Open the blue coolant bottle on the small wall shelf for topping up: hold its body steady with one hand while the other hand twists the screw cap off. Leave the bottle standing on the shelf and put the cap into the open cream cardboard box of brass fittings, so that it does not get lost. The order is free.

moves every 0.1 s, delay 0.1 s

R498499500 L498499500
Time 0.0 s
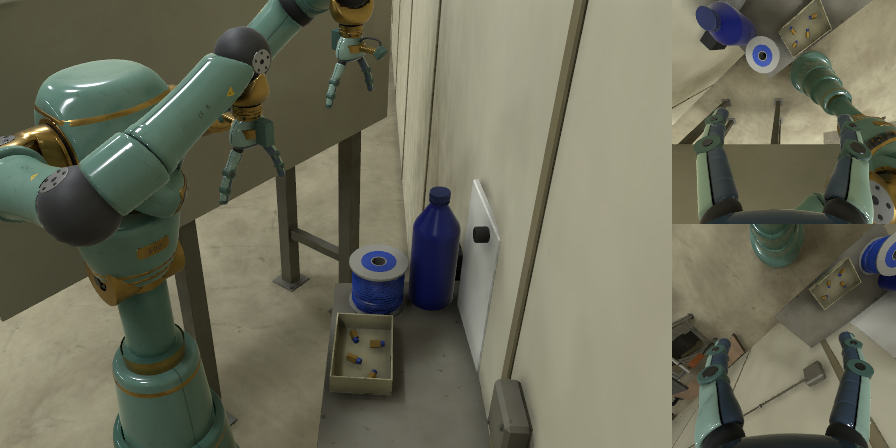C534 R474607433500600500568500573083t500451596i500549597e433592394 L507602497500600500432500427083t500550596i500451597e481579551

Rt500498499i500502499
Rt500491495i500509495
Rt500483489i500517489
Rt500481485i500520485
Rt500486488i500516487
hold
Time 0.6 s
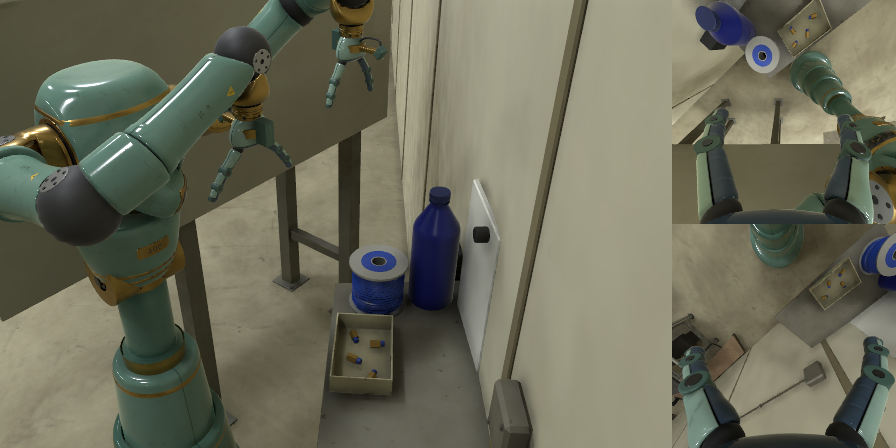C534 R474607433500600500568500573083t500432584i500566586e433592394 L507602497500600500432500427083t500550596i500451597e481579551

Rt500497497
hold
Lt500499500i500501500
R499501501500499498500 L499501500500500499500t500490500i500512500
R501503502499498497500e499498500 L500503501t500488500i500512500e498498500
R505507505499495493500e498496499 L502507502501501498500t500489500i500511500e496496501
R509512509498492489500e498497499 L504512503502502496500i500501500e497499502
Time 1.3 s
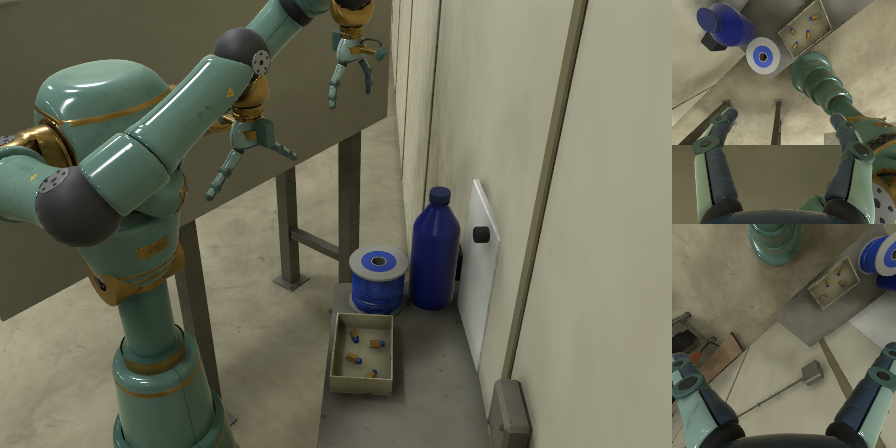C534 R475609433503600499567499575083t500427579i500573580e432591393 L508603497501600501432501427067t500539597i500462597e480578551

R512516511497490486500e498498499 L508516503502503494500t500492501i500516500
R514517511497490485500e500501500 L511518504502503494500t500502500i500503500
R515516511498490485500e502506500 L513519505502503494500t500501499i500501499
R515516511498489486500 L513519506502503494500t500500499
R515516511497489485500 L513518506502503495500t500490500i500516498
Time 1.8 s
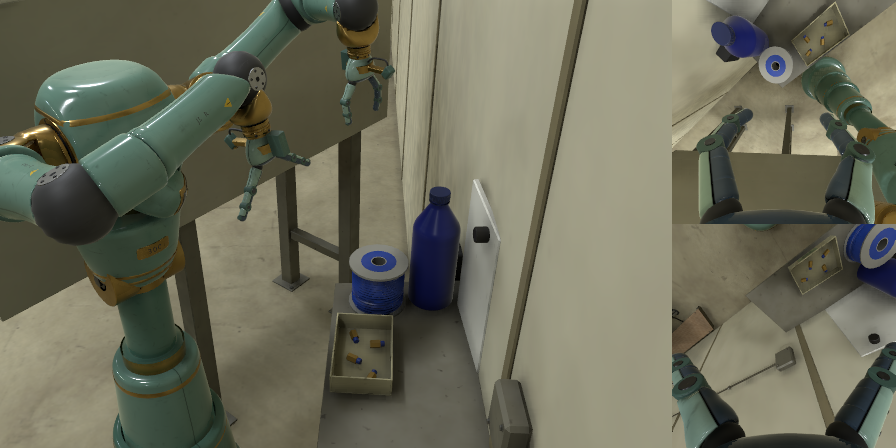C534 R484617439529596498550487586083t500427579i500573580e433593393 L515613499511599504428510431057t500536597i500468597e482583553

R514516511497489485500 L514518506502503495500t500499500i500499500
R515515511498489485500e506519501 L515518506502503496500
R516515510498489485500e506522501 L515517506502503497500
R516515510497490485500e504519500 L516516506501503498500
R515515511497490485500e504514502 L516516506501503499500
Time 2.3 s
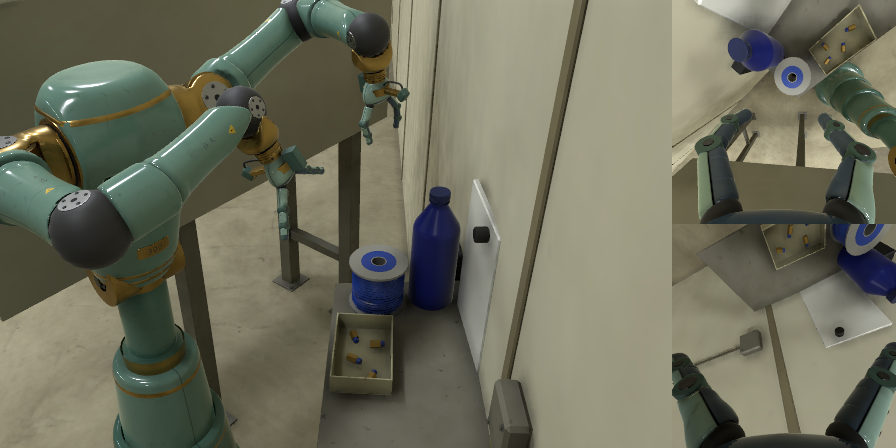C534 R493625445551586502529481594083t500427579i500573580e435600393 L523622502517598507426517435054t500533597i500468597e483586554

R515515512497489485500 L516516507501503499500
R516515511497489485500 L517516507500503500500
R517515510498489485500 L517515507500503501500
R517515510498489485500 L517515507500503502500
R517514510497490485500 L517515507499503503500
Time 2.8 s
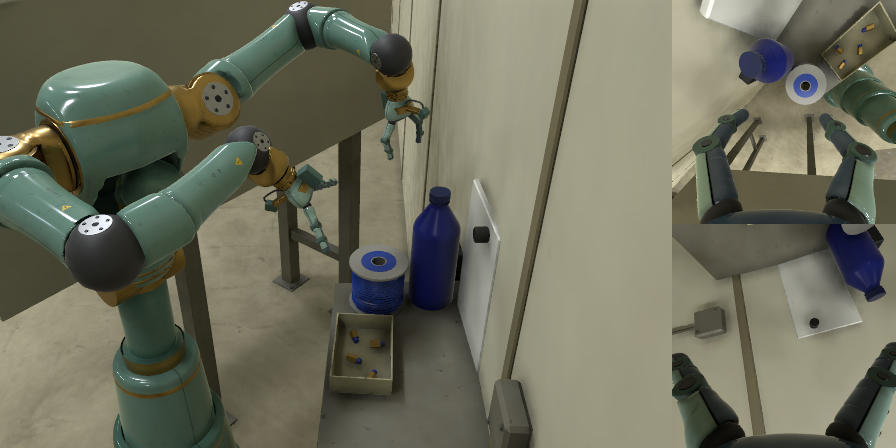C534 R504634451574567511502481598083t500427579i500573580e437611394 L534631506517598507422518440056t500534596i500467597e486591553

R516514510497490485500 L517514507499503504500
R517514510498489485500 L517514507499503504500
R517514510498489485500 L518515507499503505500
R517514510497490485500 L517515506498503505500
R518514511497490485500 L516516506498503506500
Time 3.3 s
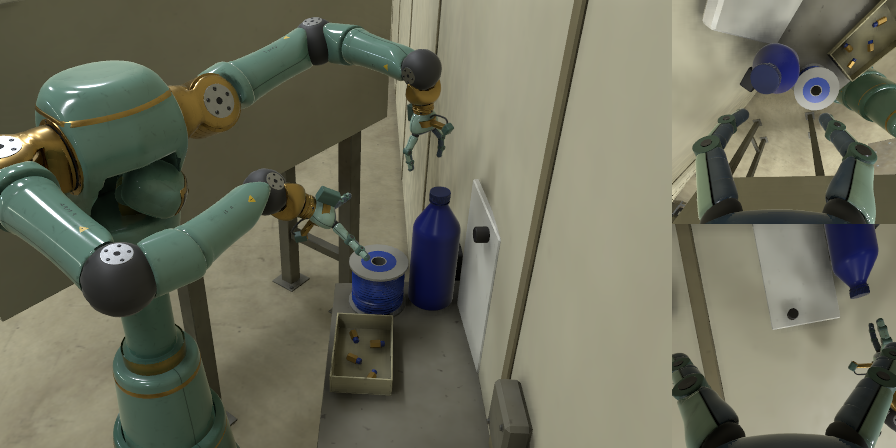C534 R513641457585548523480488597083t500427579i500573580e438620397 L543639510510599504418511444056t500534596i500467597e491598550

R516513510498490486500 L514515506498502505500
R514512508498491487500 L510513505498502504500
R510508506498493490500 L505509503499502503500
R505505504499495494500 L502506502500501502500
R502502502499498497500 L500502501500500501500
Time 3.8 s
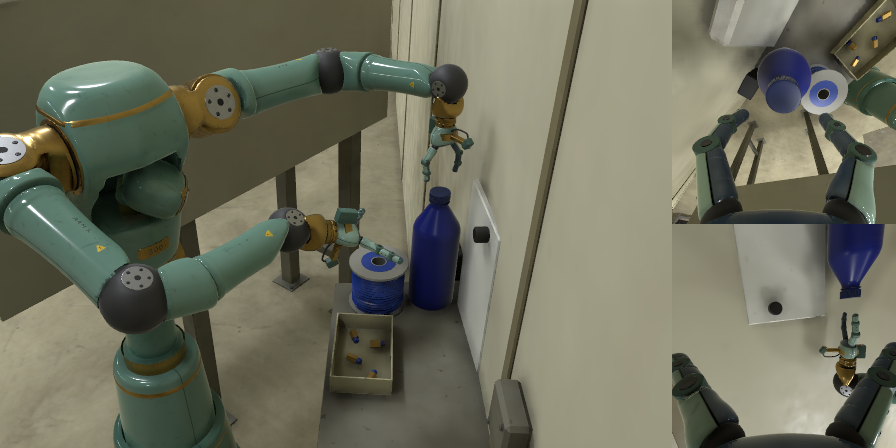C534 R523648462589527537462499592083t500427579i500573580e438632402 L551647512501600500415501447056t500534596i500467597e497611546

R500500501 L498500501
R498499501500500499500
R498499500
hold
hold
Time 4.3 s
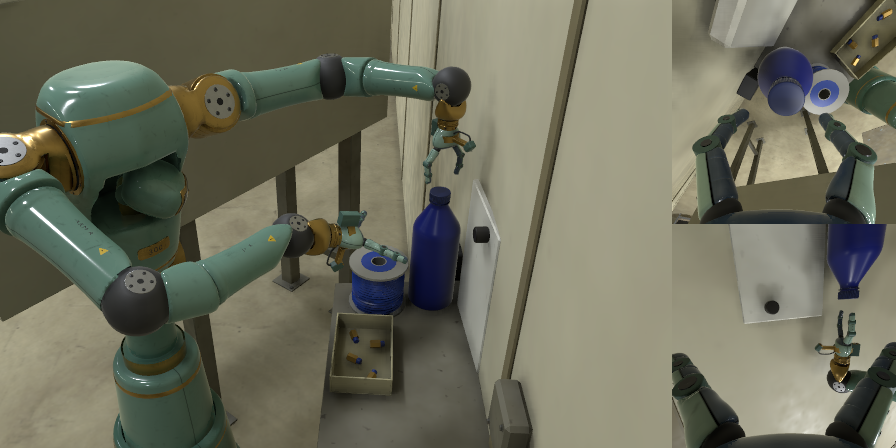C534 R523648462589526538461501592083t500427579i500573580e439633403 L551648513500600500415500447056t500534596i500467597e497612546

hold
hold
R497498500 L495498501
hold
R497498500
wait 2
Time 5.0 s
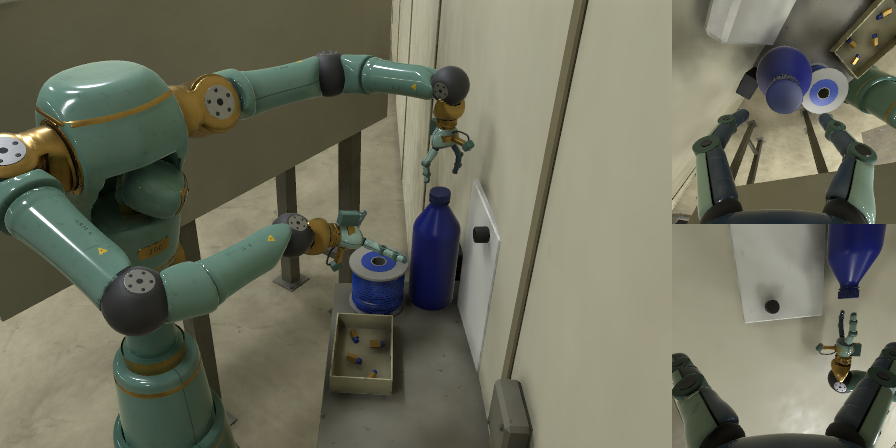C534 R523648462589526538461501592083t500427579i500573580e438632403 L550648513500600500415500447056t500534596i500467597e497611546

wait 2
R498500500
hold
R498501500
R498502500
R498502500
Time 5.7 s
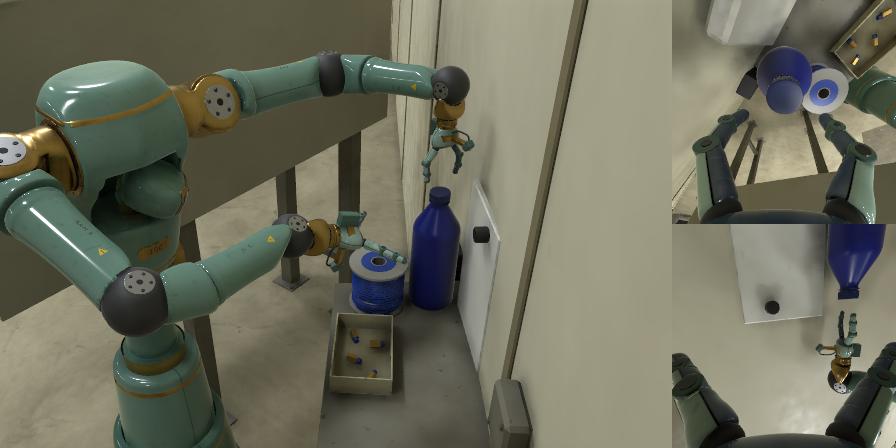C534 R523649462589526538461501592083t500427579i500573580e438633403 L550648513500600500415500447056t500534596i500467597e497611546

R498502500e501505501 Le501506499
R498503500e501506501
R498504500e501506501 L497498500
R498503500e501505501
R498504500e501506501
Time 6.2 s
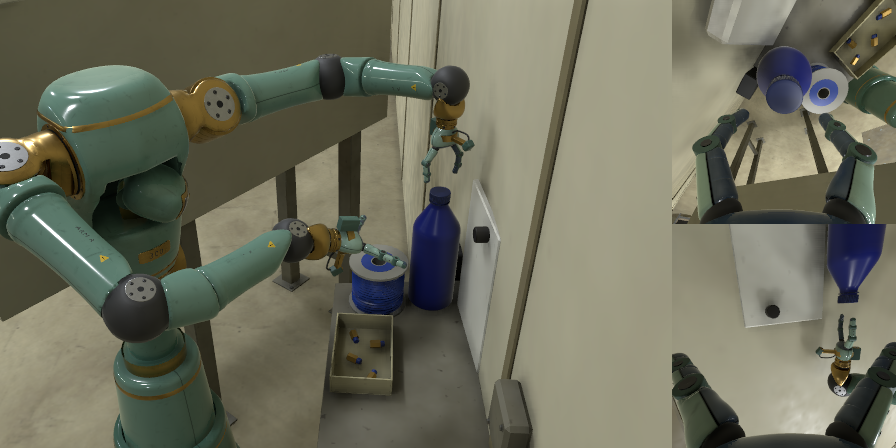C534 R523651462589526538461501592083t500427579i500573580e438636403 L550647513500600500415500447056t500534596i500467597e497613546

R498505500e501506501
R498505500e501507501
R498505500e501507501
R498506500e501507501 Le502510497
R498506500e501508501 Le502511497
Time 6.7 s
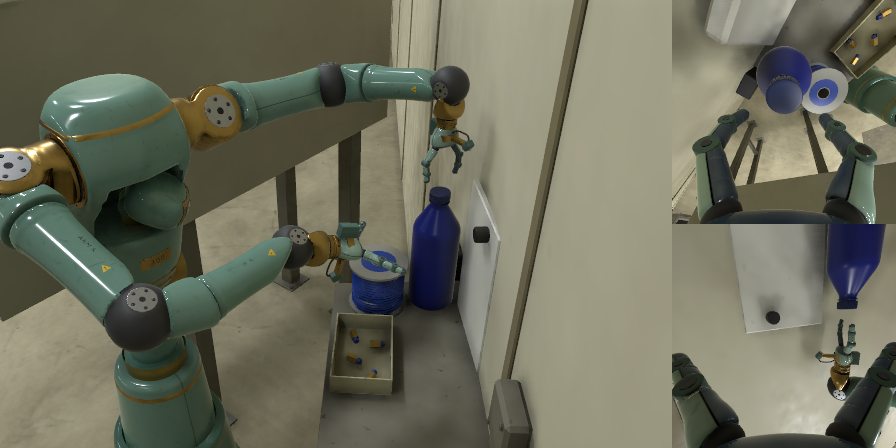C534 R523654462589526538461500592083t500427579i500573580e438640403 L550647513500600500415500447056t500534596i500467597e497616545

R498507500e501509501 Le502512497
R498507500e501508501 Le503512497
R498507500e501508501 Le503512496
R498507500e501509501 Le503513496
R498508500e501509501 Le503513496
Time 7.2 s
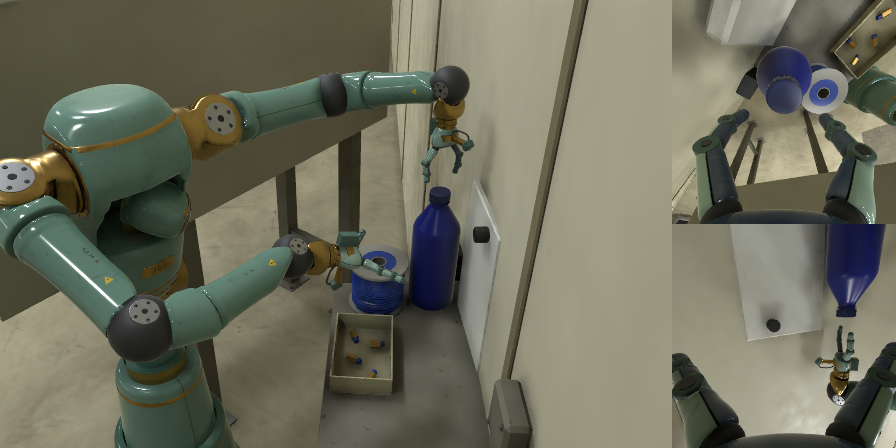C534 R523658462589526538461501592083t500427579i500573580e438644403 L550647513500600500415500447056t500534596i500467597e498621545

R498508500e501509501 Le503513496
R499508500e501510501 Le503513495
R499508500e501510501 Le504513495
R498508500e501509501 Le504513495
R498508500e501509501 Le503511495
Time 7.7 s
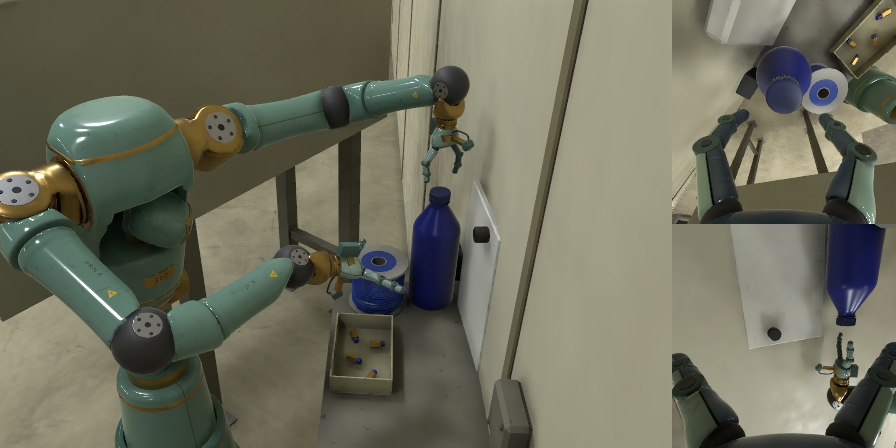C534 R523664462589526538461501592083t500427579i500573580e438650403 L550647513500600500415500447056t500534596i500467597e499628543

R498508500e501509501 Le503508496
R498508500e501509501 Le502505497
R498507500e501509501 Le502503498
R498507500e501509501 Le502503498
R498507500e501509501 Le501502498
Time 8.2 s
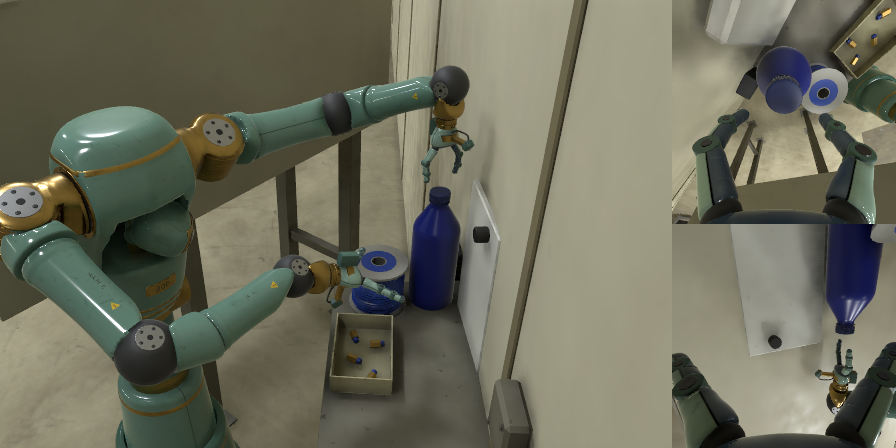C534 R523668462589526538461501592083t500427579i500573580e438656403 L550647513500600500415500447056t500534596i500467597e500630542

R498507500e501509501 Le501502498
R498507500e501509501 Le501502498
R498507500e501508501 Le501501498
R498506500e502507501 Le501501498
R498506500e502507501 Le501501498
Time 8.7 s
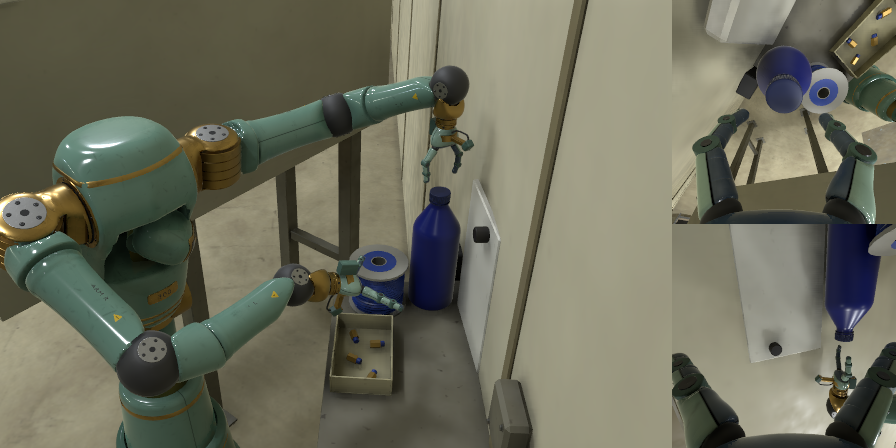C534 R523672462589526538461501592083t500427579i500573580e438660403 L550647513500600500415500447056t500534596i500467597e500630542

R499505500e501507501
R499505500e501507501 Le501500498
R498505500e501506501
R498504500e501505501
R498504500e501505501
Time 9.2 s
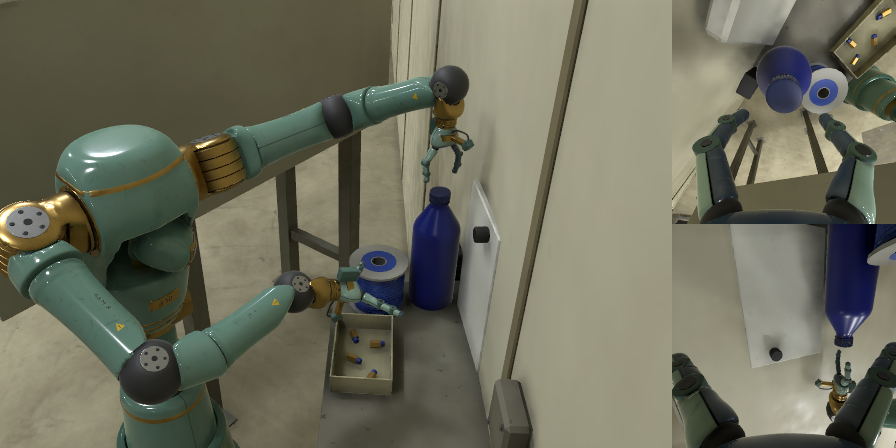C534 R523675462589526538461501592083t500427579i500573580e438664403 L550647513500600500415500447056t500534596i500467597e500631542

R498504500e501505501
R498503500e501504501
R498502500e501503501
R498501500e501503501
R498501500
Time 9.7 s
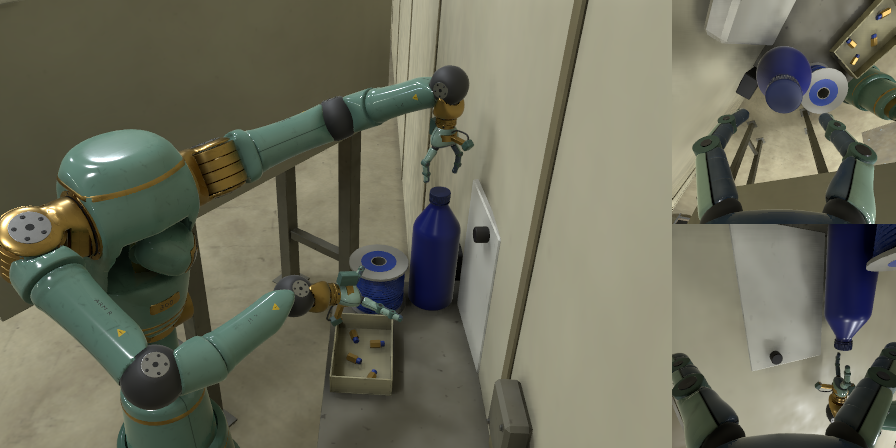C534 R523677462589526538461501592083t500427579i500573580e438666403 L550647513500600500415500447056t500534596i500467597e500632541

R499501500
hold
hold
hold
L498504499
L499510499
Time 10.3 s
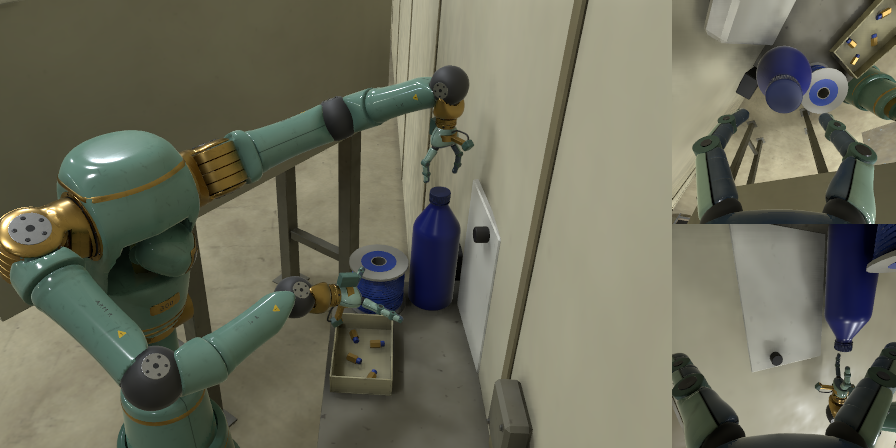C534 R523678462589526538461501592083t500427579i500573580e438667403 L550647513500600500415500447056t500534596i500467597e500632541

L499515499
L498518499
L498517499
L498513500t500499500
L498508500t500491500i500514499
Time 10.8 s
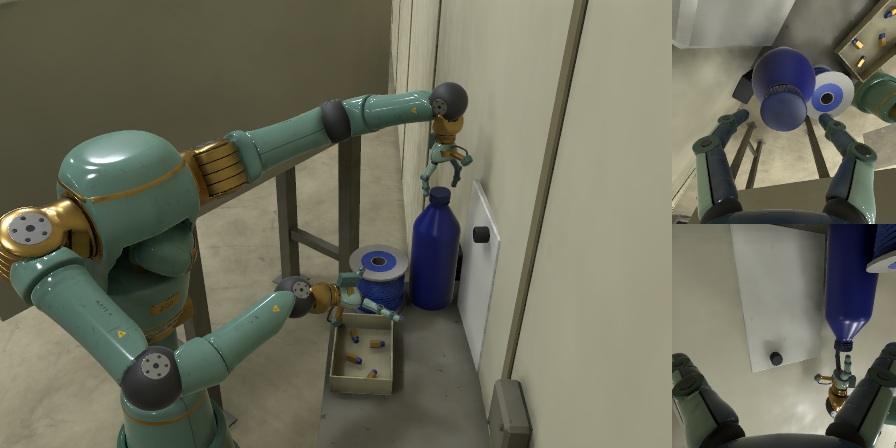C534 R523678462589526538461501592083t500427579i500573580e438667403 L550656512500600500415500447056t500534596i500467597e499634543

L498505500t500497500i500502500
Lt500488498i500518497
Lt500503500i500495500
Lt500501500i500504500
Lt500494499i500510498
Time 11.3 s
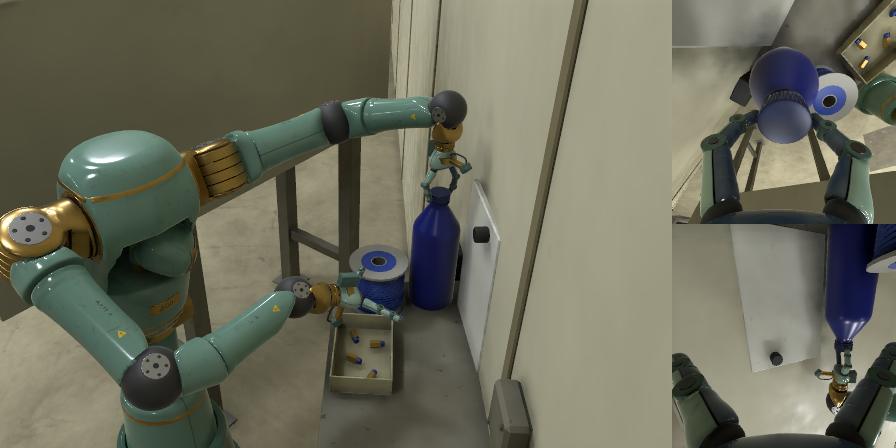C534 R523678462589526538461501592083t500427579i500573580e438667403 L551658512500600500415500447038t500525596i500476596e499635544

Lt500477494i500531489
Lt500468486i500541474
Lt500468484i500542470
Lt500468483i500542468
hold
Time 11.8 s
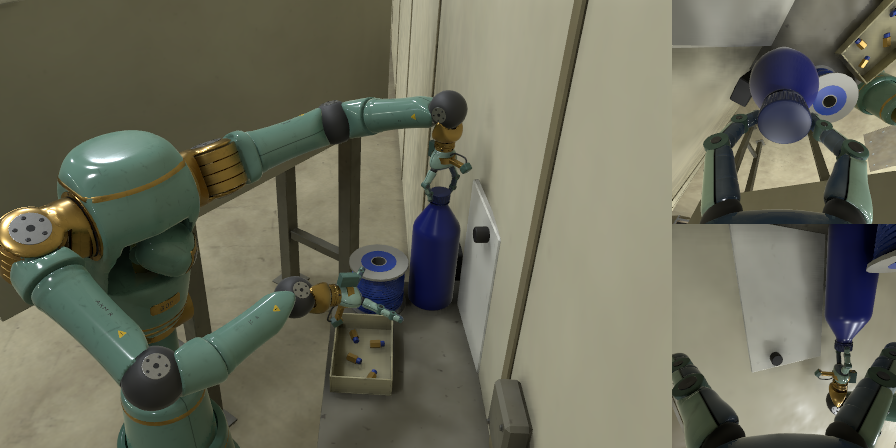C534 R523678462589526538461501592083t500427579i500573580e438667403 L551658512500600500415500447032t500522596i500479596e499635544

hold
hold
hold
L499498499
hold
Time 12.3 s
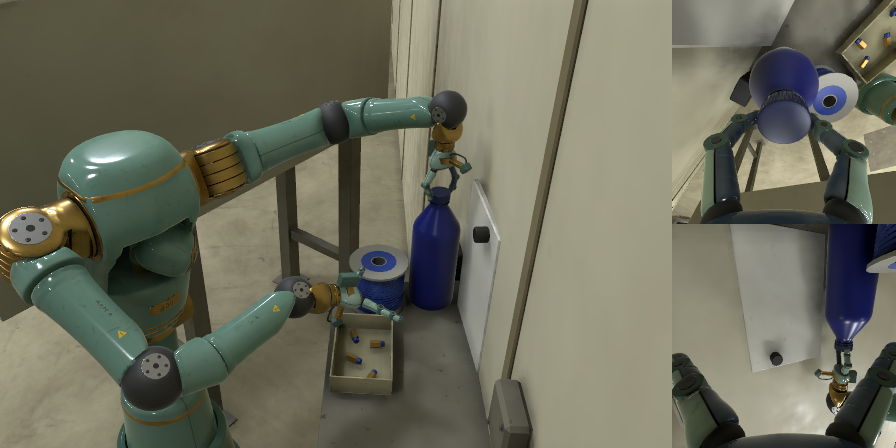C534 R523678462589526538461501592083t500427579i500573580e438667403 L550659512500600500415500447032t500522595i500479596e499635544

R498499500
hold
hold
L498495500
L498492499
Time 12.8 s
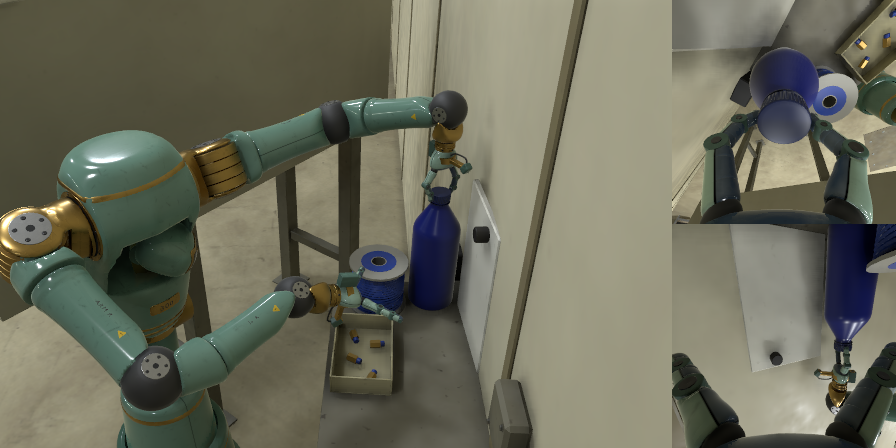C534 R523678462589526538461501592083t500427579i500573580e438667403 L551658512500600500415500447032t500522595i500479596e499635543

L498490498
L497489496500502500500
L497490493500504500500
L498488490500506500500
L498491487500509500500
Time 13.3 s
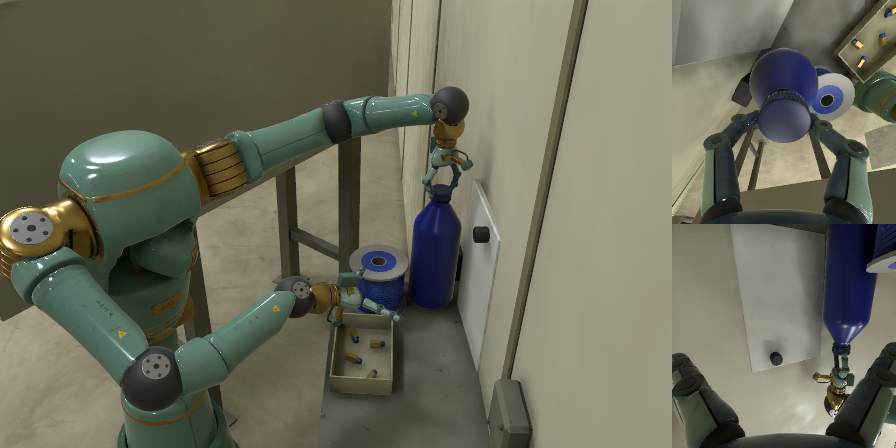C534 R523678462589526538461501592083t500427579i500573580e438667403 L551656510500600500413500451032t500522595i500479596e500633541

L497494483500511500500
L496496479500513500500
L495496476500515500500
L493496474500517500500
L492496473500518500500
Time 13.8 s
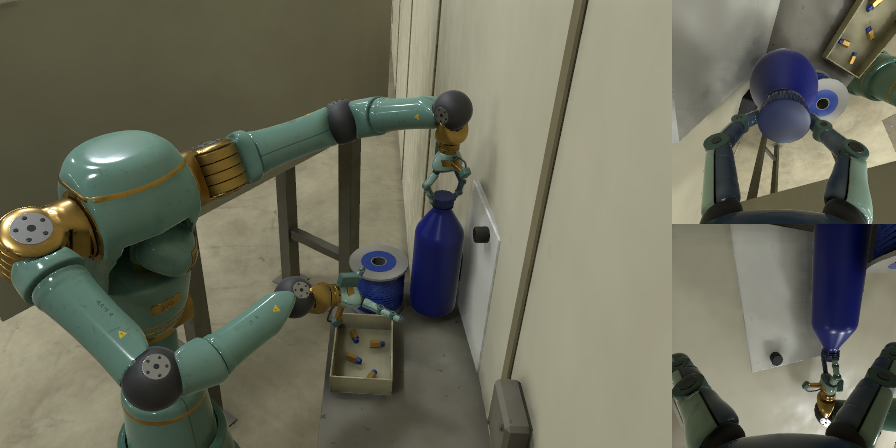C534 R523678462589526538461501592083t500427579i500573580e438667403 L550654501499600500405500469032t500522595i500479596e503632538

L492496473499518500500
L492496473499518499500
L491496473500518499500
L490496473500518500500
L490496474500517500500e506493484
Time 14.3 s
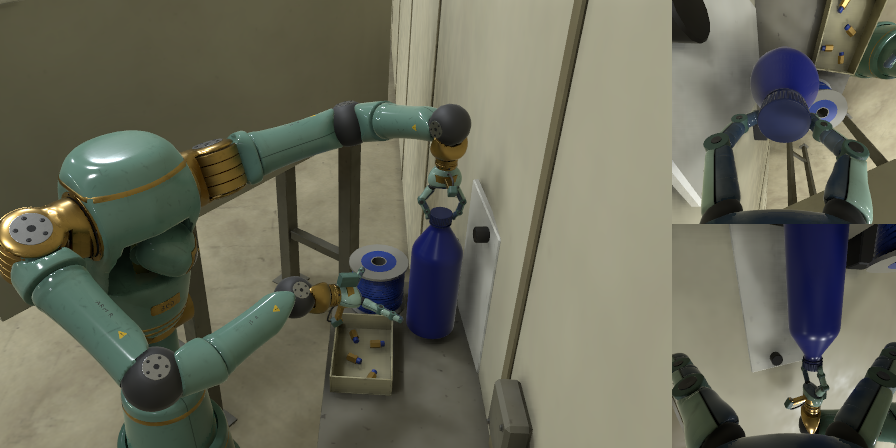C534 R523678462589526538461501592083t500427579i500573580e438667403 L547655485500600500400500506032t500522595i500479596e507629530

L490496476500516500500e505493485
L491496479500514500500e505494485
L492496482500512500500
L494498486500509500500
L494499490500507500500
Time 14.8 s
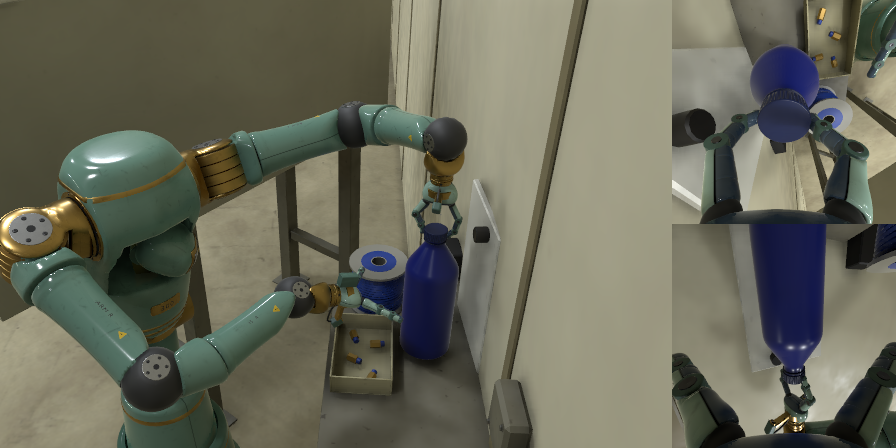C534 R523678462589526538461501592083t500427579i500573580e438667403 L544655474500600500405500530032t500522595i500479596e509627524

L495501494500505500500
L496503496500503500500
L498504498
L498503499
L498500500
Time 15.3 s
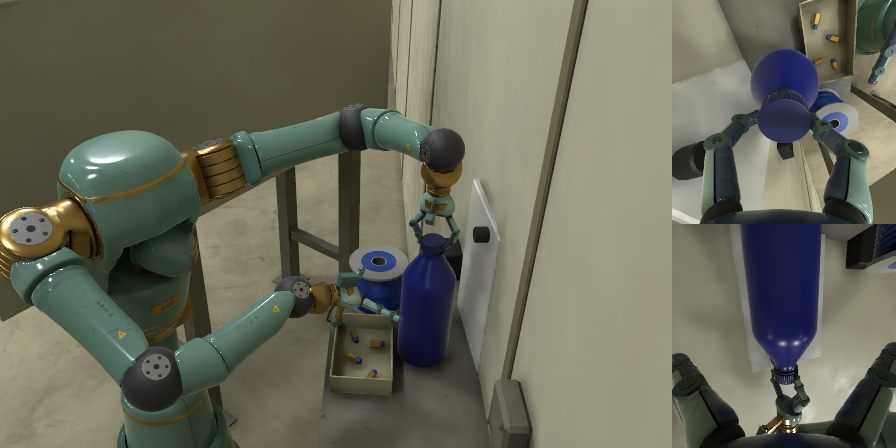C534 R523678462589526538461501592083t500427579i500573580e438667403 L542658470499600500408499538032t500522595i500479596e509628523

hold
L498498500
hold
R499500501
R506502503
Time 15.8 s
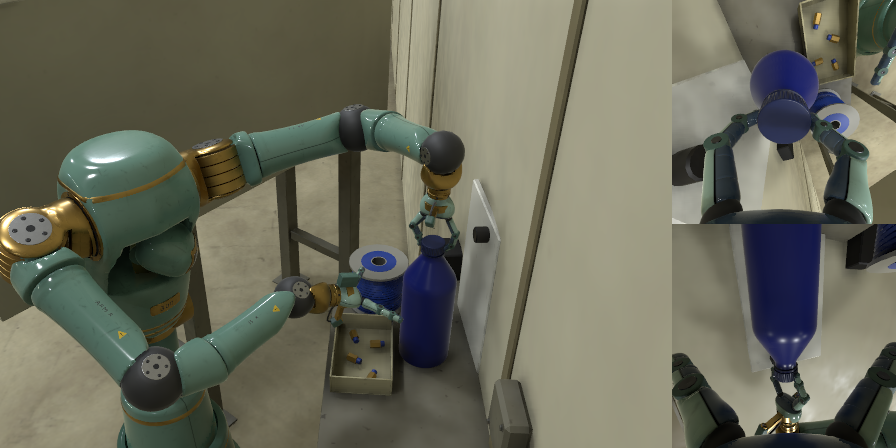C534 R523678462589526538461501592083t500427579i500573580e438667403 L542658470500600500408499538032t500522595i500479596e509628523

R515504506t500503503i500495505
R523507510t500505504
R527508512t500510508i500490508
R525507511501500500500t500505504i500492506
R519505508t500503502i500498501
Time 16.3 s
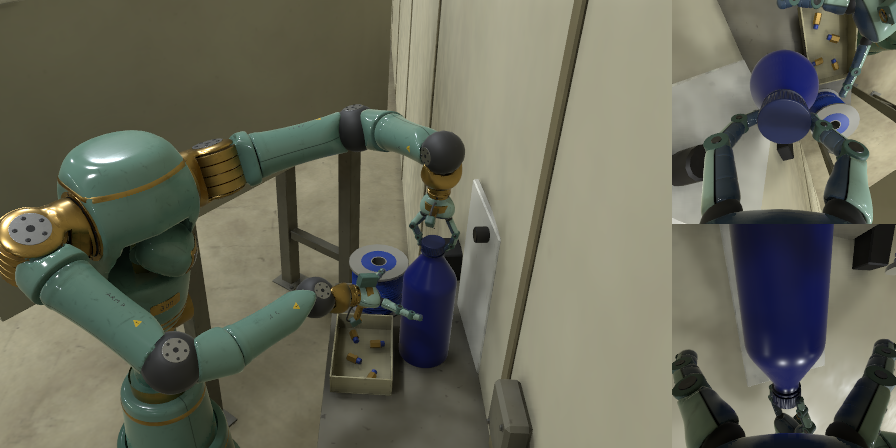C534 R533681466589526538461501592083t500433584i500567585e444666412 L542658470500600500408499538032t500522595i500479596e510628523

R512502506t500502502i500497502
R506501503t500503502i500497502
R502500501t500504503
R499499501t500505503i500496502
Rt500509505i500485507
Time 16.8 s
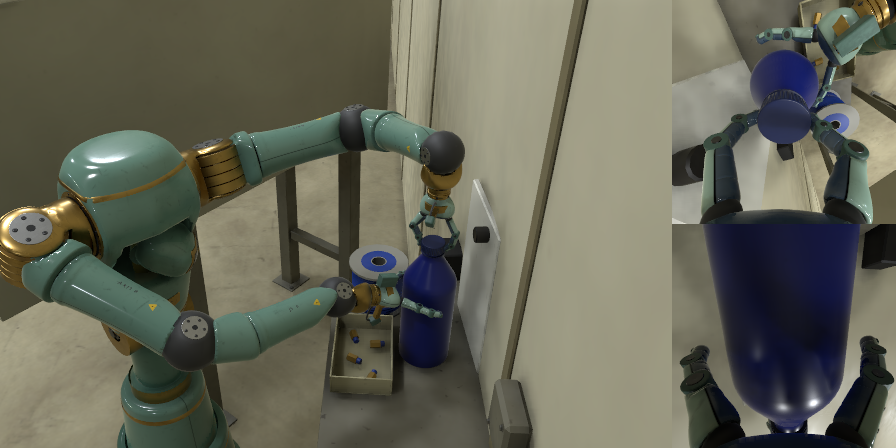C534 R540683469589525538461500592083t500439589i500561590e448665419 L542658470500600500408499538032t500522595i500479596e510628523

Rt500504503i500495503
Rt500503503i500497503
Rt500502502i500495503
Rt500504502i500496502
Rt500505503i500495502
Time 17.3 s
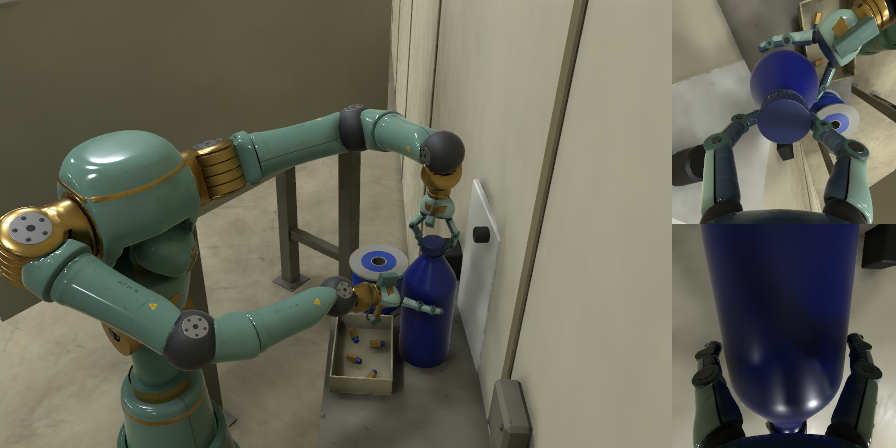C534 R540683469589525538461500592083t500445593i500553595e448665419 L542658470500600500408499538032t500522595i500479596e510628523

Rt500505502i500497501
Rt500504502i500493501
Rt500504501i500498501
Rt500508503i500484504
Rt500524504i500461502
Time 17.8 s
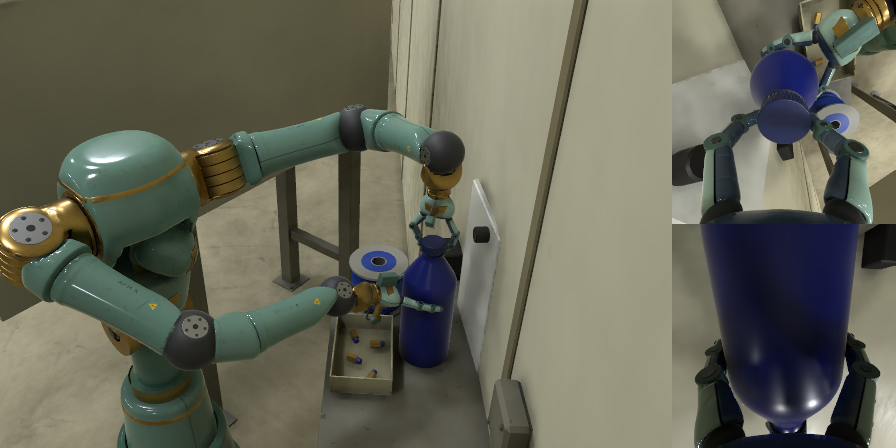C534 R540683469589525538461500592083t500451596i500549596e448665419 L542658470500600500408499538032t500522595i500479596e510628523

Rt500539502i500441491
Rt500541500i500439488
Rt500542500i500439486
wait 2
L498498500500491500500
L498498500500479500500
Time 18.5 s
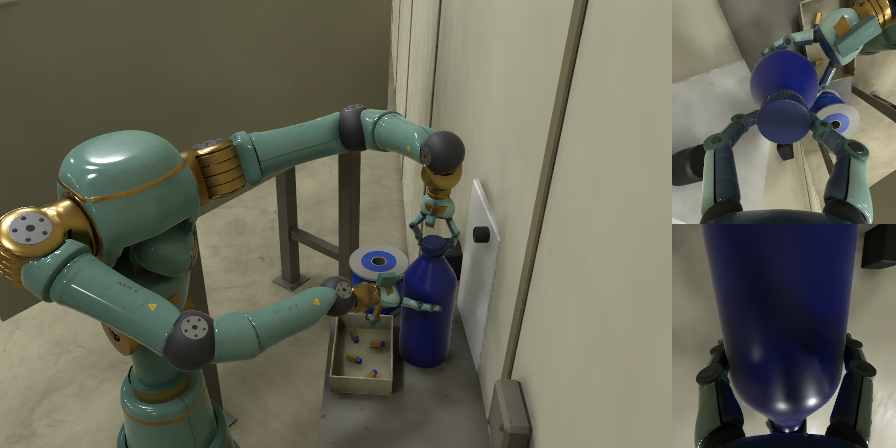C534 R540683469589525538461500592083t500453597i500547597e448665419 L542658470500600500408499538032t500522595i500479596e510628523

L498497500500469500500
L498497500500462499500
L497497500500453499500
L497497500500446500500e500499499
L498497499500444500500
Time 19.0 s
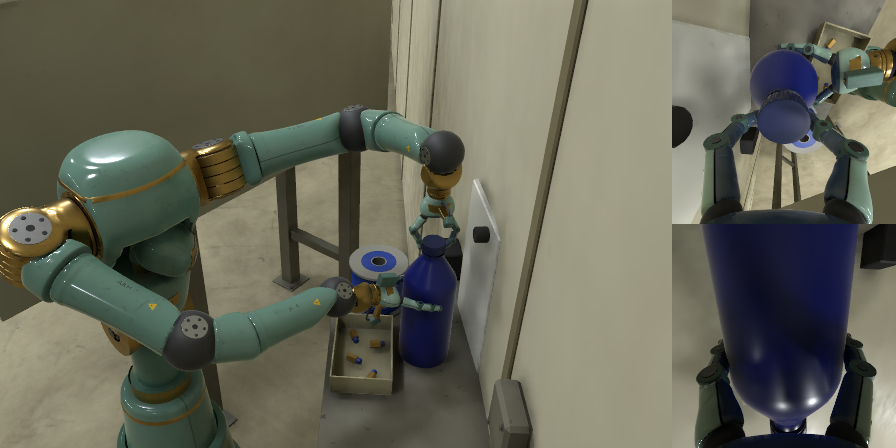C534 R540683469589525539460500592083t500453597i500547597e448664419 L542658470500600500402500480032t500522595i500479596e510628523

L498497499500444500500
R499499500500500500500 L497497500500443500500e499497500
L497497500500443500500
L498497500499444500500
L498497499499444500500
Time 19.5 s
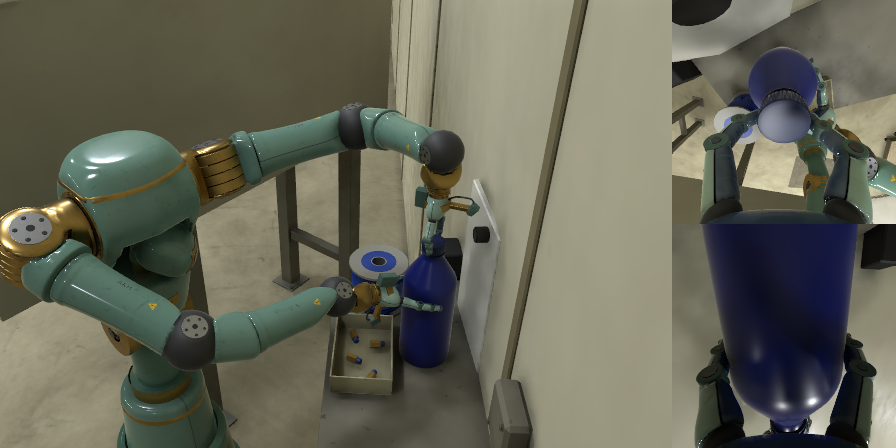C534 R540683469589526539460500592083t500453597i500547597e448664419 L542658470500600501477501403032t500522595i500479596e509627523

L498497500500444500500
L498497500500444500500e499497500
L498497500500444500500
R498499500 L497497500500444500500
L497497500500444500500
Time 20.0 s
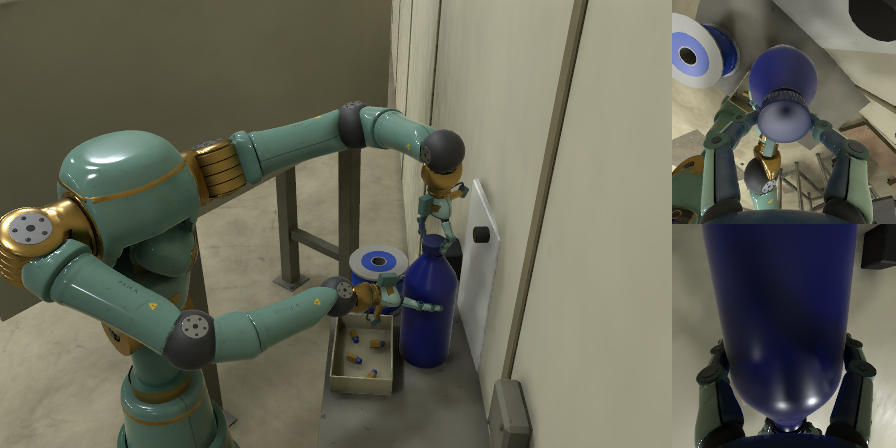C534 R540683469589526538460500592083t500453597i500547597e448664419 L543658470500600500565500424032t500522595i500479596e509627523

L498497500500443500500
L498497500500443500500
L498497500500444500500e500496498
L498497500500444500500
L498497500500444500500
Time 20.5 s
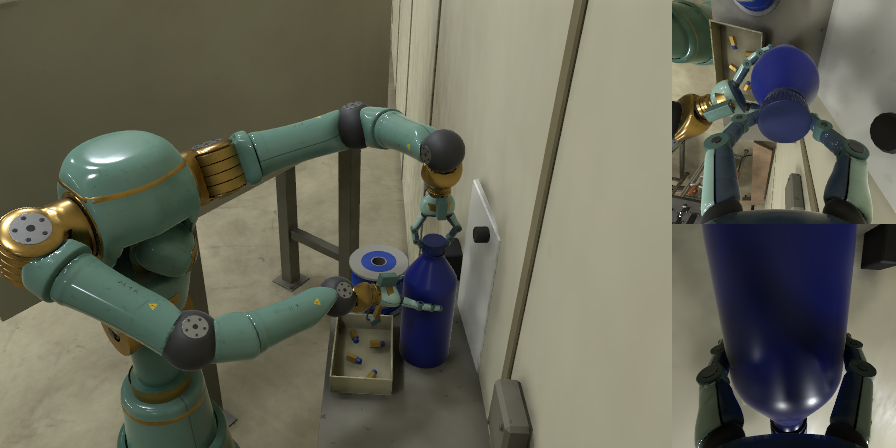C534 R540683469589526538460500592083t500453597i500547597e448664419 L542658470499600500599501517032t500522595i500479596e509626523

L497497500500444500500
L497497500500444500500
L498497500500444500500
L498497500500446500500e500497498
L497497500500459500500
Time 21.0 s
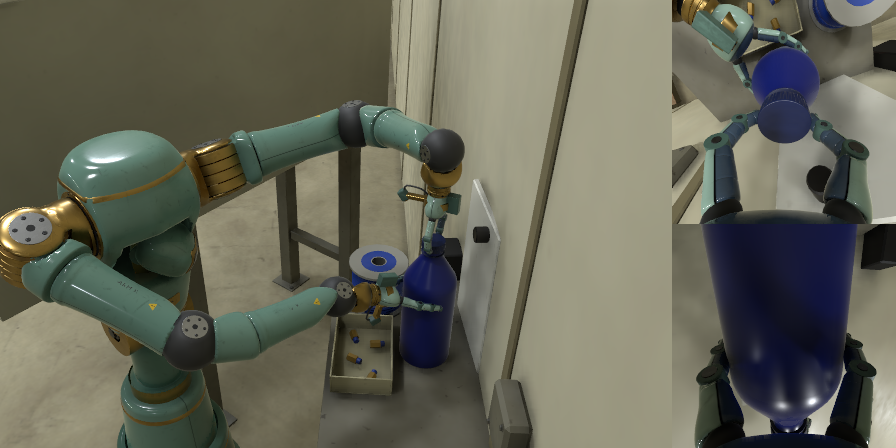C534 R540683469589526538460500592083t500453597i500547597e448664419 L543657470500600500526500596032t500522595i500479596e509626523

L498497500500474500500
L498497500500487500500
L498497500
Rt500541500i500439485 L498497500
hold
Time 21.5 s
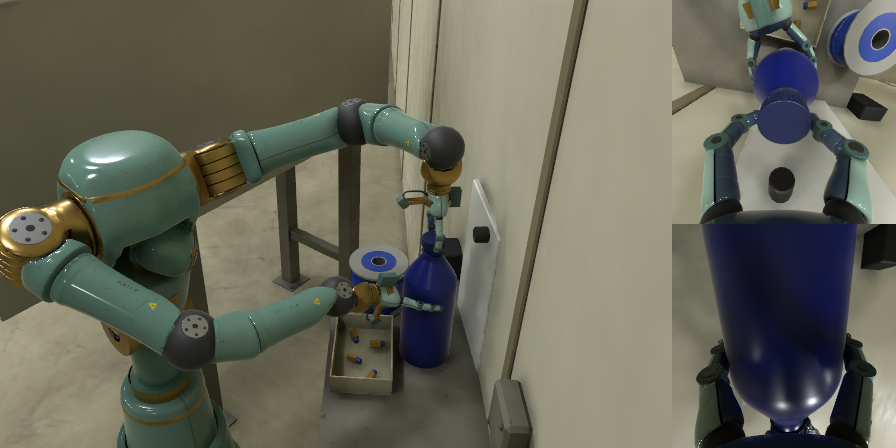C534 R540683469589526538460500592083t500453597i500547597e448664419 L542656470500600500492500600032t500522595i500479596e509625523

hold
hold
L497494500
Rt500531503i500451495 L497489500
Rt500510503i500483503 L498484500
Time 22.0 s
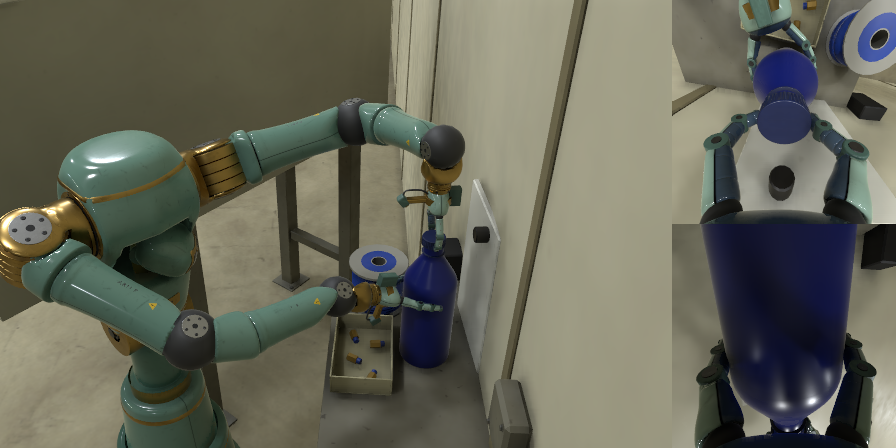C534 R540683469589526538460500592083t500453597i500547597e448664419 L542655470500600500493500600032t500522595i500479596e509625522

Rt500499500i500501500 L498483500
Rt500497499i500503500 L497489499500501500500
R497499499t500495498i500504499 L496494499
R493497498t500484490i500515490 L493494499500502499500
R487495495t500484488i500519485 L489493498500504499500
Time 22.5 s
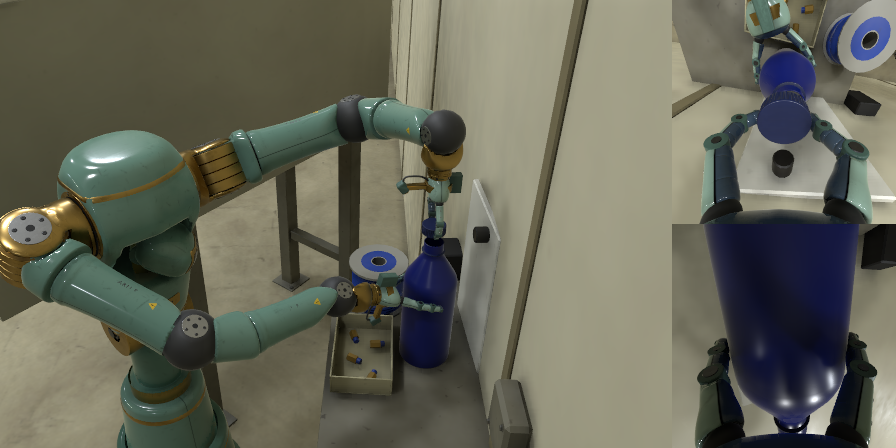C534 R539683469589526538460500592083t500448595i500553595e447665418 L542649470500600500494500600032t500522595i500479596e509623522

R476493489t500488491i500515489 L483495497499505499500
R466490483500501500500i500506495 L477500495499506498500
R459488475i500502499 L475509494499507498500
R456488470500502500500 L475518494499509498500
R457489465500503500500 L476527495499510498500
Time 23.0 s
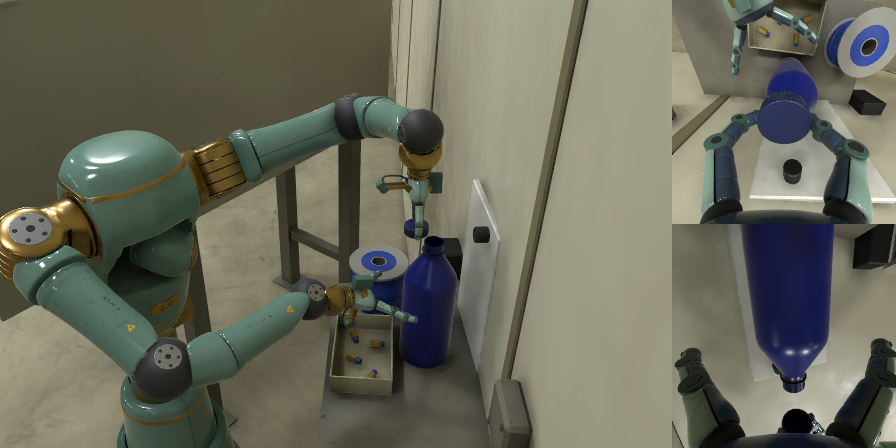C534 R526679461589526537461500592083t500433585i500567585e439667405 L533650468503600499503501600032t500522595i500479596e508624524

R459489462500504500500i500499500 L477534496499511497500e498508509
R463490458500505500500 L480541496499513496500
R467492457500505500500 L483545496499514496500
R474494462500505500500 L487549497500514496500
R481496469500505499500 L490550498500514496500
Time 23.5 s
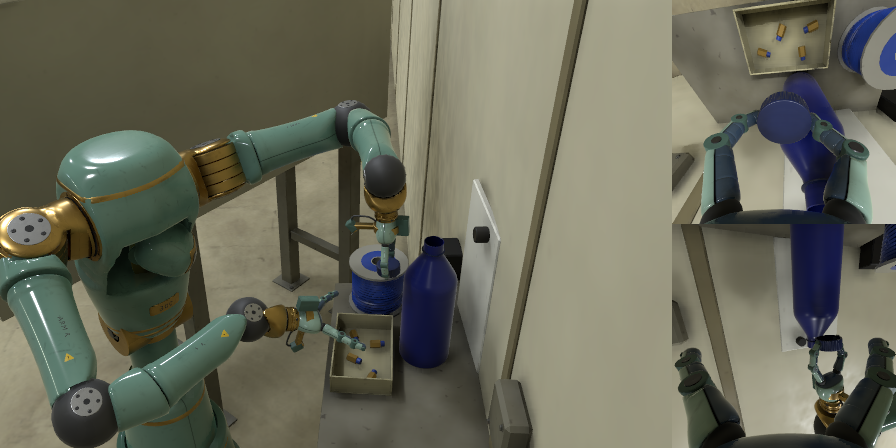C534 R506675440592526530469500595083t500433585i500565586e419665386 L523669465508600496526502597032t500522595i500479596e507629529

R487497478 L492550499500514496500
R492498487500502500500 L494549499500514496500
R496499494 L496542500500512496500
L497533500500509497500
L498522500500506498500
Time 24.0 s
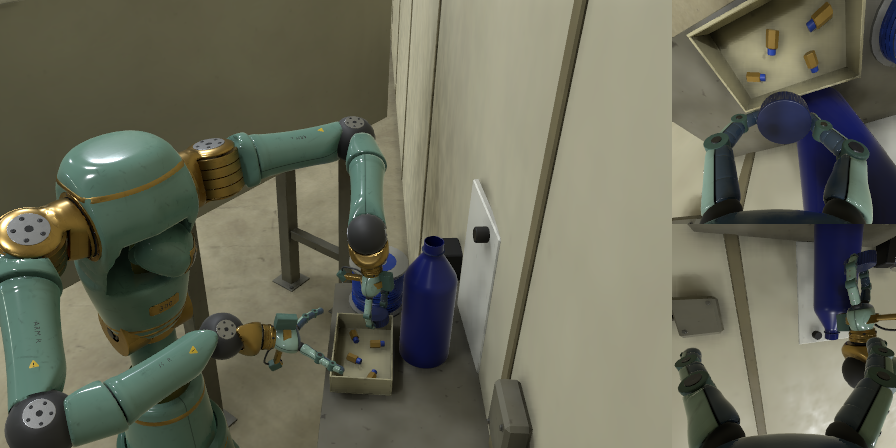C534 R501674429593526525474500597083t500433585i500565587e410664381 L519697464514599493550499586032t500522595i500479596e508638528

L498512500500504499500e502501496
L498505500e502497497
L499501500500500499500
L499499500
hold
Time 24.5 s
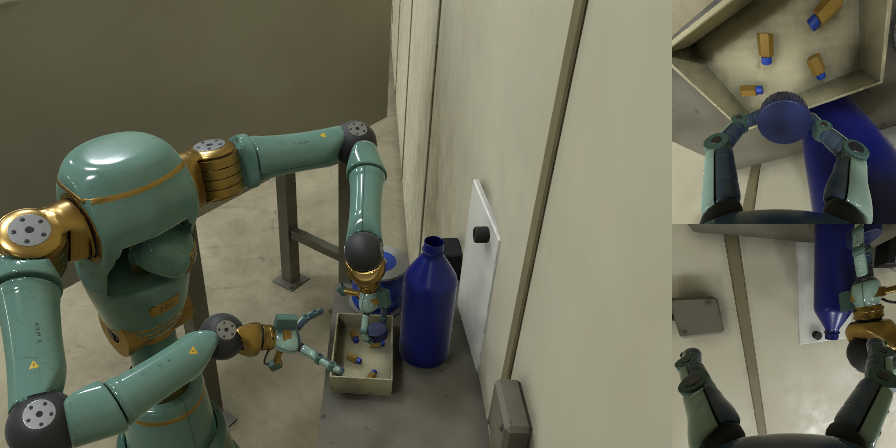C534 R501674429593526525474500597083t500433585i500565587e410664380 L519703464515599493554498584032t500522595i500479596e509638527

hold
hold
R498499500 L499499500
hold
L499499500
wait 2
L499504500
L499511500
L499518500
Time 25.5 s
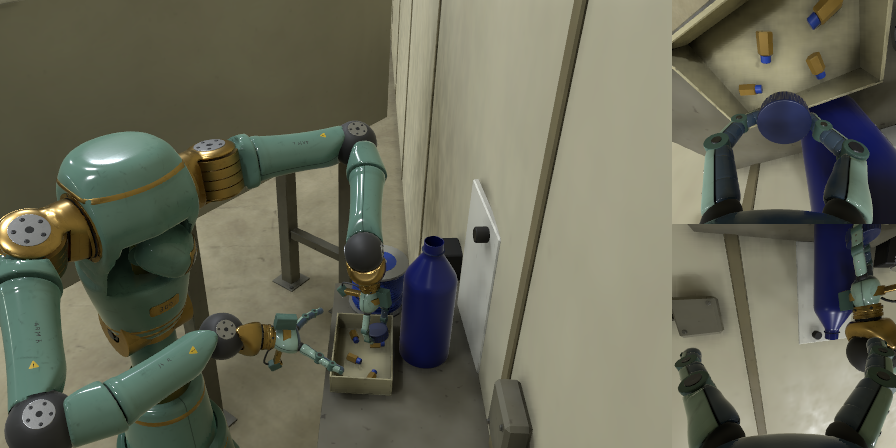C534 R501673429593526525474500597083t500433585i500565587e410664380 L520703464515599493554498584032t500522595i500479596e509638526

L498522501
L498522501
L498519500
L499515500
L499511500
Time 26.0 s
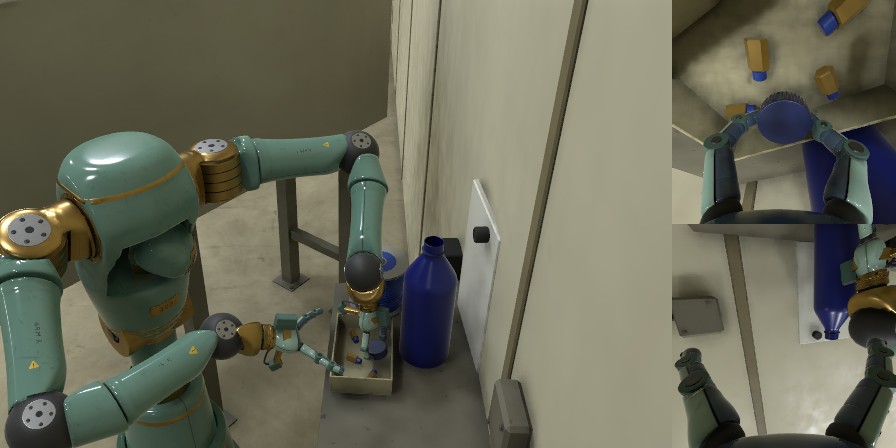C534 R501673429593526525474500597083t500433585i500565587e410664380 L520714464515599493554498584032t500522595i500479596e510642523

L498507500
L498504500
hold
hold
hold
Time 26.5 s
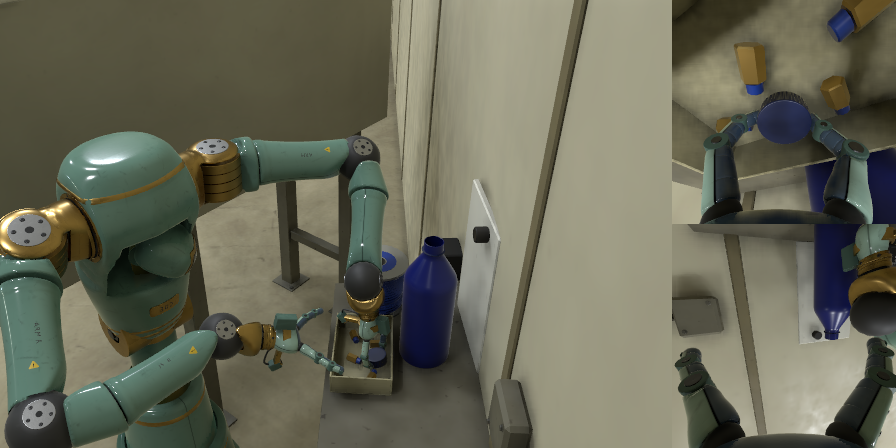C534 R501673429593526525474500597083t500433585i500565587e410664380 L520718464515599493554498584032t500522595i500479596e510644522

Lt500483495i500527489
L499499500t500501500i500501500
Lt500502500i500498500
Lt500503500i500496500
Lt500503500i500497500
hold
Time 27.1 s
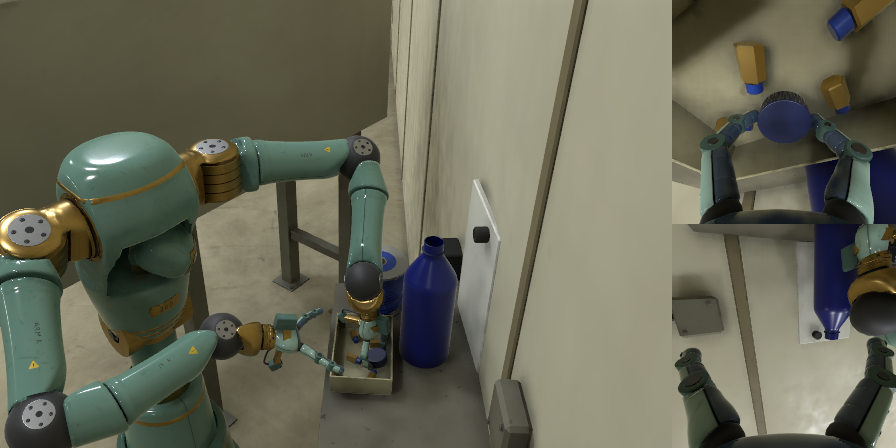C534 R501673429593526525474500597083t500433585i500565587e410664380 L520718464515599493554498584040t500526596i500475596e510644522

Li500497500
hold
L499497500
L499492500t500501501
L498484500
L497476501
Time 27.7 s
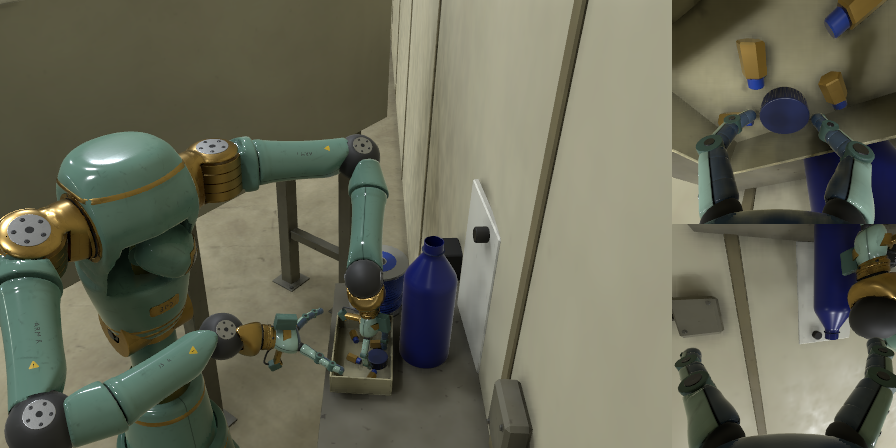C534 R501673429593526525474500597083t500433585i500565587e410664380 L520716464515599493554498584045t500528596i500473596e510643522

L497467501
L497461501
L495458502e497486509
L494458503
L493464503t500508500i500491500
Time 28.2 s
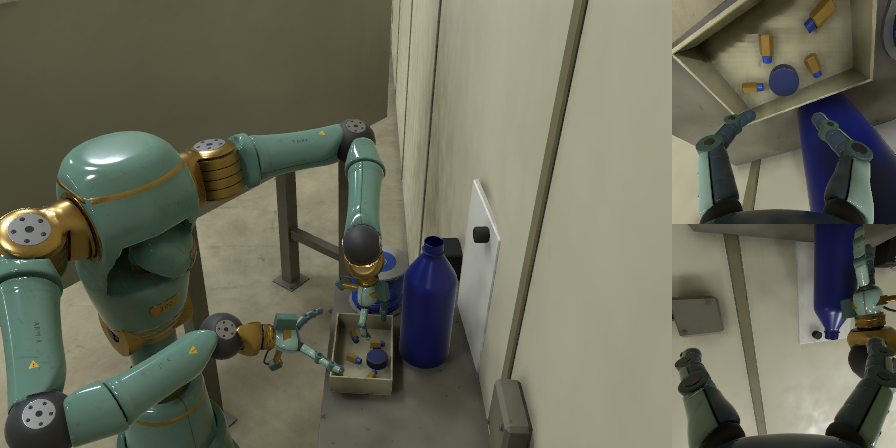C534 R501673429593526525474500597083t500433585i500565587e410664380 L519697465516599493554498584045t500528597i500472596e508638528

L494475502
L496486501i500493500
hold
hold
hold
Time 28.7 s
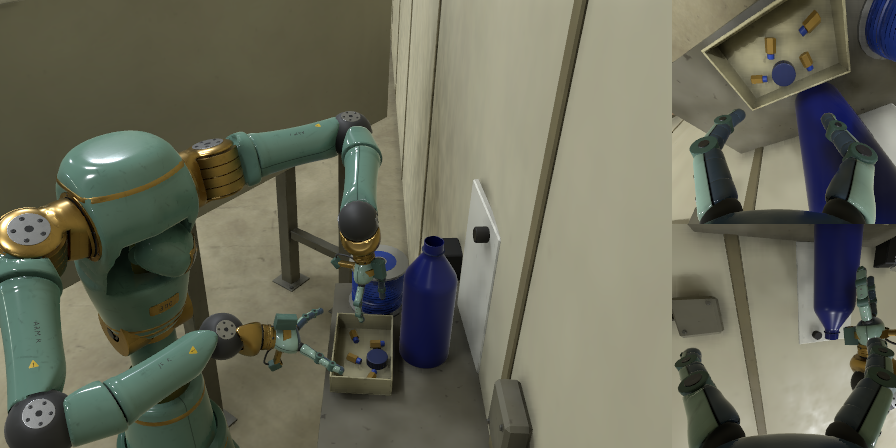C534 R501673429593526525474500597083t500433585i500565587e410664380 L517688466515599493554498584061t500536597i500464597e507635531

hold
hold
hold
hold
hold
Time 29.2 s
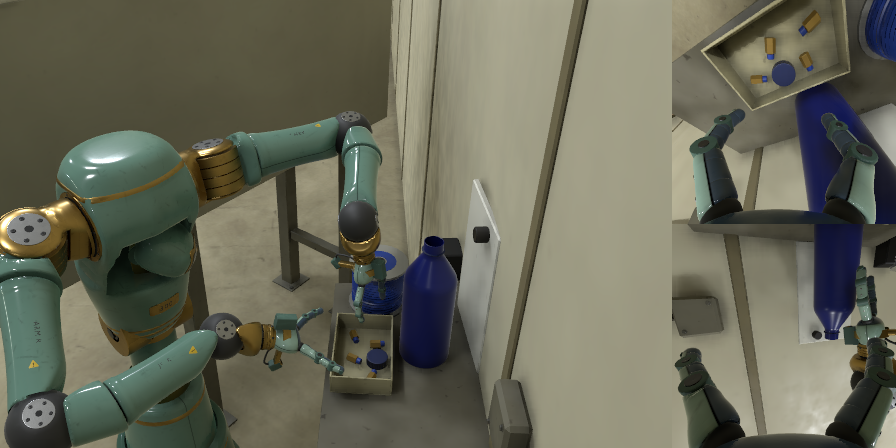C534 R501673429593526525474500597083t500433585i500565587e410664380 L517688466515599493554498584061t500536597i500464597e507635531

hold
hold
hold
hold
hold
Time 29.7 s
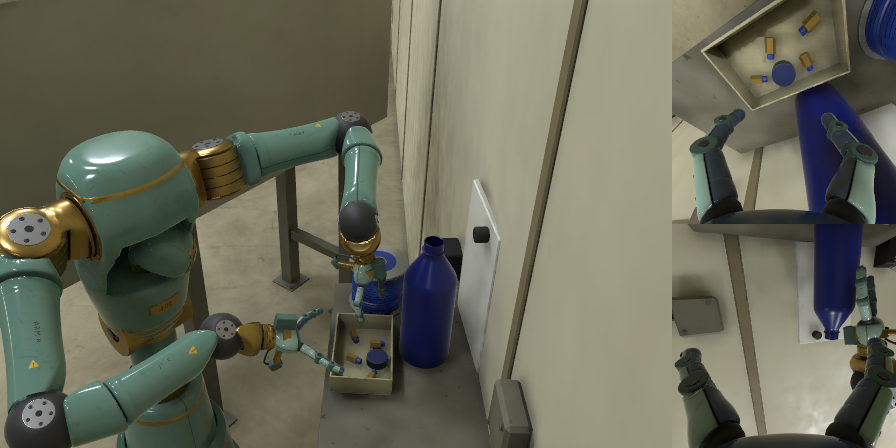C534 R501673429593526525474500597083t500433585i500565587e410664380 L517688466515599493554498584061t500536597i500464597e507635531

done
